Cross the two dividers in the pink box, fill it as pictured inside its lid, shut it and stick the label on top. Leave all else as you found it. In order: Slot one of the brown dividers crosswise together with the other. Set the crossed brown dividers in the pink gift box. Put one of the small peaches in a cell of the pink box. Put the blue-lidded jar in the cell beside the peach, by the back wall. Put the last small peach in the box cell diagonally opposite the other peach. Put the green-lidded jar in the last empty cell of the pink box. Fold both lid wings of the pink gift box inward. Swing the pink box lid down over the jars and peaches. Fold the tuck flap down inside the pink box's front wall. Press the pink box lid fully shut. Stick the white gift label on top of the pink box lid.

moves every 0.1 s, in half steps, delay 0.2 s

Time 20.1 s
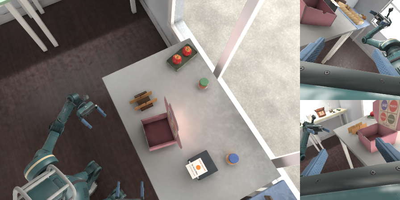C569 R461825259499517599600499501110e475885181 L409845344574511434443458430110e326890344

hold
R500496500 L500496500
R500486500e500486500 L500486500e500486500
R500472500e498474499 L500472500e500472500
R500460500e500460500 L500460500e500460500
R500450500e505450498 L500452500e501454503
R500448500e507446498 L500448500e503452503
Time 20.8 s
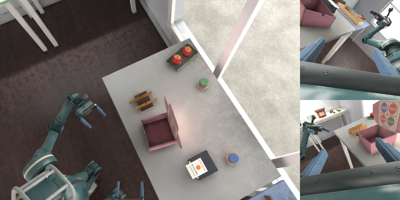C569 R461820259499517599600499501110e475882181 L409841344574511434443458430110e326886344

R500454500e503452499 L500452500e501456503
R500458500e500458500 L500458500e500458500
R500458500e498460499 L500460500e498458499
R500458500e497460501 L500460500e498458499
R500458500e499458502 L500458500e500458500
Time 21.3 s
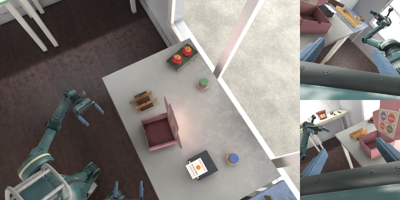C569 R461808259499517599600499501110e476869180 L409828344574511434443458430110e327874345

R500460500e499460502 L500458500e500458500
R500460500e500460500 L500460500e500460500
R500458500e500460500 L500460500e500460500
R500458500e500460500 L500460500e500460500
R500464500e496466501 L500464500e499462497
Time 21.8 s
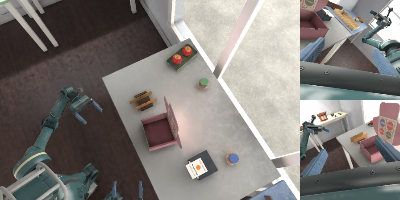C569 R461797259499517599600499501110e476858180 L409817344574511434443458430110e327863345

R500476500e490478503 L500474500e498468495
R500488500e492490504 L500488500e498482495
hold
hold
hold
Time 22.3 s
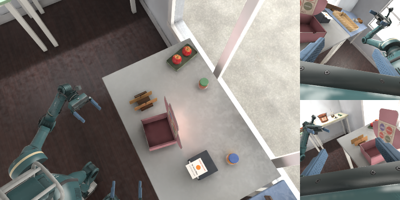C569 R461790259499517599600499501110e475850181 L409810344574511434443458430110e326854344

hold
L500498500
B507503506
B519510517
B533517529
B540522535
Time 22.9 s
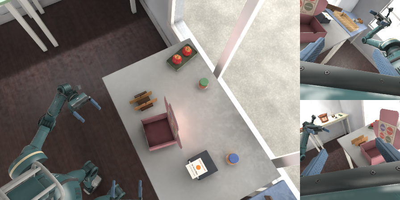C569 R461790261498516599600499502110e475850182 L409810345575511434444458429110e326855345

B540521535
B531517527
B517509515
hold
hold
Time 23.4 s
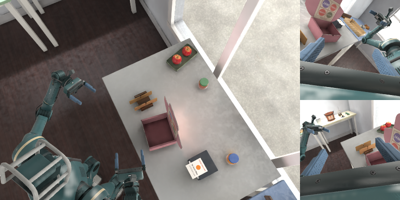C569 R462790294487517598599499513110e485850215 L401810372582511443452457423110e319854360

hold
hold
hold
hold
R512504508498504499460 L494508500501502504460
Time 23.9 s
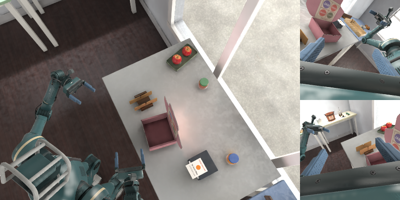C569 R462790293487517598599499514110e486850217 L400810371582511443452458423110e318854361

R525510519494510500460 L487520502502502511460
R547520536489518500460 L475538504505504521460
R567528549485526499460 L466552507506506530460
R579532558484530498460 L470558513509502535460
R582534561481532500460 L482558521511498536460
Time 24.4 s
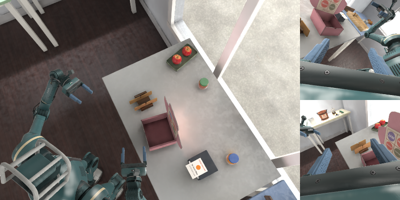C569 R469793299496522597600500504085e487848216 L397816372579521442455455423085e315853361

R574540562481534500464 L502554530514490533464
R561544568483534500500e521472542 L518548538515484529500
R544550573487534502500e515492571 L531540543519480526500
R530556578486534504500 L539536546519476524500
R514560579488536504500 L545532548520474522500
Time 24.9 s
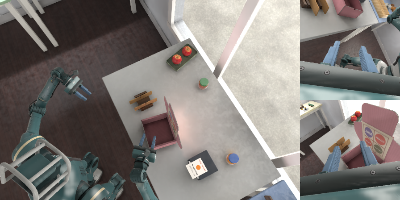C569 R487803316523538590597499476040e492838218 L396830379572550452475453415040e311847364

R499560580490534505500 L547528548521474520500
R487560578492532506500 L549526547521472520500
R481562578492532506500e480506599 L549524547521472518500
R475562576494532506500e485486586 L549522547521472518500
R472560573494530506500e490468577 L549522547520472516500
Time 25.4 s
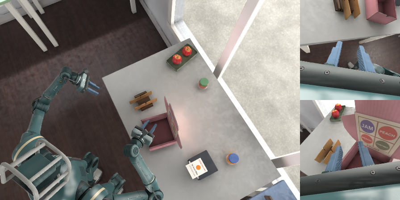C569 R489819337546548575585500448036e491841244 L409838392568570480505468406036e317842368

R469560570495528507500e489458574 L548522549520472516500
R469560570496528505500e481460578 L548522549521472518500
R469560570496528505500e471460583 L549520547521474518500
R466562571495528507500e461458586 L544520543518476515500
R466560571495528507500e453456585 L533514533513482511500
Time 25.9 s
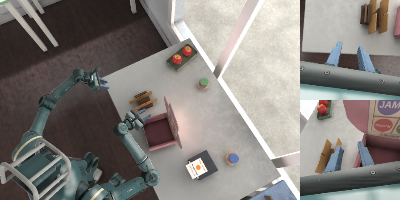C569 R481836357561555556567500426036e487833265 L422844405557581510533489406036e329837371

R467560569495526507500e443458584 L521510520510488508500
R469560563495524507500e437462577 L509504510
R472558554498520506500e439468563 L503502503502498501500
R484548533499512504500e462478535 L500500500
R493536513e485486514
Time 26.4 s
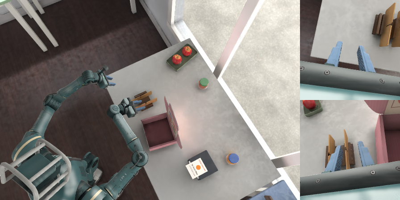C569 R472852375570561537547500412036e473822288 L428847411549584524544500410036e339834372

R499522502e497494503
hold
hold
hold
R496510499501500503484
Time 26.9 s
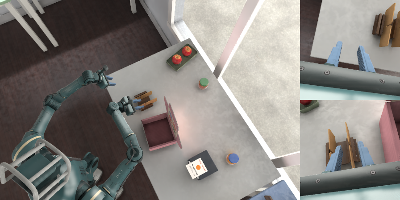C569 R471859378570563534544500410036e467819293 L428847411549584524544500410036e339834372

R492522499e496498505
R489532502e490496509
R487536502e488498511
R489538500e492496506
R496536501e492502506
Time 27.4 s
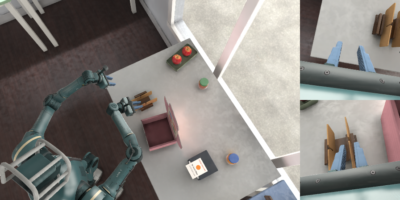C569 R469864378570563534544500410020e467819294 L428847411549584524544500410036e339834372

R500528500
R500524500
R500514500
hold
hold
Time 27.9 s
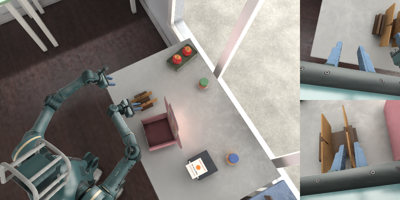C569 R468872378570563534544500410020e465820295 L428847411549584524544500410036e339834372

R500500500500500500480
hold
hold
hold
hold
hold
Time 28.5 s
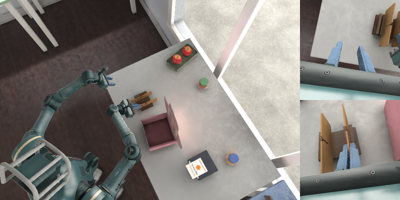C569 R468872378570563534544500410003e464820295 L428847411549584524544500410036e339834372

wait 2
R500484500
R500466500
R500444500501498504500
R501428498502498513500
R502410494502498524500
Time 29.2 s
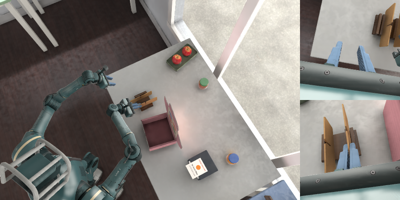C569 R468868378569564534544501410003e465819295 L428847411549584524544500410036e339834372

R502402494503496533500 L501500498
R502398494504494536500 L509500493503502499500
R502400494506494538500 L519502483507504498500
R501404492506494538500 L537502468515508495500
R502410488506496538500 L555502454520512492500e517524489
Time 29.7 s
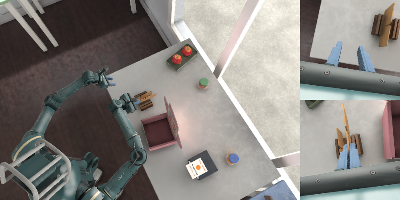C569 R468842377549578539546515412003e473807289 L430847410550583525543501410036e339834372

R502420484508498539500 L567504443522514491500e526526486
R502432482508498539500 L571506442520512490500
R501440479508498539500 L576514448
R500448477508500537500 L575522456500500500500
R500456475510500538500 L565526472487492506500
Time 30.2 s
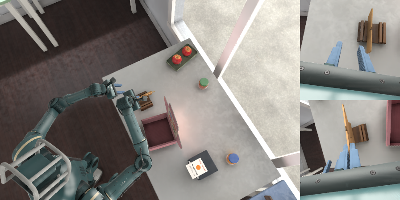C569 R468820373518587546540536416003e479800282 L445848397558574533535514407036e344839369

R499462472510500538500 L551530486478486509500
R499466472509502539500 L540534495475484510500
R497470471509502539500 L531538496478486509500
R498474470510502538500 L518534498488492504500
R499476468508502537500 L506528500
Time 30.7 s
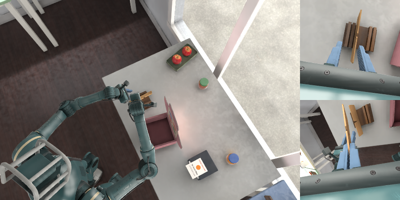C569 R468808366488584553523554419003e485801275 L460856392550582526543503410036e361837364

R499478468508502537500 L500518500
R498482470510502538500 L500506500500500500500
R501484468510502538500 L500500500
R501482466510502538500
R501480466510502538500
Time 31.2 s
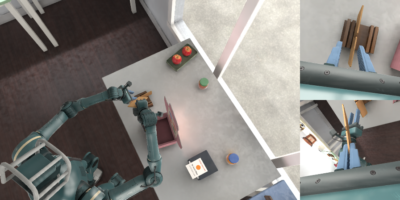C569 R469802357462570560501565424003e491808266 L462861391548584525545500411036e365838362

R501480466510502538500
R501480466509502539500
R502480465509502539500
R502480465510502538500
R503480467510502533500
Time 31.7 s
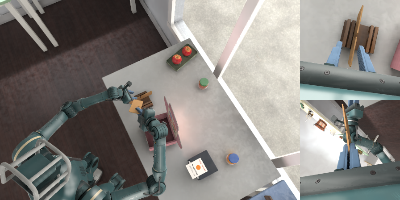C569 R469797348442548566475567430003e494818256 L462861391549584525545500411036e365838362

R502486475507502524500
R501490485503502516500
R500496494501500509500
hold
R500500500
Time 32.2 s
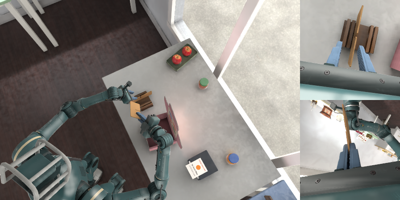C569 R470793341435530570459563434003e496825247 L462861391549584525545500411036e365838362

hold
hold
hold
L510508495500500500484
L520516490500502500500
L520526490
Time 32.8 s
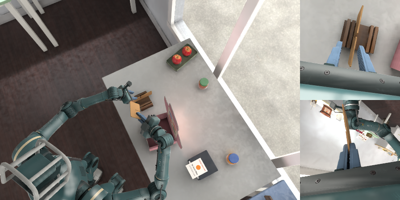C569 R470793341434529569459563434003e495826247 L462861391549584525545500411036e365838362

L512534496
L505534498
L501528498
L500516500
hold
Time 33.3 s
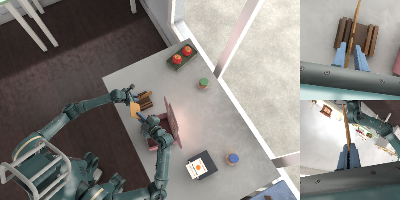C569 R470793341434529569459563434003e496826247 L465868390549584524544500410020e367839360

hold
L498500499500500500480
hold
hold
hold
hold
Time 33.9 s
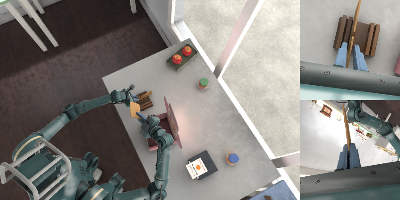C569 R470793341434529569459563434003e496826247 L465870390549584524544500410010e367840359

hold
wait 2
L502486501
L502470501498502499500
L502454501497502490500
L499452502496500482500
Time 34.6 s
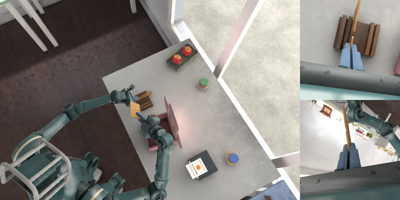C569 R470793341434529569459563434003e496826247 L465869390549584524544500410003e367840359

L499460502493500472500e471524505
L500472500492500468500
L500478500492498463500
L498478499492498463500
L498478499492498463500
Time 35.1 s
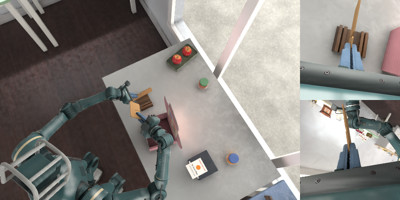C569 R470793341434529569459563434003e495825247 L465858390564575520542488410003e361843361

R499500502 L498476499492500463500
R494502511502500501500 L497476501492500461500
R486504523503498503500 L496476501491498461500
R474510544504496508500 L494474500490498462500
R463512563505492510500 L494470500492498463500
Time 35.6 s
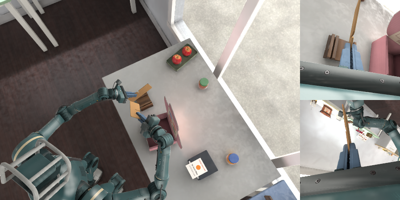C569 R470793341434529570459563435003e495826248 L465852390585550516535467412003e351853359

R454516575504492512500 L491466501492498463500
R450516580504492512500 L487462500489498464500
R450516582505494510500 L481452500487498464500
R450514582504494508500 L477444500485496465500
R450516582501498503500 L468432501483494471500
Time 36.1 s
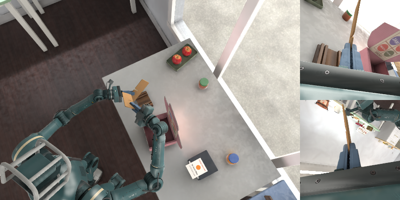C569 R460796358427520566457561434003e490829262 L462843390597520514523449417003e345861354

R450518580499502497500 L462422499482492479500
R452516581497506490500 L466434499486494486500
R455518580495510483500 L479458499491496490500
R472520568496512482500 L491482501
R492522552495512483500
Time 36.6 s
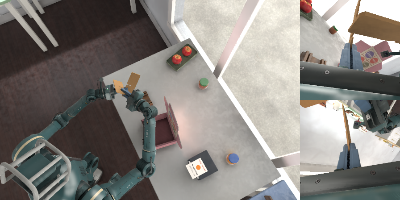C569 R446800380426519565457561433003e480826279 L454826390598499518513434426003e341865351

R513518528
R521514505
hold
R507502498
hold
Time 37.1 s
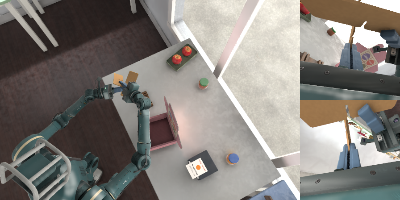C569 R444805391434529569459564434003e476821285 L452823390598497519512432428003e341866351

hold
R499512497
R501522496
R508524494
R515518495499498502500
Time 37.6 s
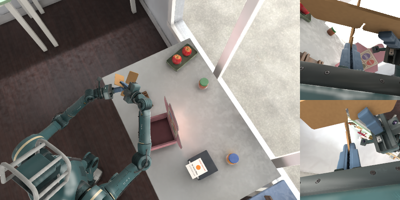C569 R445806391434529569459564434003e476822285 L452823390598497519512432428003e341866351

R517512493
R519510494503502499500
R524512493507504498500
R527516490511504498500
R535518491512506496500
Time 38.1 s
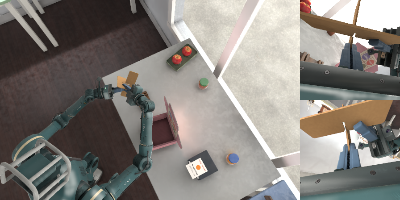C569 R448811389434528569459564435003e477825283 L452823390598497519512432428003e341866351

R538520490513508494500
R535520491513510494500 L492494504
R531518492513510494500
R525516494513510494500
R525512496510512495500
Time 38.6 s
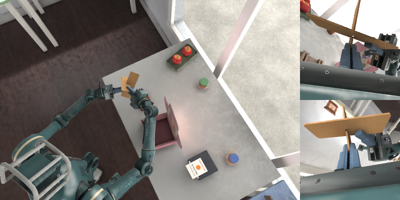C569 R454814387436520574458572445003e479832278 L453824389598498518512432428003e342865351

R522510497
hold
hold
R519506500494506494500
R516502502491504495500
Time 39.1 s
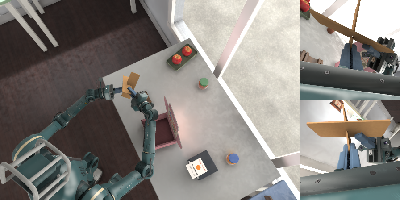C569 R455815386438514577457577452003e479836275 L454824389598499517512432428003e342865351

R509498505484502498500
R504494508478500501500
R497490509477498500500
R493488508477498500500
R494490506483498500500
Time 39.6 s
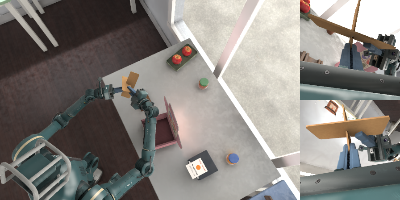C569 R454814387435522573459571443003e479831278 L453824389598498518512432428003e342865351

R494492504489496500500
R500496500
R505500498
R511504498501500503500
R516504497
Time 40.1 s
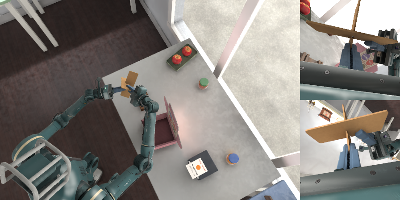C569 R453813388434530568460563434003e478824282 L452823390598497519512432427003e341866351

R518506498
R518506496
R518506498
hold
hold
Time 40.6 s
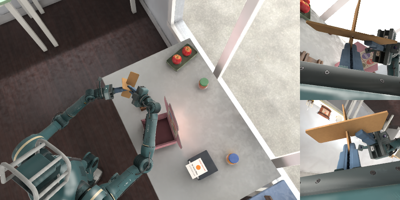C569 R455813388432528568460563434003e478824282 L453824389598498518512432427003e342865351

hold
R506500502
R497498503
R490496505498504495500
R488496504
R493498502
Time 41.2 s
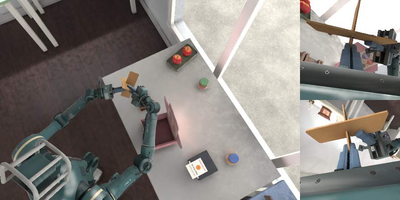C569 R454813388433529568460563434003e478824282 L453823390598497518512432428003e341865351

R502502501
R509504499
R511504498
R514506496
R516506497
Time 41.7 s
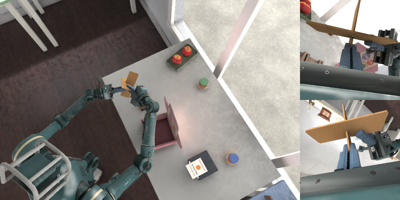C569 R454813389433530568460563433003e478824282 L452824390598497519512432428003e341866351

hold
hold
R511504500
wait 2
R504502501
R497500503
R492498504
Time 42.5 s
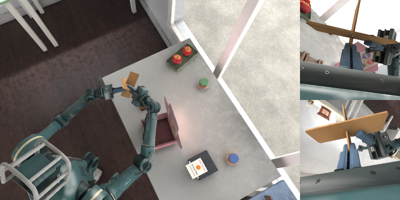C569 R455813388432529568461563433003e478824282 L453824389598498518512432428003e342865351

R490496503
R491498501
hold
R496500501
hold
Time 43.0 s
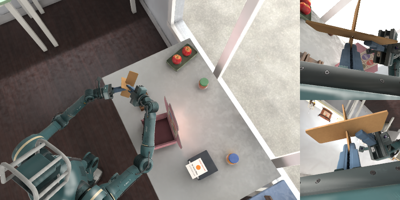C569 R453813389434530569460563434003e478824282 L452823390598497519512432428003e341866351

R497500501
R503502499
R510502497
R517506495499502502500
R520508497
R523510495497506501500
R525510496e503508492
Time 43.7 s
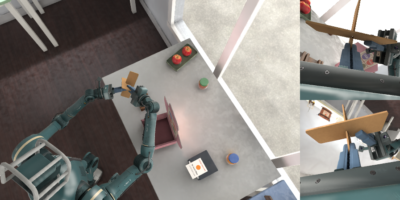C569 R454813388433530568460563434003e478824282 L453824390598497519512432428003e341866351

R523510495498506499500
R520508497
R516506497
hold
hold
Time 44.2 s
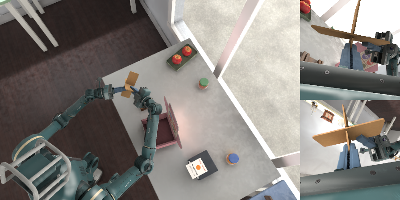C569 R459815387435530570457562434003e479825281 L453824390598498519512432428003e341866351

hold
R504502499503504499500
R504502499505506498500
R503504499513506494500
R499506497520506492500
R498506495522506493500
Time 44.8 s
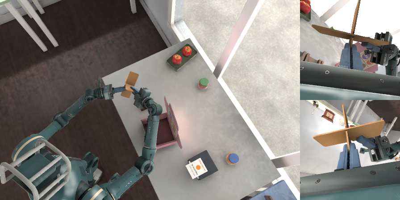C569 R459816387436528571457563436003e479827280 L453824390598498518512432428003e341865351

R498506495522506493500
R497504497517504495500
R498504499510502497500
hold
hold
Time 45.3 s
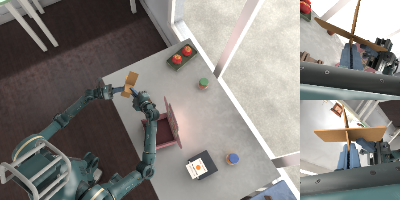C569 R458817386441518579457576451003e480835275 L452823390598497519512432428003e341866351

hold
R500500500501500498516
hold
hold
hold
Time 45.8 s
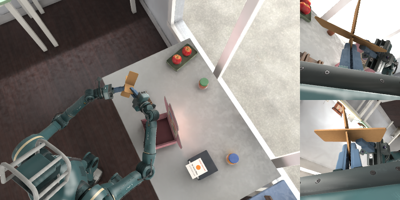C569 R458817386441517579458577453010e480836274 L452823390598497519512432428003e341866351

hold
hold
R505498493
R512496483
R523494466
R532492446498500499500
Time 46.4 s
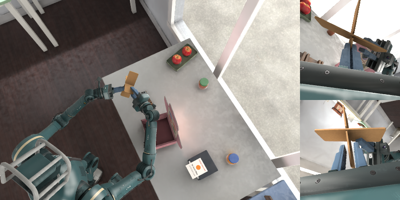C569 R459816385442517579458577453019e480836274 L452823390598497519512432428003e341866351

R522492427496500492540 L503500497500502500500
R495496413492502480540 L509500493501506503500
R470502405487502470540e537486424 L519500488505514504500
R461504401487500466540 L528500480508524507500
R463506402485500465535 L537502475510532508500
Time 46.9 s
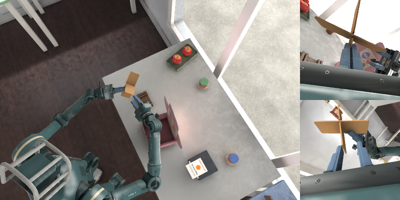C569 R462815368445526579465579450036e488836260 L454823389599498516510433427003e341865351

R466504403485502465500 L540502472510534508500
R478502407485502465500 L539502467512534508500
R493502411485502465500 L538502465511534510500
R514502418482504466500 L539506463512534513500
R532500427482506468500 L539510456515530518500
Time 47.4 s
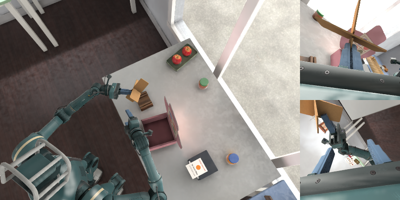C569 R454816342459552575491579440076e496828242 L464824381599506487493441420003e348856358

R549498434482506468500 L535514449518524521500
R562498439480508467500 L532516446521520524500
R573498443480510467500 L527520442522514527500
R584498449479510469500 L523522440522508529500
R591498454479510469500 L519524441524504530500
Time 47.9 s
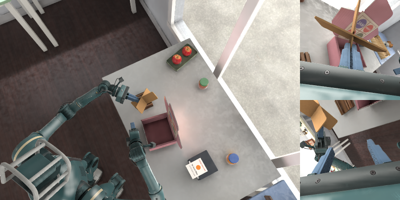C569 R465817324483573566510568427076e498818230 L473827369590527467483451414003e359845361

R598496456479510469500 L516524442524500530500
R604496458479512469500 L512524443524498530500e529474495
R609496462480512472500 L510522442524496528500
R612496465480514472500 L510522442524494528500
R612494465479514469500 L507524443524494528500
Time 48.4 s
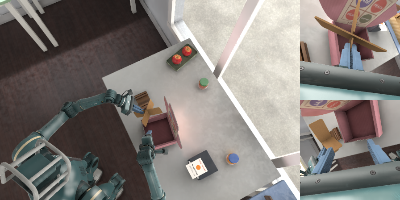C569 R491816312512585552519549415076e498812224 L478834353578557475493468406003e366837362

R611492467479512469500 L507524443524494530500
R611492467480512472500 L507522443525494530500
R611492467480512472500 L513522445524494528500
R609492467481514470500 L521526452521494524500
R609492467481512470500 L528526470515496518500
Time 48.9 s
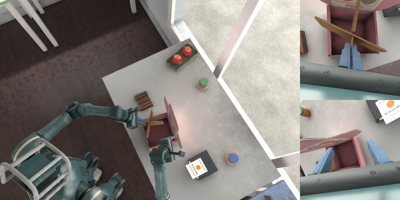C569 R521815304539586533519528406076e498809223 L480840337561579495505490401003e377827357

R611492467481512470500 L531522490507498509500
R608488470483512471500e500488506 L523514502
R603488473482510472500 L511506504
R587490476485508478500
R561494483491506484500
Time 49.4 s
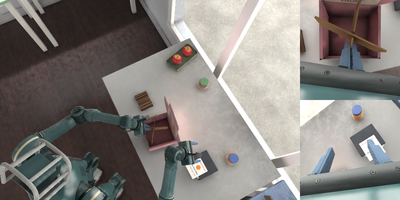C569 R550812295563577514512507401076e499807224 L486846333552585504508500400003e388821348

R534496493495504490500
hold
R501498503
hold
R500500500
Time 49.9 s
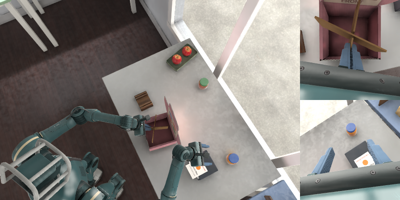C569 R562811292571571506508500400076e499806226 L487846333552585504508500400003e388822348

L506502500
L518506498500502500500
L527512497
L530520500
L522526499
L511530500
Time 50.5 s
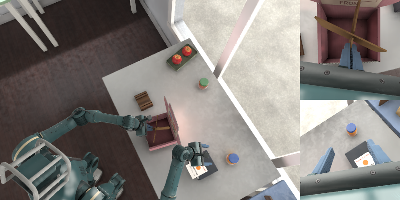C569 R562811292571570506509500400076e499806226 L490847332552585503507500400003e390821346

L503538499500496500500
L500546500500490500500
L499552497500484500500
L499552496503484499500
L499552496502484501500
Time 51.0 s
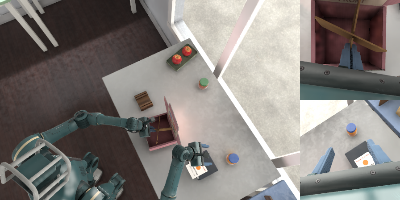C569 R562811292571571506509500400076e499806226 L493856332552585505510500401003e391824343

L501548498500486500500
L501540498500490500500
L500528500
L498516499500498500510
hold
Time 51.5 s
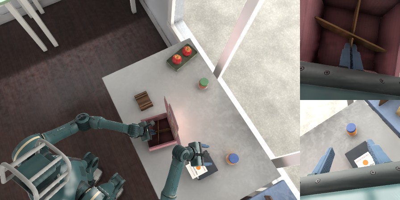C569 R562811292571571506509500400076e499806226 L493869332551585512523500403003e391830340

hold
hold
hold
hold
L498486499
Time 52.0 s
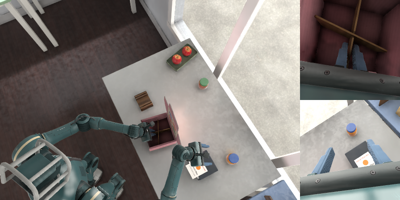C569 R562811292571571506509500400076e499806226 L493871331551585513524500403013e391831340

L494468498
L487444500498500499500
L478428501495498496540e487486525
L461418508491492488540
L442418513487486483540
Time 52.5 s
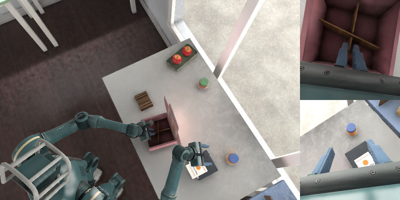C569 R562811292571571506509500400076e499806226 L491863331552585512524499403013e390829342

L434418519481484481540
L433418523481482481540
L432424535487480483540
L433432551493478485534
L436442568498478487500
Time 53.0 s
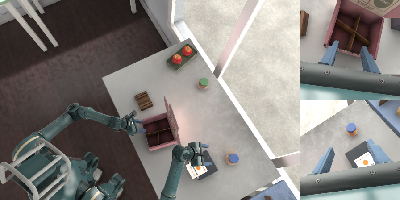C569 R562811292571571506509500400076e499806226 L475841336564577509535482408055e378829356

L438452580503476491500
L443460590506474494500
L447466596510474495500
L447474602513474498500
L449480603515476501500
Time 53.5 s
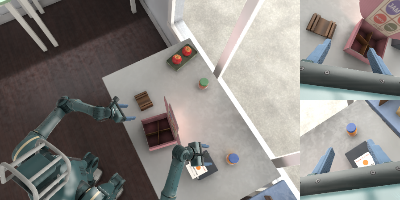C569 R562811292571571506509500400076e499806226 L459827356567570525552479417084e362827366

L452482606516474502500
L454484607516474502500
L454484607516474503500
L454484607518474504500
L453486602518476502500
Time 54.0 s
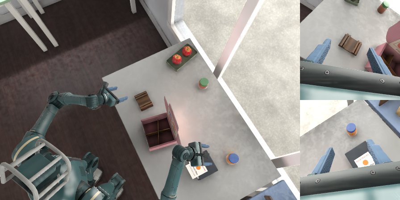C569 R562811292571571506509500400076e499806226 L445822384559565549570490430084e350824372

L457486593515478501500
L466490571510482501500
L480492546508488501500
L491496520
hold
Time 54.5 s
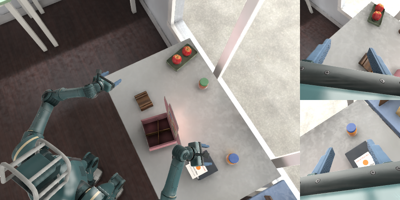C569 R562811292571570506509500400076e499806226 L435818407546559567583499444084e342820375

L500500500
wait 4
L501500498
hold
hold
hold
B503499497
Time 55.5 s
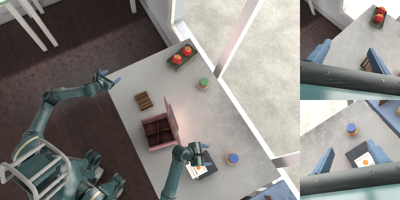C569 R562811292571571506509500400076e499806226 L434818408545558568583500445084e342820375

B512497490
B524494480
B537490469
B548487461
B556485454
B560484450
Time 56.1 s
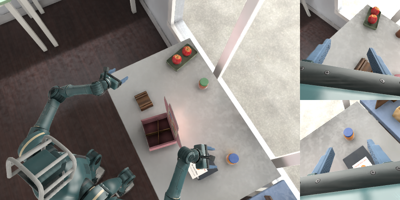C569 R570811287571570502503500400076e504806225 L449818410549557566580500440084e355820382

B561483449
B559483451
B554485455
B546487462
B536490470
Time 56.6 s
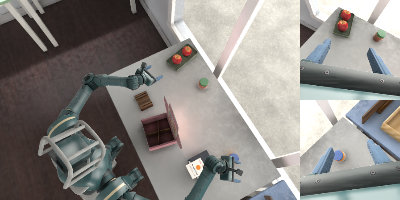C569 R600811270570571489485500401076e523806220 L503818412560558556568500427084e405820401

B525494479
B511498490
hold
hold
hold
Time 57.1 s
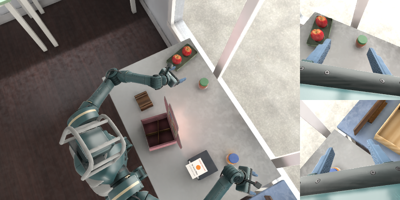C569 R615812257568571483475500403076e533806216 L532818409565558550561500421084e433820407

hold
L502502501
hold
hold
hold
R499508510500498500500 L500508511
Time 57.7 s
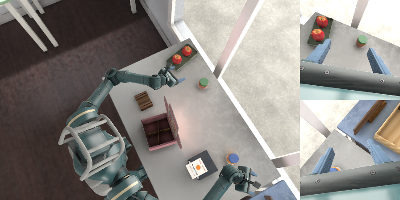C569 R613811258569570483476500403076e532806216 L531818409565557550561500421084e432820407

R494520523 L498516525
R488538545500494500500 L495530549500498500500
R487552561500492500500 L495542568500496500500
R485562571500492500500 L495552581500496500500
R483566577500490500500 L494554583500496500500
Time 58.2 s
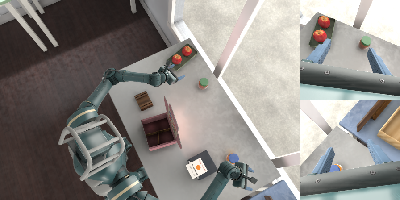C569 R612817264569571485479500402076e533808217 L531823416565558550562500421084e430822408

R481568578500490500500 L493556587
R481566578500490500500 L495554585500496500500
R481566578500490500500 L495554587
R485568573500490500500 L493554585501496498500
R492570559500492500500 L493556585501496498500
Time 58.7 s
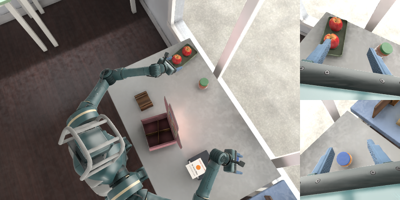C569 R607834284570571491487500401076e535814224 L529837439562558552564500423084e423827410

R501568540500494500500 L495556581502496501500
R507556522 L501558568
R508538507 L507560553500498500500
R506518500 L510548533
R503504499 L507532515
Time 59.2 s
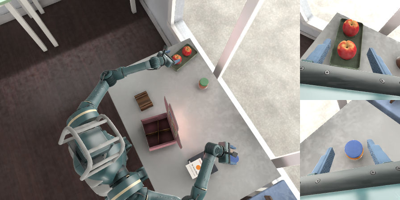C569 R606851296570571494492500400076e536821231 L529852460561558554566500425084e422830409

L506516502
hold
hold
L500500500
R500502500 L500502500
R503510499 L504508499
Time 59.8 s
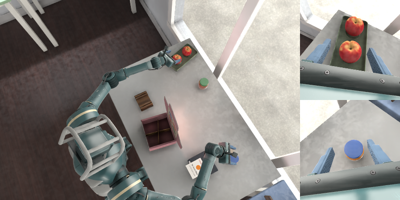C569 R606853296570571494492500400076e536822231 L530858463561557555567500426084e426832408

R506520496 L509518499
R508534494500498500500 L513530498
R510542495500498500497 L513538498500500500497
R510542497 L513538500
R507536498500500500497 L509536503500500500497
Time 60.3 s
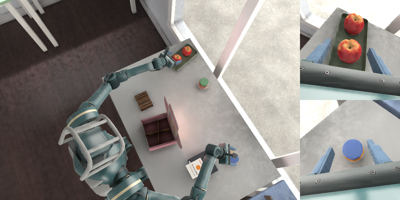C569 R608858295570571495492500400076e536824231 L532863463561557555567500426084e428833406

R507528498 L507528505
R504522499500500500497 L503522503500500500497
R503512499 L501512503
R501504498
hold
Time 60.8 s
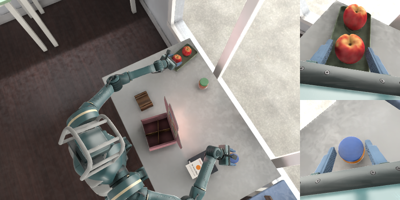C569 R609866295570571495492500400067e535827231 L534871464561558555567500426075e431836403

R500500500500500500497 L500498500500500500497
hold
R500500500500500500497 L500500500500500500497
hold
R500500500500500500497 L500500500500500500497
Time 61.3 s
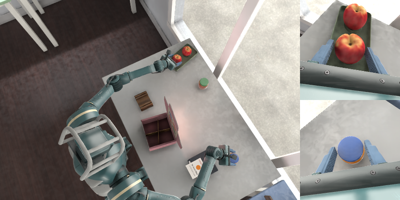C569 R609866294570571495492500400061e535827231 L534871464561557555567500426069e432836403

hold
R500500500500500500497 L500500500500500500497
hold
L500500500500500500497
R500500500500500500497
L500500500500500500497
hold
L500500500500500500497
hold
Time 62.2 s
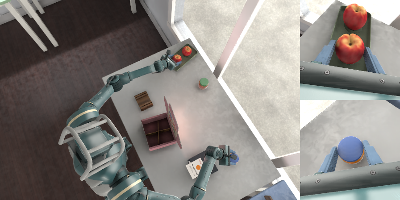C569 R609866294570571495492500400057e535827231 L534871464561557555567500426064e432836403

hold
L499500502500500500497
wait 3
R500484500 L500486500
R499468502 L499468497
R487444508498494499500e505474493 L489446483501504504500
R469432517496488501500e504468489 L475436463499508508500
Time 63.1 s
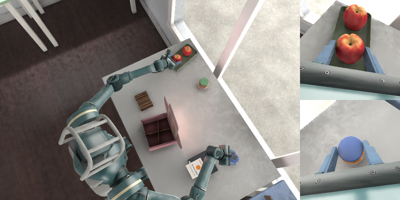C569 R609864294570571495492500400057e535827231 L534869464561558554567500426063e431835403

R448428528496480501500 L457438440500512513500
R431434539493472502500 L448448424498514516500
R423438543490468503500 L443456416497516520500
R421438542490466503500 L443456416497518520500e450474522
R420438540493466502500 L441456415497518520500e455470520
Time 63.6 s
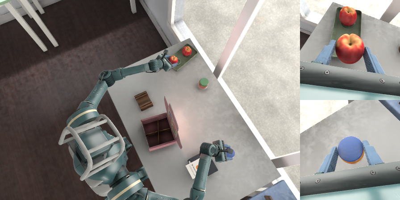C569 R597848301570571504510495401057e536820228 L525855450559564549559506420063e420832410

R420438535495466502500 L441456415497516520500
R418440528497464503500 L441456414497518520500
R417440519501464503500 L444456412497518520500
R417446507505464504500 L447458411495520520500
R421450495508464503500 L449460405495520520500
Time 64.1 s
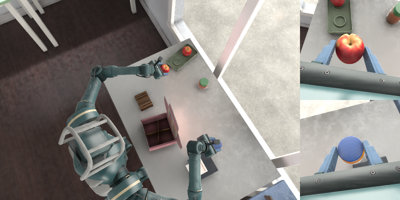C569 R575831310565573522541490409057e536814227 L509843428553575539544514411063e409825415

R426456489510464501500 L454464401496522518500
R433462485512468502500 L460468397497526516500
R450472486509476503500 L468474393495528513500
R469480491506486502500 L475480391494530511500
R486490497504492501500 L485488386492532510500
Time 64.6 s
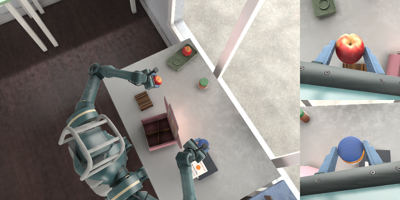C569 R556820307553571546567498426057e532811215 L497834402548584526523517404063e407820416

R496496499 L493494383491536507500
L503502382492538504500
L511508385491538501500
L520516388490536499500
L525522392489536496500
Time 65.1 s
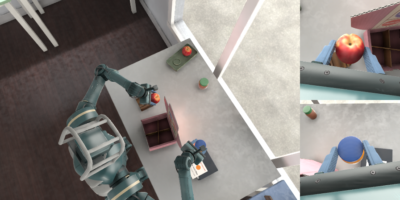C569 R553818306550571550571500429057e530811211 L494832372547588507491512401063e417819414

L528524396489538494500
L528524396489538494500
L528524396489538494500
L530524396489536494500
L533528408489534496500
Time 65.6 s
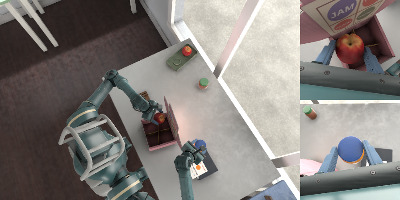C569 R553818306550571550571500429057e530811211 L501838344548586482458504409063e431825407

L532534422491528497500
L528534457495516496500
L523528489499506497500
L513516505
hold
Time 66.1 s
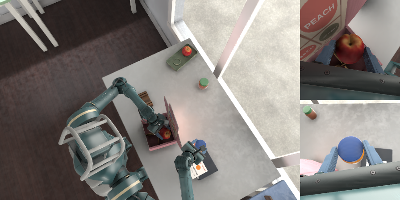C569 R553818306550571550571500429057e530811211 L509846325545582465438500421063e441832398

hold
L500500500
L500502500
L499512496
L500524494
L499536496
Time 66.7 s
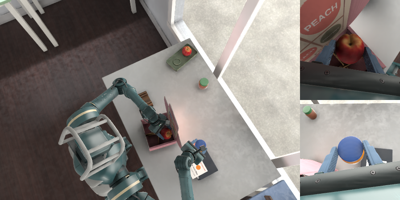C569 R553818306550571550571500429057e530811211 L510848325545582465438500421063e441833398

L499544497
L498548499498498499500
L498548499
L498546499500500500500
L500544500
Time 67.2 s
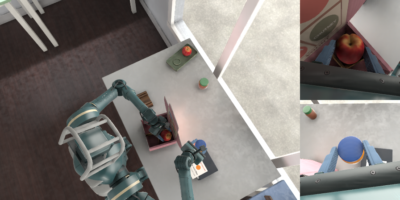C569 R553818306550571550571500429057e530811211 L510858324545582465439500421063e439839397

L499542502
L499534502
L500528500
L500520500
L498510499
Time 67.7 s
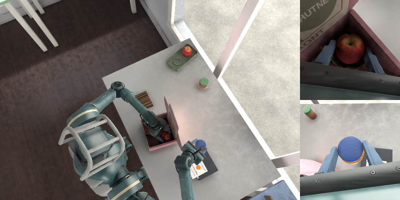C569 R553818306550571550571500429057e530811211 L510869324545582465439500421063e435844397

L498504499
hold
hold
L500504500500500500505
hold
hold
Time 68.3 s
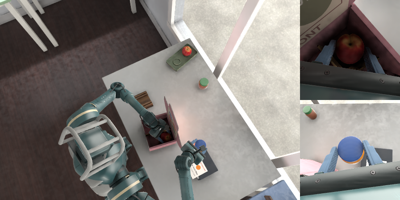C569 R553818306550571550571500429057e530811211 L510871324546582465439500421063e434845396

hold
hold
hold
L496498501
L492486506
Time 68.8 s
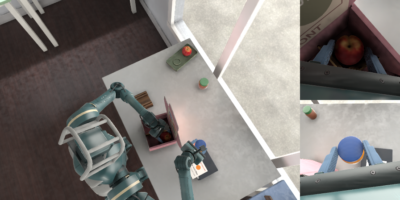C569 R553818306550571550571500429057e530811211 L510871324546582465439500421068e434845396

L492466506
L496442505
L493430513502494501516
L488428534508486501500
L479434554513478500500
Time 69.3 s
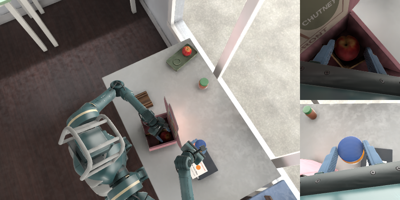C569 R553818306550571550571500429057e530811211 L509863325546582465439500421068e435842398

L475440565517472500500
R494492498 L473444571519468500500
R489480496499496502500 L471446575519466500500
R475460493497490501500 L468450580517466500500
R460436488497484503500 L467454586515466499500
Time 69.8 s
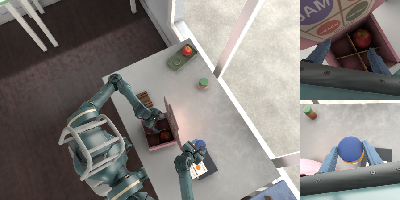C569 R552817306550571550571500430057e530810211 L503846341551585488459512409084e434831404

R448418484496480505500e501462504 L467460592513466498500
R443412480496478505500 L465466598512466496500
R441410481494476504500 L466472602508466494500
R438410482494476504500 L468476603507468492500
R431416491496476505500 L468482603507468492500
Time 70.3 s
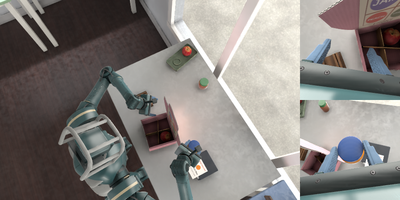C569 R540799302539574555582500442057e531803212 L494835366553583515490524403084e424821411

R422428504496478505500e503444533 L468486603507468492500
R419462524497486503500e501446532 L468488603505468491500
R424506547e505464540 L467492605503468491500
R438544563503504499500 L467494605501468490500
R454564569503510497500 L469496606502468488500
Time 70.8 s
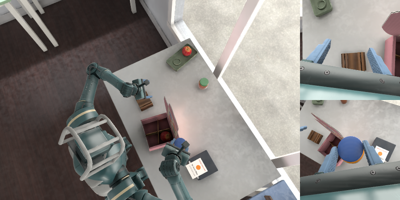C569 R521783303526578557591501458057e532790220 L486831393552578535520528406084e404819416

R464574566503514497500 L469496606502468488500
R471580564505514498500 L469496606502468488500e436488496
R476582562505514498500 L468498603502468488500
R479582560503516497500 L468498603502468488500
R478582562503516497500 L468498603502468488500
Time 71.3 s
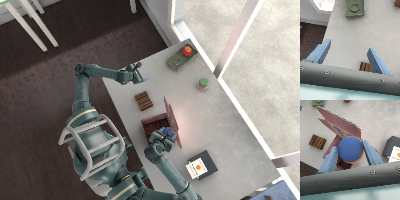C569 R510801320534575556586500448057e535789234 L477830421547572550550525417084e386818416

R476582562503514497500 L467498605500468487500
R476584562504514495500 L468498603500468487500
R479582560506516496500 L468498603502468488500
R484580558505516498500e488524581 L468498603502468488500
R493578550503512497500 L466498602502468488500
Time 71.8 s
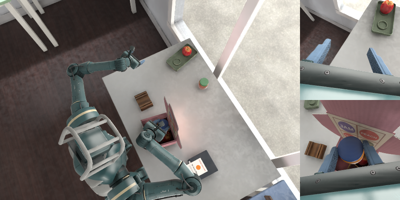C569 R504824337544572553577500437057e536794256 L469830449538567563574518436084e376816415

R504566537501508496500 L467498601502470488500
R514546520 L467498601502470488500
R516524508 L467498601502470488500
R511508500 L467500599502470488500
L468498597502472488500
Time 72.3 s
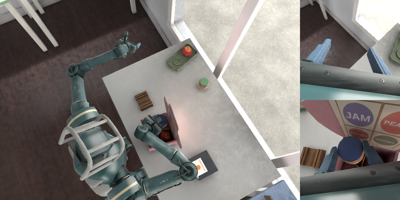C569 R504840347550570551572500430057e534801271 L460829477526563573591510460084e376817415

L469498593501474490500
L475498578501478492500
L485500554502484494500
L492500529501492496500
hold
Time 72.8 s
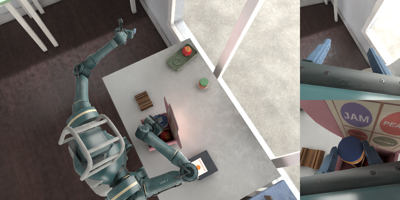C569 R504841347549571551572500430057e534802270 L452829501513561578598501482084e385819416

hold
hold
hold
R505512504500498500490
R511524506500498500490
R511536506502498501490
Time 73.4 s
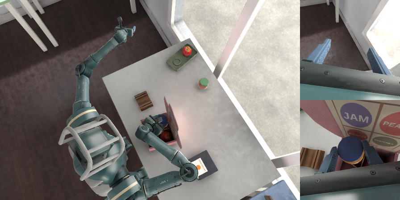C569 R504841347549571551572500430057e534802270 L451829503513560579599500484084e387819416

R505544504
R502548501500498500500
R500546500
R500546500
R500546500
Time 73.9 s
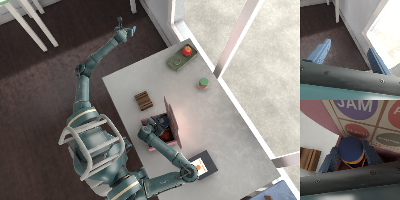C569 R506851348548571552573501432056e535808269 L451829503513560579599500484084e387819416

R500542500
R499536497e500512500
R499528497
R500520500
hold
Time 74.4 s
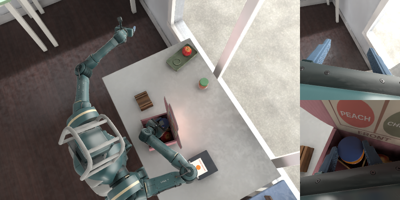C569 R506863348548571552573501432056e535815269 L451829503513560579599500484084e387819416

R500502500
hold
hold
R500504500500500500510
R500504500500500500506
hold
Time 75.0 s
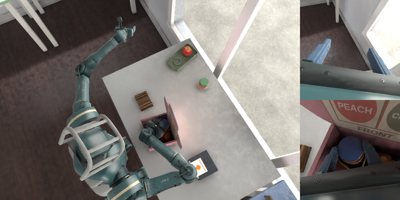C569 R506865348548571552573500432056e535816269 L451829503513560579599500484084e387819416

hold
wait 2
R500492500
R500476500
R499456497499498502500
R496436494497498503500
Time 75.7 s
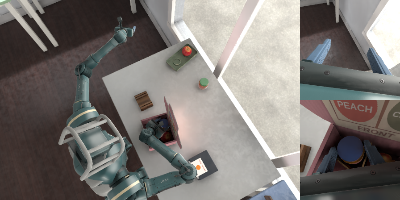C569 R506865348548571552573500432062e535816269 L451829503513560579599500484084e387819416

R486424485492492506460
R476420472483482511460
R468424459478476515460
R465426456477476517500e504444463
R467424454477474517500
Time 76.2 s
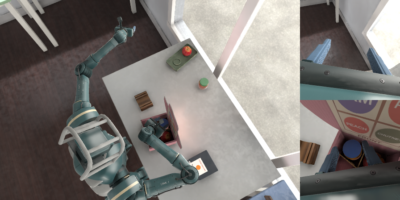C569 R503848344541576551578499437050e536806266 L451829503513560579599500484084e387819416

R472420452478472515500
R485418448483470513500
R500416445490466511500
R519418445499464510500
R538424448507464505500
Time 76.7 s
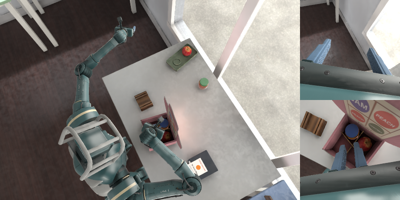C569 R496827331519589542591500459019e537794255 L451829503513560579599500484084e387819416

R551436452515466501500
R560444457520468498500
R563450461524470498500
R566452464525472496500
R566456464525472496500
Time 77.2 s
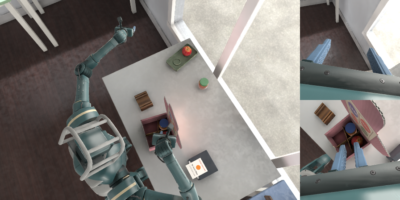C569 R506808318501585553599505491019e536797230 L451829503513560579599500484084e387819416

R563456465525474496500
R552464472520478497500
R536474481514484496500
R520486490507490498500
hold
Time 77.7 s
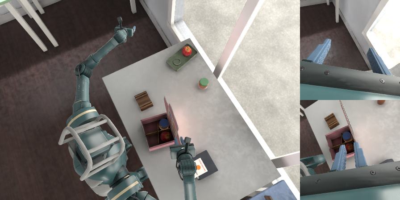C569 R523796309488571570599502515019e531805213 L451829503513560579599500484084e387819416

hold
R500500500
hold
B499501497
B498504489
B497508476
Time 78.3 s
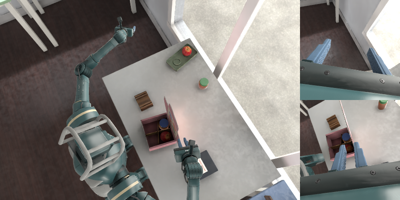C569 R525794308485569571598500520019e531806212 L451829503513560579599500484084e387819416

B496512463
B495515452
B494518442
B494521434
B493523428
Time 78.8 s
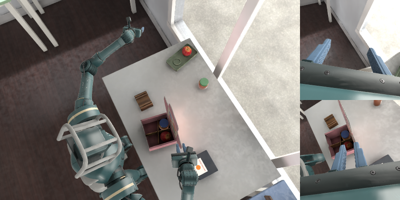C569 R523794300493569572600500509019e519806204 L469829501521560577597500474084e396819422

B493525424
B493525422
B493525422
B493524425
B493522430
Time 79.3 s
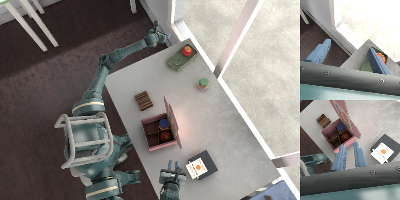C569 R514794280512569572598500483019e484806189 L515829489540560569586500450084e424819431

B494520436
B494518444
B495515455
B496510467
B498506479
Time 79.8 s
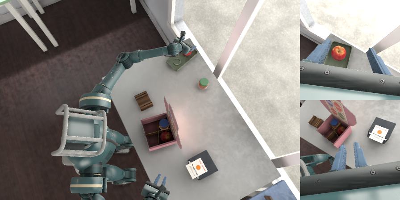C569 R500794264530569566591500459019e449806183 L554829466556560557571500430084e451819433

B499503491
hold
R499500502501500498500
hold
hold
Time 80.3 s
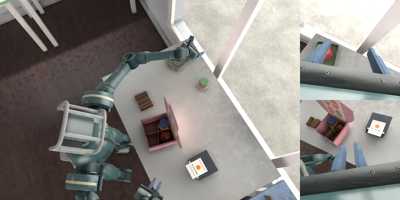C569 R496794261534569564588500452019e439806184 L563829458560560553566500425084e458819433

hold
hold
L500506500495498502500
L500516500490496505500
L499530502480494508500
L496542505473494510500
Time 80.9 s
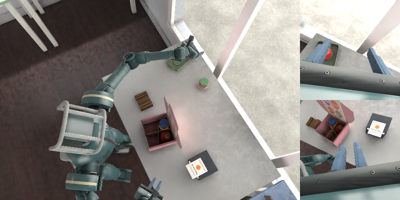C569 R496794261535568564588500452019e439806183 L563830458559561552566500425084e458819433

L480556521478496507500
L463564540
L447562560508506496500
L442552567522512491500
L453550562525512490500
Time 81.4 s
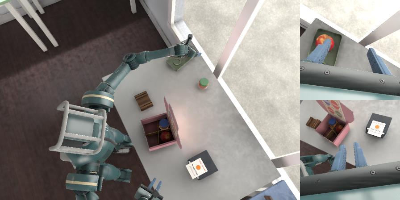C569 R496794261535568564588500452019e439806183 L559842463553573544569492429084e457820434

L469554551522510491500
L489550532512506496500
L500536517
L504520506
L504508501500500500500
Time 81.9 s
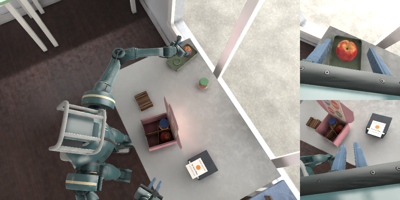C569 R496794261535568564588500452019e439806183 L549857477562560550563500422084e440820441

hold
L500498500
hold
hold
hold
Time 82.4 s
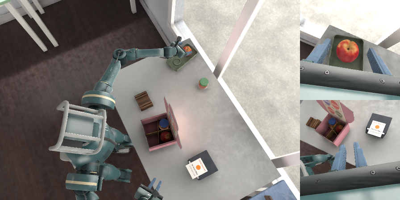C569 R496794261535568564588500452019e439806183 L550859478562561550563500422084e441821441

L500498500
hold
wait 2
L500510500
L502522501
L504536501
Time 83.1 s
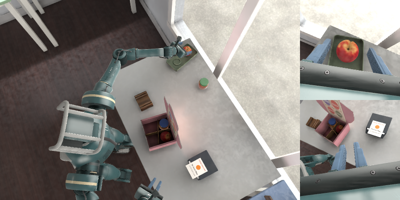C569 R496794261535568564588500452019e439806183 L550859478562560550563500422084e441821441

L505542504501500498497
L505542504
L505536504500500500497
L505530504
L506524502500502500497
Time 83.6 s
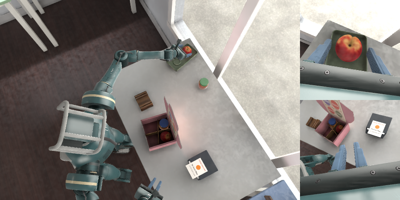C569 R496794261535568564588500452019e439806183 L551869479563560550563500422079e442824440

L501514503
L499504502
hold
L500498500500498500497
hold
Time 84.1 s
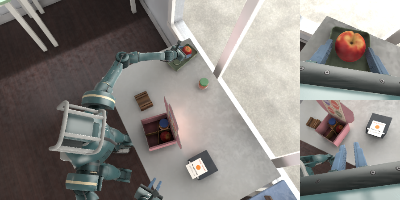C569 R496794261535568564588500452019e439806183 L551873479563560549562500421076e444826439

L503500499500500500497
hold
L500500500500500500497
hold
L500500500500500500497
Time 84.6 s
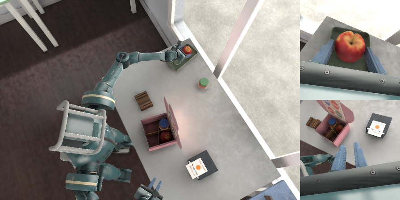C569 R496794261535568564588500452019e439806183 L552873479563560550562500422067e444826439

hold
L500500500500500500497
L500500500500500500497
hold
L500500500500500500497
hold
L500500500500500500497
hold
hold
L500500500500500500497
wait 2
L500486500
L497470497
L486454478501504504500
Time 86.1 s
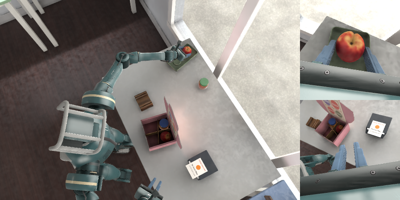C569 R496794261535568564588500452019e439806183 L552873479563560550562500422063e444826439

L473448456499510510500
L459458435499516515500
L448474418498518518500
L442484407499520521500
L440484407498522523500
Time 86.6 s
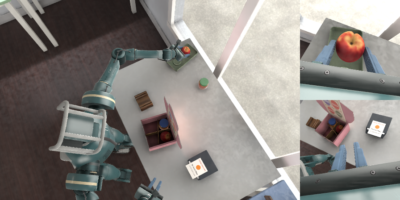C569 R496794261535568564588500452019e439806183 L546862471562564545557503418063e437819442

L440484407498522525500
L440484407496522524500
L440484405496522522500
L438484404498522523500
L438484406498524525500
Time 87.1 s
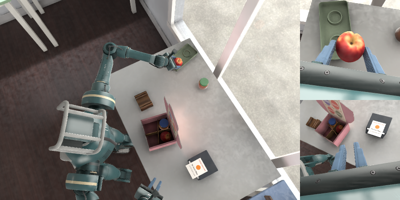C569 R496794261535568564588500452019e439806183 L531858446555577533539511409063e427808445

L439484408498524525500
L440482407496522524500
L438482406496522524500
L438482406498524525500
L438484406498524525500
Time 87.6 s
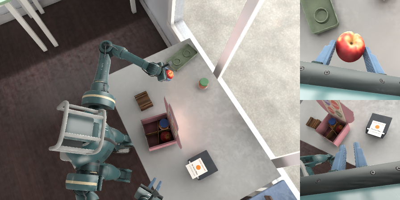C569 R496794261535568564588500452019e439806183 L514853422544587521516516403063e424805445

L438484406498522525500
L438482406496522524500
L438480406496522524500e565538485
L440482407498524525500e578540477
L440482405498524523500e587532469
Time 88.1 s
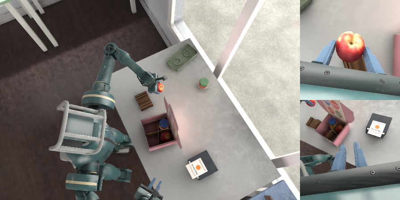C569 R496794261535568564588500452019e439806183 L498848397528595512492515401063e432811444

L443482403496524522500e590514462
L445482402496526522500e593492454
L449482399496526522500e594480450
L456484395495528520500e593470440
L467486395495532515500e587458433
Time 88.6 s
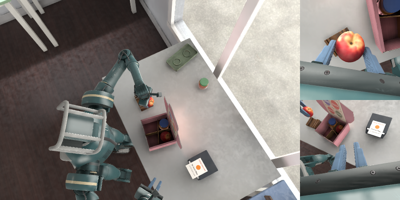C569 R496794261535568564588500452019e439806183 L482844373510599506468509406063e454816436

L494496404491534507500e568458439
L523504417489534500500e547468451
L545516433489534494500e535492461
L555526447489530490500e524514474
L541532468492518493500e510516489
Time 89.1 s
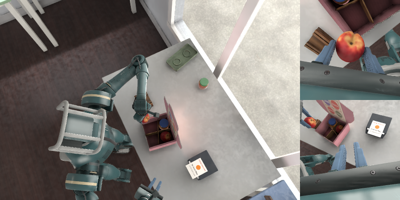C569 R496794261535568564588500452019e438805183 L478842348501600500442501418063e474807421

L517532487495508496500e500516500
L503520497
hold
hold
hold
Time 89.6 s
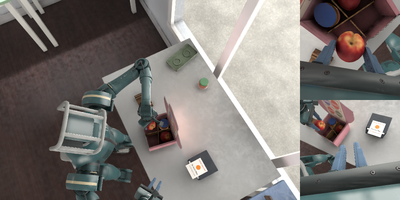C569 R496794261535568564588500452019e439807184 L485849341506600494430500428063e476811417

L505510504
L508522507
L508536507
L505544504
L503548503501500498500
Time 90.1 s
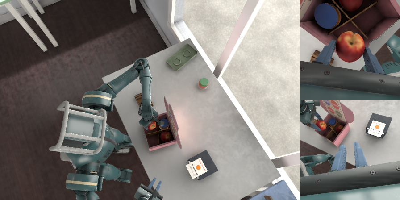C569 R496794261535568564588500452019e439806184 L486852341506600494431500428063e476812418

L501548503
L500546500
L500544500
L500542500
L500538500
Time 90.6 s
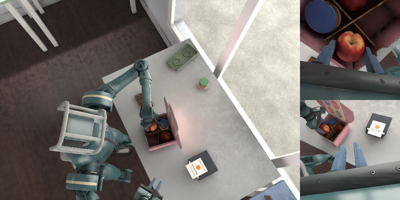C569 R496794261535568564588500452019e439806184 L487864342507600494431500428063e474818420

L500530500
L500520500
L500510500
L500504500
hold
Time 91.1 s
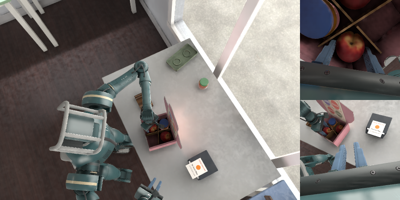C569 R496794261535568564588500452019e439806184 L487872342507600494431500428063e473822420

hold
L499504502502500501505
hold
hold
hold
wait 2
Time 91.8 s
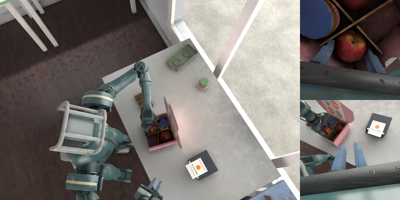C569 R496794261535568564588500452019e439807184 L487873342507600495431501428068e473823420

L500492500
L498478499
L498458499
L500438500
L500424513500496500508
L497416533505492498500e488450521
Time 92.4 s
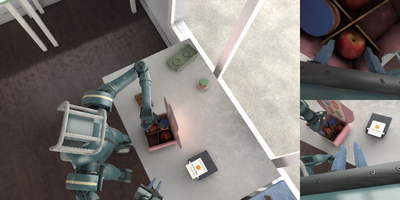C569 R496794261535568564588500452019e439806184 L487868342507600495431501428068e473821420

L494414553508488494500
L492414565511486493500
L490416571513484494500e462448535
L491416573513484494500e454436535
L493416574513484494500e445432536
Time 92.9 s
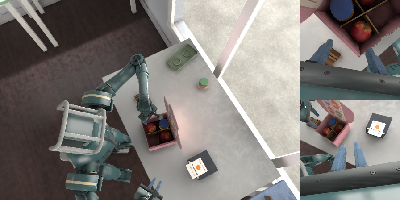C569 R496794261535568564588500452019e439806183 L486847352511599500437507423076e469809425

L495416575513484494500e440436532
L503418575511480493500e442448526
L514426579510478491500e443462524
L535440582508474490500e453478519
L556456581506470489500e470492513
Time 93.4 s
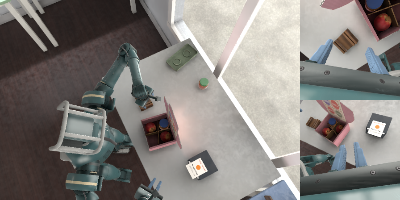C569 R496794261535568564588500452019e439806183 L484824372516598513451520415076e455793434

L573476575502468488500e487502506
L587496567500468487500e499508504
L594512559498468489500e509510499
L598524547494470487500e517508493
L600532540494472487500
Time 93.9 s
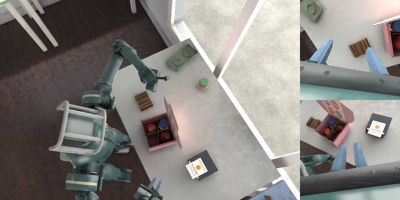C569 R496794261535568564588500452019e439806183 L500814392520596521477526406076e447791437

L601540533494474487500
L600544529491474488500
L601546527491474488500
L601548527491474488500
L601550525492476487500
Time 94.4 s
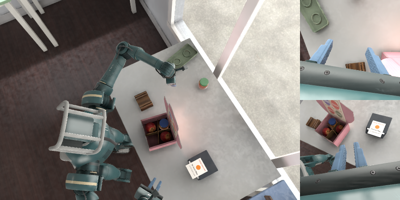C569 R496794261535568564588500452019e439806183 L525822403524595521505520402076e454793434

L601548525492476487500
L599548525489476488500
L599548525489476488500
L601550525491476488500
L592554522493478489500
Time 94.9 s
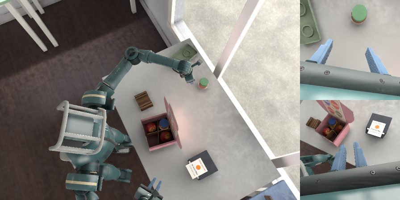C569 R496794261535568564588500452019e439806183 L551834411528594518529510405076e466795427

L575564516494484492500
L551562512496490494500
L528552506
L513536500
hold
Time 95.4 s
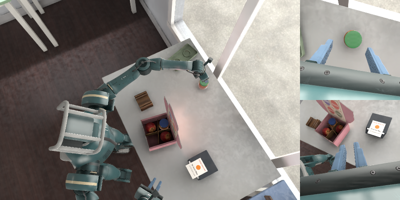C569 R496794261535568564588500452019e439806183 L572848417532593517545501411076e479802413

hold
hold
hold
L503512497
L508522496501500498500
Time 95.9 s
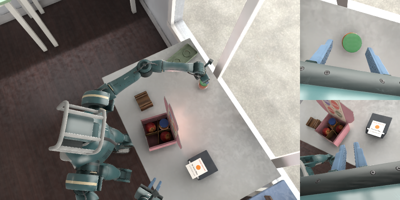C569 R496794261535568564588500452019e439806183 L574852417533593517545501411076e480804412

L512534496
L513540498501500498490
L510542497
L507538498
L504532501
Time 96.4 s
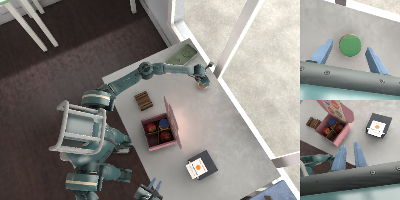C569 R496794261535568564588500452019e439806183 L576860417534593518545500411071e482807410

L504524501
L502512501
hold
hold
L500500500500500500460
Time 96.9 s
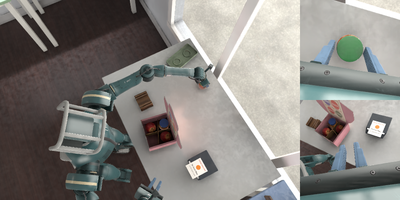C569 R496794261535568564588500452019e439806183 L577866417534593517545500411066e483810408

L500500500500500500460
L500500500500500500460
L500500500500500500460
L500500500500500500490
L500500500500500500490
L500500500500500500490
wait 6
L500486500
L496468499
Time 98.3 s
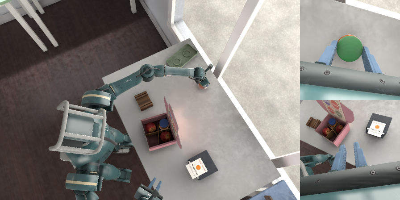C569 R496794261535568564588500452019e439806183 L577866417534592517545500411056e483810408

L480446495498498499500
L457434491498494499500
L430436488500492500500
L410448483499490502500
L400454482497486501500e432472567
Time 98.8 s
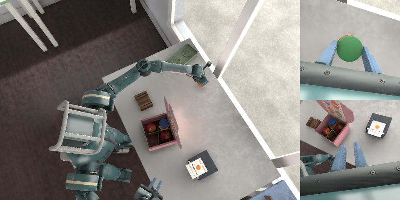C569 R496794261535568564588500452019e439806183 L571855415534592518548500412056e479805414

L399452481497486501500
L399452479499486504500
L401452480499488504500
L401454480499488502500
L401454480497486501500
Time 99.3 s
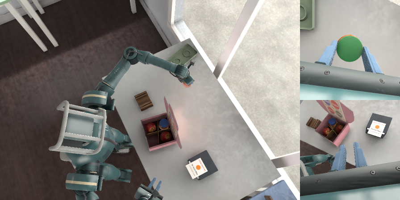C569 R496794261535568564588500452019e439806183 L545842411530593521557500418056e461799431

L401452480497486501500
L402454476499488502500
L403456470499492502500
L403458463499494504500
L405462456
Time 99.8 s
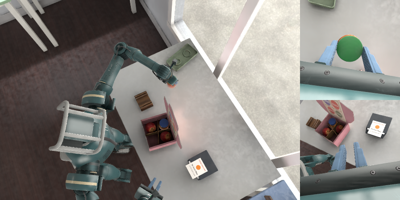C569 R496794261535568564588500452019e439806183 L519830405528593523566499425056e448799438

L411466445499502502500e485486505
L418472431497508501500
L427480419497514501500
L442490407500522500500
L458500398500528500500
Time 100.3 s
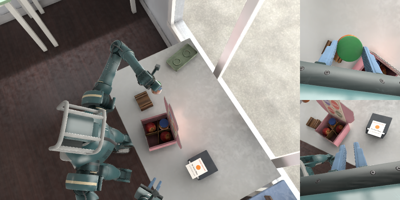C569 R496794261535568564588500452019e439806183 L495822391528594522565499424056e443797440

L475510391500534500500e560458457
L488520390500536500500e565456449
L498524391500538500500
L506528394500540500500
L509528395498542499500
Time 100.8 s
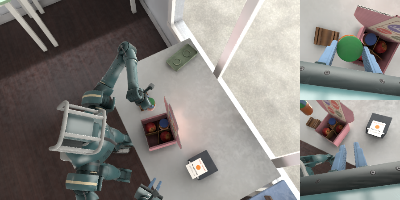C569 R496794261535568564588500452019e439806183 L487824364533593515542499409056e456788431

L512528394498542499500
L512530394500540500500
L510532393501540498500e558494419
L509534397499538497500e551500422
L507536409498534499500e543510432
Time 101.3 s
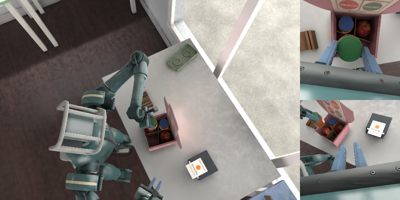C569 R496794261535568564588500452019e439806183 L489832337537593503507500400056e474784413

L506538441500522500500e530514451
L503534473500510500500
L501520492
hold
hold
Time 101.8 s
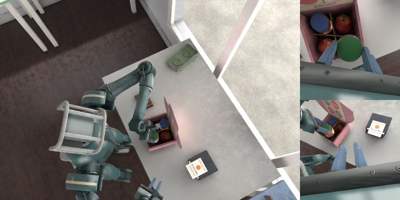C569 R496794261535568564588500452019e439806183 L491841322537593495486500401056e484785399

hold
L494512500
L489524500
L489536500
L491544501
L494550500
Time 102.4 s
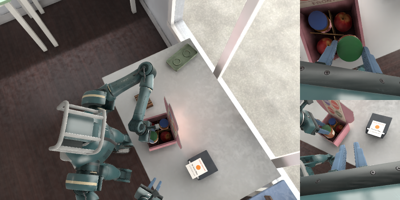C569 R496794261535568564588500452019e439806183 L490844322537593495486500401056e484787398

L498548499
L500548500
L500546500
L498542499
L500538500e505516493
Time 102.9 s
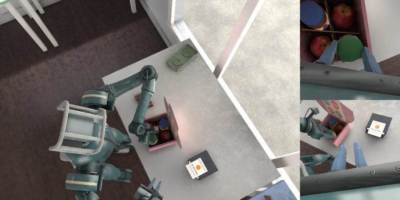C569 R496794261535568564588500452019e439806183 L489857322537593495486500401056e487794397

L499530502
L500520500
L500512500
L500504500
hold
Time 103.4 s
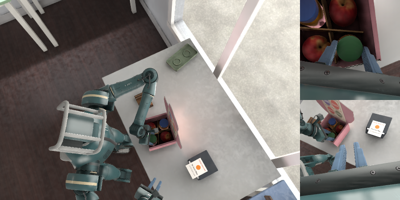C569 R496794261535568564588500452019e439806183 L488866322537593494486500401056e488799396

hold
L500506500499500502510
L500506500499500502506
L500504500
hold
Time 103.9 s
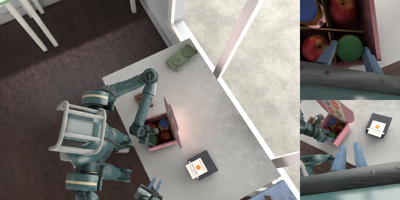C569 R496794261535568564588500452019e439806183 L488866322537593495486500401062e488799396

hold
hold
L500498500
L500486500
L502468501
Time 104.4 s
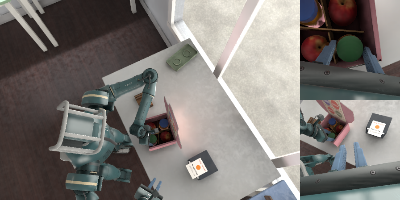C569 R496794261535568564588500452019e439806183 L488867322537593494486499401062e488800396

L503444503500502500500
L506424506498506499460
L515410518495516496460
L524404530490524492460e449466579
L528402535487530493466e437476588
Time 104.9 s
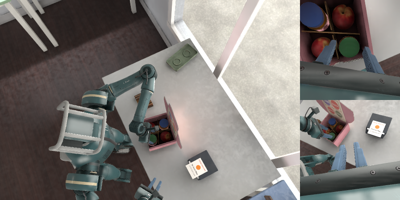C569 R496794261535568564588500452019e439806183 L489853323537593492483499402057e486794399

L528402535487532493500
L528402533488532492500
L528402535488532492500
L528402535488532492500
L528402535488532492500
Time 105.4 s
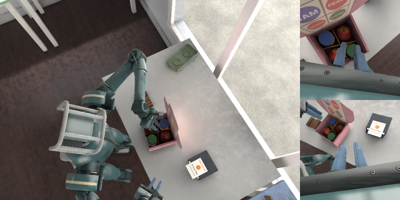C569 R496794261535568564588500452019e439806183 L497827332539588472456491411019e470789420

L529402538488534492500
L528404540488534492500e471500522
L529408544488536492500
L530412547489536490500
L533422552489536488500
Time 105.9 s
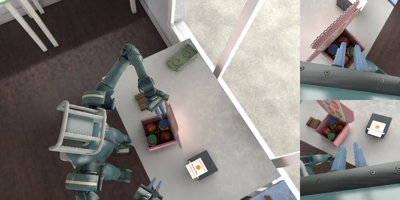C569 R496794261535568564588500452019e439806183 L504801342533581451431486429019e460791430

L533434556489536488500
L534456565492536487500
L534480571493534485500
L535508576495532483500
L533528575496530482500
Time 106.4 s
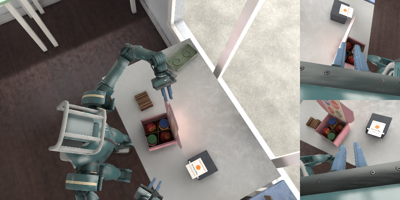C569 R496794261535568564588500452019e439806183 L513783357522573435410489457019e458792431

L525528560497522484500
L516520540500514489500
L507510517
hold
hold
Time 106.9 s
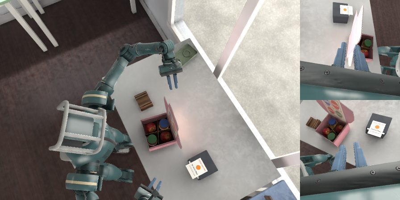C569 R496794261535568564588500452019e439806183 L519788373517568429403499477019e456798434

hold
B499498504
B497494515
B493488530
L500498500 B489482545
B486476557
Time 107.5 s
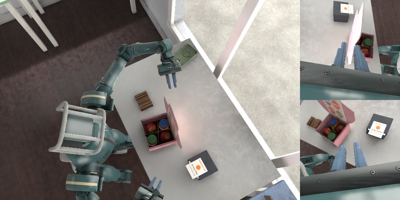C569 R496794262533568565589500455019e440806183 L517789374519568429404499474019e453798434

B485473566
B484471571
B484470572
B485471569
B486475562
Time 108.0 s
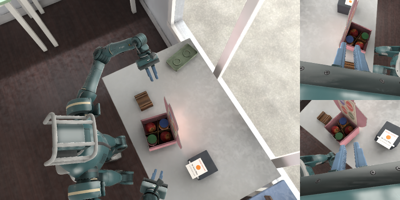C569 R497794272517568571597500476019e459806183 L492788387535568436412500452019e418798431

B488479551
B491484539
B495490524
hold
hold
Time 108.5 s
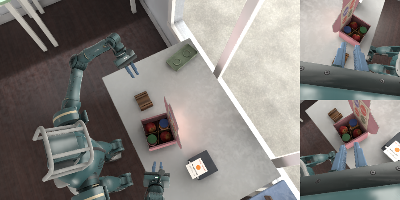C569 R496794280503568573600500496019e478806186 L468788391547568444423500436019e385798420

hold
hold
hold
hold
R508512501 L506514500
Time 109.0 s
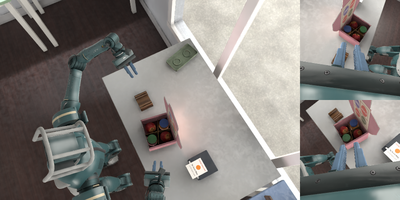C569 R496794281503568573600500496019e479806186 L468788392547568444423500436019e383798419

R518526502 L515530499500502500500
R534548506 L530554500500504500500
R546568508500498500500 L542576500500504500500
R554580509 L551590501500506500500
R557584507500498500500 L551594501500506500500
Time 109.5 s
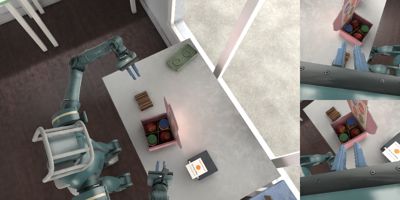C569 R501801282503568573600500496019e479808186 L472797392546568443422500437019e384800419

R559586508 L551594501500506500500
R558586510498498499500 L551594499500506500500
R557584512498498499500 L553594500501506498500
R556578516500496500500 L554588496501506498500e537522492
R550556533500490500500 L558564485500510500500
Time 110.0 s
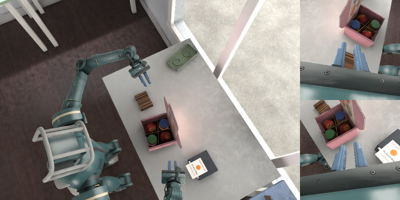C569 R517823285501568573600500498019e479817186 L486822391542568440418499442019e391808419

R545534548498486499500 L562538475500516500500
R532514547498488499500 L552518474500516500500
R518504534500490500500 L535506480500510500500
R505498517 L517498489
hold
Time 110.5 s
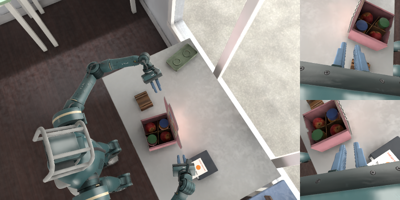C569 R528834294494568573600500508019e486822199 L501834387535568435412499452019e406812414

R500498500
hold
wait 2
R499498515 L504500489
R498496531 L510500478502502501500
R495494545501502498500 L516500466
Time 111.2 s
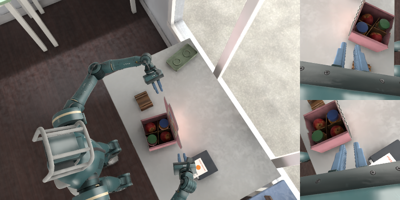C569 R528834296493568573600500509019e488822201 L502834386535568435412500452019e409812413

R493494549 L520500461
R493494544498502499500 L520500454
R496496537498502499500 L520500456
R497498520 L517500464
R500498506 L514498473
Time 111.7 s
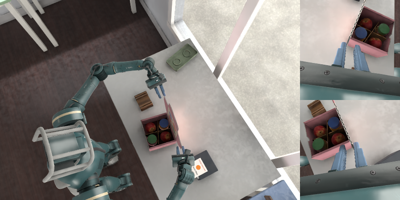C569 R527833306494568573600500508019e491822208 L506834377534569436412500453019e413812411

L507498486
L502500494
hold
R500500500500500500481 L499500502501500498482
hold
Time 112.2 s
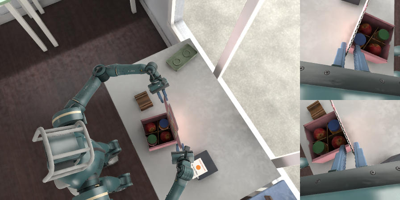C569 R527832309495569573600500508019e492822210 L509834371534569436412500453019e416812409

L500500500500500500500
hold
hold
hold
R498500499501504498500 L498500499500496500500
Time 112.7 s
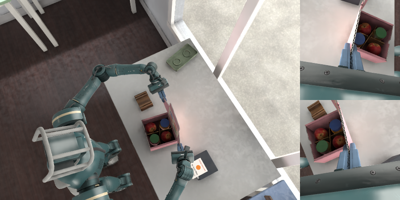C569 R526832309494568573600500508003e492822210 L509834371534568436412500453003e416812409

R492500497501508498500 L492500497500492500500
R486500497501518498500 L486500493500482500500
R479500499501528498500e488494468 L480500491500472500500
R477500500503534499500e488490468 L479500488500466500500
R478500501503536499500e489488471 L481500487500464500500
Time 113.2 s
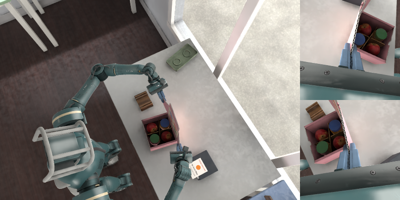C569 R525832309499568573600499502003e491822208 L507834370539568438415501448003e412812411

R480498503503536499500e493490483 L486500486500464500500
R482498504503538497500 L486500486500462500500
R483498507503538497500 L488500485500462500500
R482496509503538497500 L488500485500462500500
R484498509503536499500 L491500484499464502500
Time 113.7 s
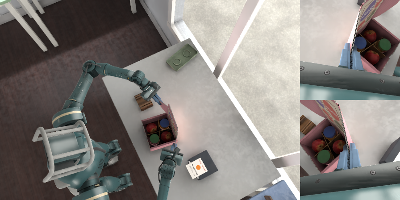C569 R519833309524567570595498469003e488819202 L503834367559567454437503423003e400810416

R484498509501534498500 L490502486501464503500e500480500
R487498506501530496500 L492502487499470502500
R490496505501520496500 L494502492499480502500
R495496502501512498535 L497502497499488502535
L498502499
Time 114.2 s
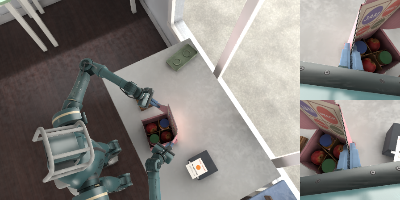C569 R515833311546567559580498440003e491819207 L500834363571565475465503407003e397807417

hold
R500502500501500498500
R500502500
hold
hold
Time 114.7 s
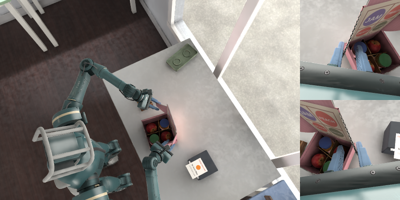C569 R514833311549566557577498436034e491819208 L500834363572566478470502405032e398806417

hold
R494500504500496500500 L496500492503502499500
R486502510501492498500 L493500483503508497500
R477504517500484494500 L490502475502516494500
R474506520499476491500 L488504473503524492500
R476504519500470489500 L490504473505532491500
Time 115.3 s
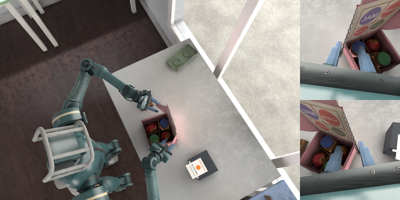C569 R513833312548565559579497439038e491819208 L499834360572565477466504406038e398806417

R481504517500464489500 L492504474507536492500
R486504514500462489500 L495504477507538492500
R492504512497464490500 L498504480507538492500
R493504513495464490500 L503504486509536493500
R497506514496462488500 L504504489510536491500
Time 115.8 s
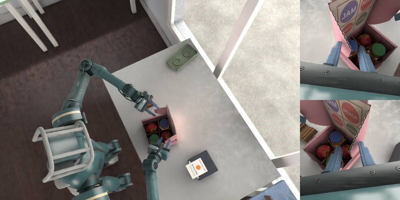C569 R507834316535561571593487465038e490821206 L496835354568561459441512421038e396809417

R500506511496462488500 L504504489510538491500
R501504509494464487500 L505502491511538493500
R502500507494464487500 L506500494511536493500
R504500508494464487500 L508498496512536491500
R507500498493466489500 L505502504512534491500
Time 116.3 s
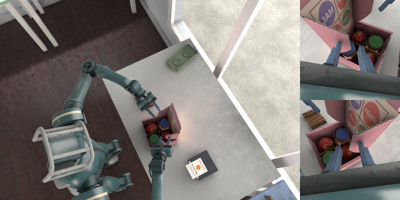C569 R507834319517561577597476497038e489820204 L498836352556561444419524446038e399811417

R507500487493470489500 L499502515512530491500
R509500474493476489500 L494500528511524493500e497496501
R514502460494484492500 L490500541508516496500
R521500452498490495500 L493500550504508499500
R529498453 L500498553
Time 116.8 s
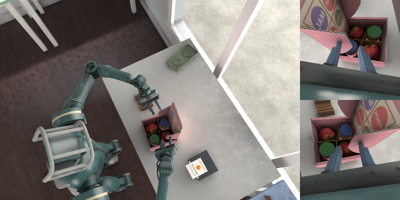C569 R509834316503564577591466524038e490820204 L497836356544564437410534471038e403813415

R530496451 L502494556500502500500
R528490446 L495490562
R531488454499500502537 L502488556500500500537
R540490478 L520490539
R546496501 L539494520
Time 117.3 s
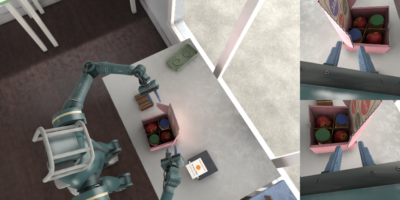C569 R516833302502564577590465527038e485819196 L497834371542564436410534474038e400813416

R548498515 L548498513
R543496517e517492529 L546498508
R534496516 L538496505
R524498511 L526498505
L512500502
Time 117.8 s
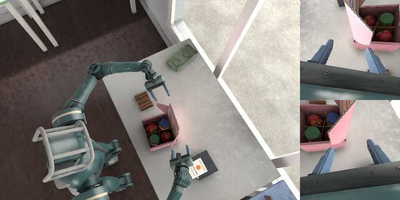C569 R528831304501564577590466527075e488819201 L507833376542564436410534474075e408812413

hold
L500500500
hold
R500502506 L504500495
R500500519 L506500483
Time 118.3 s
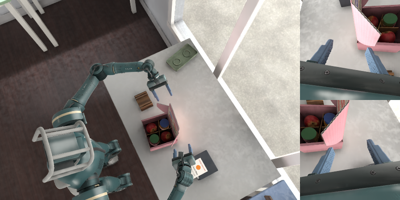C569 R530831305502564577590466527075e489818203 L509833376543564436410534474075e412812412

R494500530 L509500469
R487500536 L509500463500498500500
R479500535 L502500458
R470500532 L491500459
R468500529501500498500 L489500460
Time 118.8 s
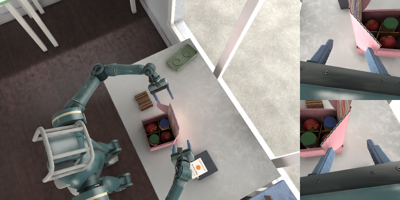C569 R528831311501564577590466527075e491818207 L511833369543564437410534473075e413812411

R472500532 L491500459
R475500534501498498483 L496500456501500498500
R479500531501498496500 L499500460501500496500e503496499
R477504522503500492500 L495504466502500494483e492496504
R471510511503500491500 L481508474501500490500
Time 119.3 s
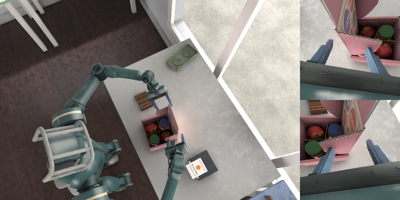C569 R520831319502564577589465527069e492818210 L509833358544564437410535473075e413812411

R466516501504500489500 L472514484502500488500
R465518496505500487500 L470516489503500486500
R468520493505500487500 L470520489505500485500
R471522492503500484500 L471520492505500485500
R471522492503500484500 L473522493505500485500
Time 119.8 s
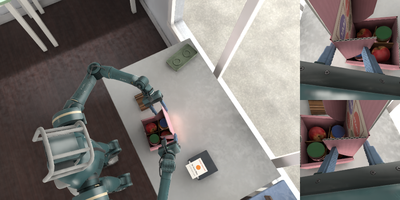C569 R513834320509561579585454525058e491820207 L503836353550561439414545475058e407813414

R473524493503498484500 L475526493503500484500
R475528493505498485500 L475526491504500482500
R475530493505500485500 L475526493505500485500
R477528494503500486500 L479526495505500487500
R482526496501500490500e491508488 L483524494504500489500
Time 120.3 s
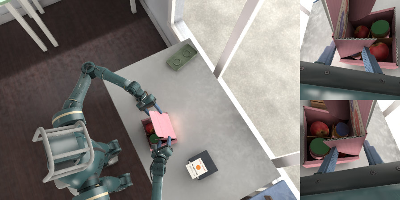C569 R506840318517555582577441523058e487823201 L496842351559556442422559477058e397816417

R488520498502500494500 L489518496503500492500
hold
hold
hold
hold
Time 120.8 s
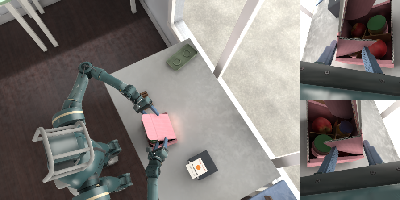C569 R502845317521552583573436522058e485826197 L493846350563553443427564479058e392818418

R496504501500500500527 L494496511
R491510501 L486490523
R488512504 L479480535
R491510507 L480466538
R496508511 L493438527
R500504513500500500497 L506412513
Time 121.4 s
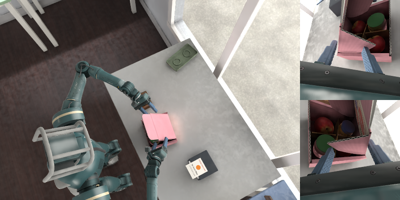C569 R501847318521552583573436522080e485827197 L490843355563553443426564478058e387817419

L515398505498500499500e522466499
R499502504500498500497 L515398501
R500502500498498499497 L512408485
R500502500500500500497 L508426467
R500500500500500500497 L503456444
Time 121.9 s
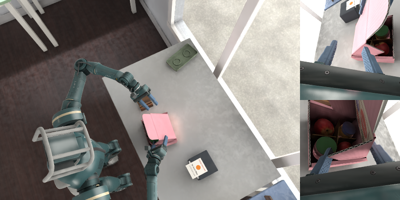C569 R500847319521552583573435522079e485828199 L491819358563552443427564478058e389810419

R500500500500500500497 L499480425
L495494420
R500500500500500500497 L491500423
R500500500500500500497 L484512443e515488495
R500500500500500500497 L478524465
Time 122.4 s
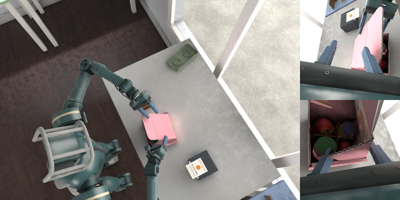C569 R500847319521552583573435522077e485828199 L491811341563553443427564478058e398805417

R500500500500500500497 L477534481
R500500500499500502497 L479542488
R500500500499500502497 L486548493
R500500500499500502497 L493552495
R500500500499500502497 L502552501
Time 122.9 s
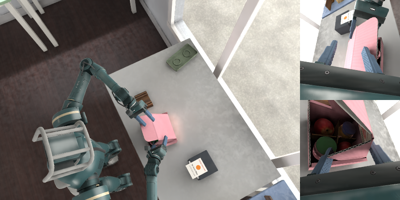C569 R500847319521552583573435522077e485828199 L486818333563552443427565478057e399805417

R500500500499500502497 L509552503
R500500500499500502497 L517548506
R500500500499500502497 L523544506
R500500500499500502497 L532534511502500501500
R500500500499500502497 L540522514
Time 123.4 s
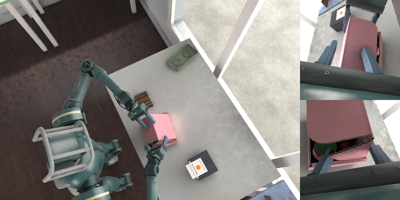C569 R500847319521552583573435522077e485828199 L488830334563552442427564478058e398810417

L540508514
L533502509e517498495
L513502505e504494499
L492506497
L477512494
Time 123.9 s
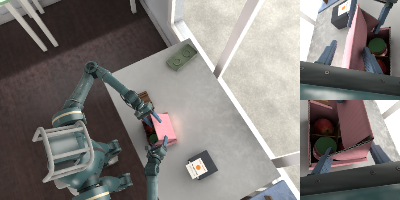C569 R501847319521552583573436522077e485828200 L496834336563553442426564478058e403812415

L469516491
L473516493
R498502499500500500510 L481512493
L491506497
R500500500 L496502499
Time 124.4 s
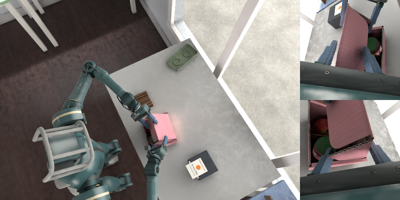C569 R500847319521552583573435522077e485828199 L490837335563552443427564478058e399813416

hold
R500498500
R498494493 L498502499
R496488482 L496506499
R490478467 L493516495
R489470454 L492526493
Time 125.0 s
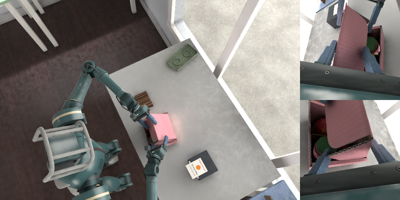C569 R500847319521552583573435522087e485828199 L489838334563552443427564478058e398813417

R486464449 L492534493
R488462449 L489542494
R491476461 L492534497
R494486475 L492532497
L494530498
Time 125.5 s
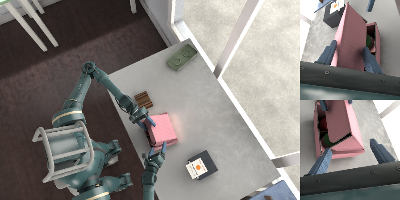C569 R497839307522552583573435522087e479822188 L487843333563552442427565478058e397816417

R499498497 L496526501
L496522501
L496518501
L498512499
R502500501 L500506500
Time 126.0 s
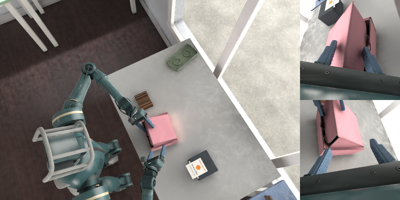C569 R496838304521552583573435522087e477820184 L485850332563552442427565478058e396819417

hold
hold
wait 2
R510504495499502497460 L502502501500498506500
R521506488494504494460 L501502498499498510500
R540512476489506488460 L503502497495496520500
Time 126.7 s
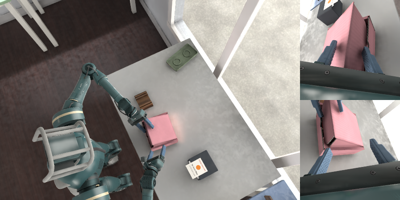C569 R496838304522552583573435522087e477820184 L484851332563552442427564478058e396820417

R556518467486508480460 L501504496491494526500e521486495
R568522458485510476461 L501508496489494532500
R571522455483512475500 L498512495489496532500
R572524453481514474500 L493514495489500530500
R570522453481514474500 L493514495491500525500
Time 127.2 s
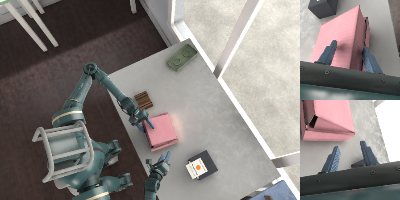C569 R510842296536556575563426524042e475819182 L484852331553561441416546471058e399817416

R565522447481514474500 L493524495496500518500
R562520439483516475500 L494526498
R543520426486520480500 L494530498
R522522419488522487500 L494530498
R510526429492520493500 L496530499
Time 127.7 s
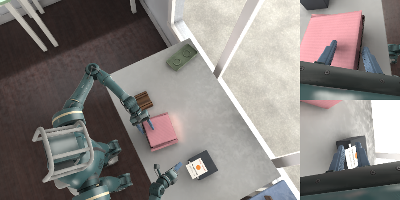C569 R527848282558555559549418529026e472819179 L483856331545564438411532469058e402818415

R510530448497518497500 L496528499
R512528477 L498524499
R515522499 L498520499501500504504
R511514506499500502500 L498506499
L500488500
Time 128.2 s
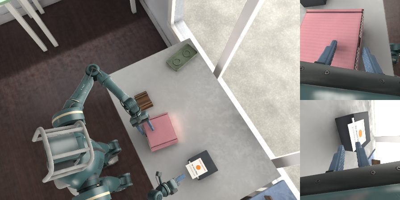C569 R531854269569555548548417526026e465818173 L482861331545564438411533469059e401820415

R502500501 L500462500
L503436503497498501500e501466504
Re502492501 L506432519494490506500e494466506
L511440536492482512460
L516454546488476515460
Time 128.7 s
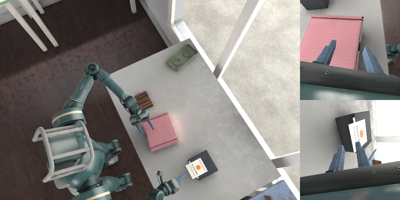C569 R532855269568555547549417526026e466819174 L483852331544565438410530467062e402817415

L517464548486474514460
L516468550486472514460
L516470550486472516460
L515472548486474514467
L514474543489478513500
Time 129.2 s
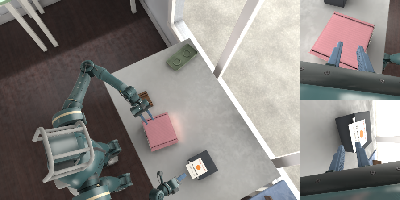C569 R532855269568555548549417526026e466818174 L486841344549564442418513445028e397812417

L510482533492484510500
L506490519495490507500
L504496508497494503500
L501498503
hold
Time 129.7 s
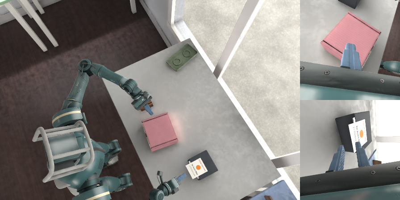C569 R532855269568556548549417526026e466818174 L489836352552565444427500432000e394810418

L500500500
R501502503
R509506505
R516512508500502500500
R526520516
R533524520500502500500
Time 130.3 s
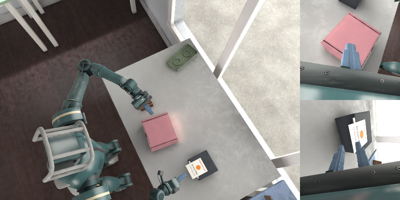C569 R533856270568555547549417526026e467819175 L489836352552565444427500432000e394810418

R534518518
R529510514
R525502513
R523500512500500500486
R518494509
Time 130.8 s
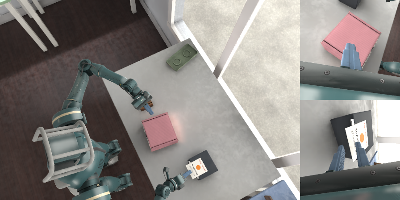C569 R541861274569556547550417525026e472823180 L489836352552565444427500432000e394810418

R511490504
R506490502
R506498502500500500488
hold
hold
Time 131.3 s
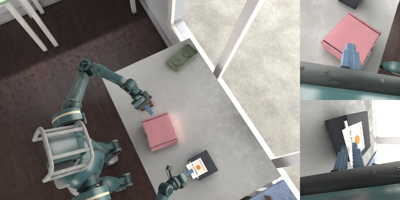C569 R545859276569556547550417525008e474823183 L489836352552565444427500432000e394810418

hold
hold
hold
R496494499
R494480498
R494462498499500502500
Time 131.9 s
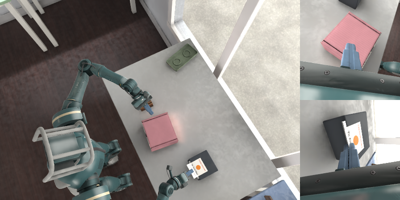C569 R545858276569555547549417525000e475824183 L489836352552565444427500432000e394810418

R496452499499500502500
R494444506499496502500
R486442516499488502500
R476458532500478500500
R469476546500468500500
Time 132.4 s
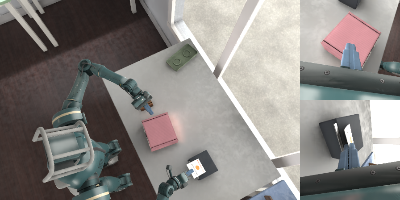C569 R544849277568556548550417526000e475820182 L489836352552565444427500432000e394810418

R464488553500462500500
R462490552500462500500e508492507
R462494552500462500500e511492510
R463492551500462500500e516492516
R463494551499462502500
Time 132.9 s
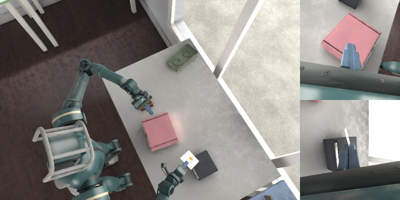C569 R535842288552556564541417539000e477818184 L489836352552565444427500432000e394810418

R461492550499460502500
R459492551502460501500
R461492550502462501500
R461494550500462500500
R459492549500462500500
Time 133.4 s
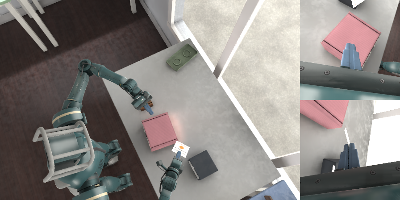C569 R525839301526556579525417550000e481817189 L489836352552565444427500432000e394810418

R460492547500462500500
R460492547499462502500
R460492547499462502500
R461492545500462500500
R461492545500462500500
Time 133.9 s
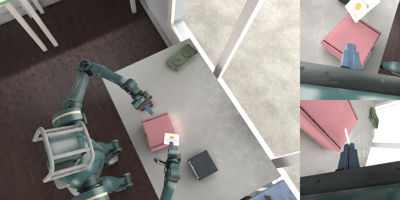C569 R514837314497555583506417556000e487820200 L489836352552565444427500432000e394810418

R461494544500462500500
R463504544500464500500
R466516541500470500500
R477528528500482500500
R492530512
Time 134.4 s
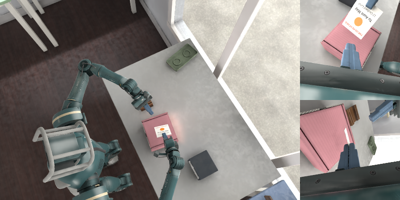C569 R504836326469555577487417554000e493823215 L489836352552565444427500432000e394810418

R499520502
R500506500498500499500
R500502500
R500500500500500500500
R500502500
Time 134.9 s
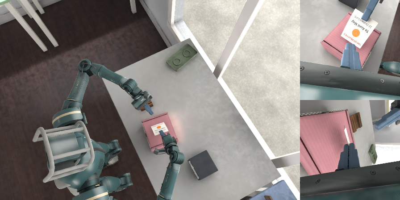C569 R501841329463555574482417553000e494825220 L489836352552565444427500432000e394810418

R500510500
R502522501 L501502498
R502534501 L506510494
R503542499501500498500 L512522485
R501540498 L519538475e526508492
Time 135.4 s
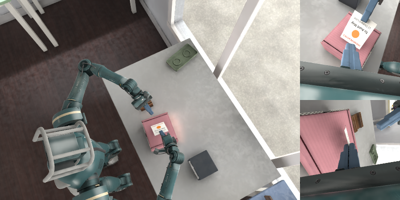C569 R501843329463555574482417553000e493827220 L489836352552565444427500432000e394810418

R501534496 L525552466e533510490
R502528494 L529556461
R503526492 L527556465
R502518494 L520548473
R499518496 L512540483
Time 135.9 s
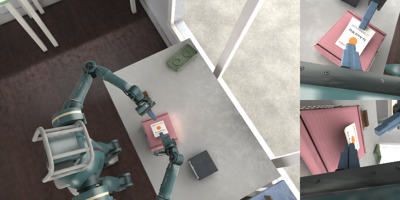C569 R501853329463555575482417553000e492831219 L495847345552565444427500432000e401813416

L505532491
R501504498 L501526496
R501500498 L501524498
R501500498500500500510 L502520501
L500512500
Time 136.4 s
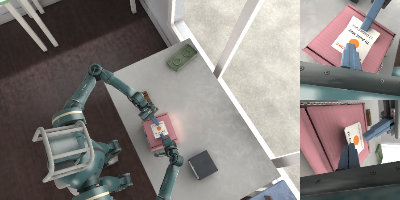C569 R502856328463555575482417553000e491832219 L498857341552564444427500432000e406817414

hold
hold
hold
hold
R507496487
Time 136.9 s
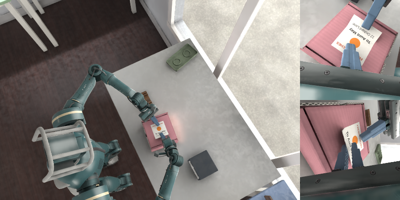C569 R501856328463555575482417552010e491832219 L498858341553563444427501432000e406818414

R511488476
R518474466 L500502500
R522466457500500500530 L499492496
R528450444 L507490479
R532436435e498462463 L513490464
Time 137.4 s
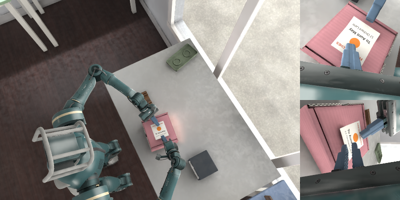C569 R504852323463555575482417552011e491831216 L498858341552564444427500432000e406818414

R531428437499500502500 L514500460
R525428447 L511506468
R517442464 L507514481e515496493
R512462479 L503516492e505500498
R506484489 L501512498
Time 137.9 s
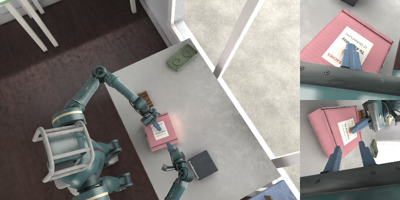C569 R512835307463555575482417552040e490823207 L501858332552564444427500432000e413818411

L500510500
L499502502
L501494498
L507490481
L512490466
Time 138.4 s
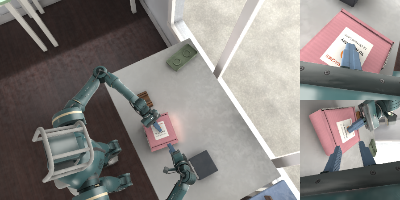C569 R513832305463555575482417553040e490821206 L501858332552564444427500432000e413818410

L511500462
L511508468
L507514481
L503516492
hold
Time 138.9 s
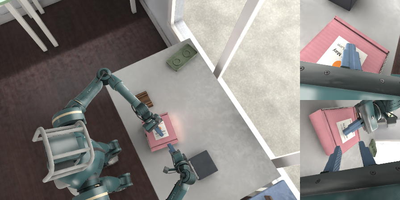C569 R513832305463555575482417553040e490821206 L504858324552564444427500432000e419818407

hold
L499498502
L497480503501498503540
L490452509
L480434521
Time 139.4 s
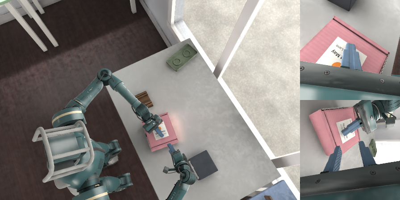C569 R513832305463555575482417553040e490821206 L504858324552564444427500432000e420818406

L466424537e458462528
L455422548e443460535
L452424551
L454430545500502500500
L466446535
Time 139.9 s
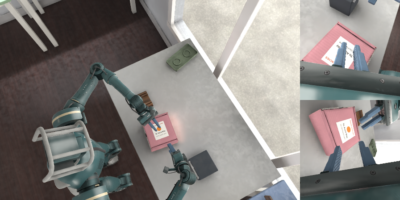C569 R513832305463555575482417553040e490821206 L496840332553565445428500431022e412810412

L479468522
L490486509
hold
hold
hold
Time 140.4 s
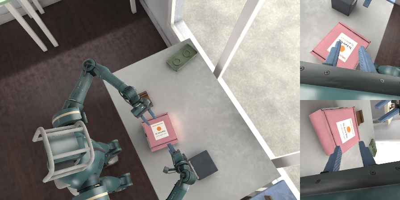C569 R513832305463555575482417553040e490821206 L489830339552565444427500432040e402806416

L500500500
hold
hold
hold
hold
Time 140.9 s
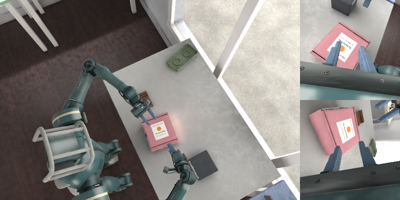C569 R513832305463555575482417553040e490821206 L489830339552565444427500432040e402806416

hold
hold
hold
hold
hold
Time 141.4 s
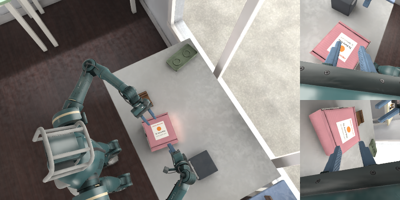C569 R513832305463555575482417553040e490821206 L489830339552565444427500432040e402806416

done
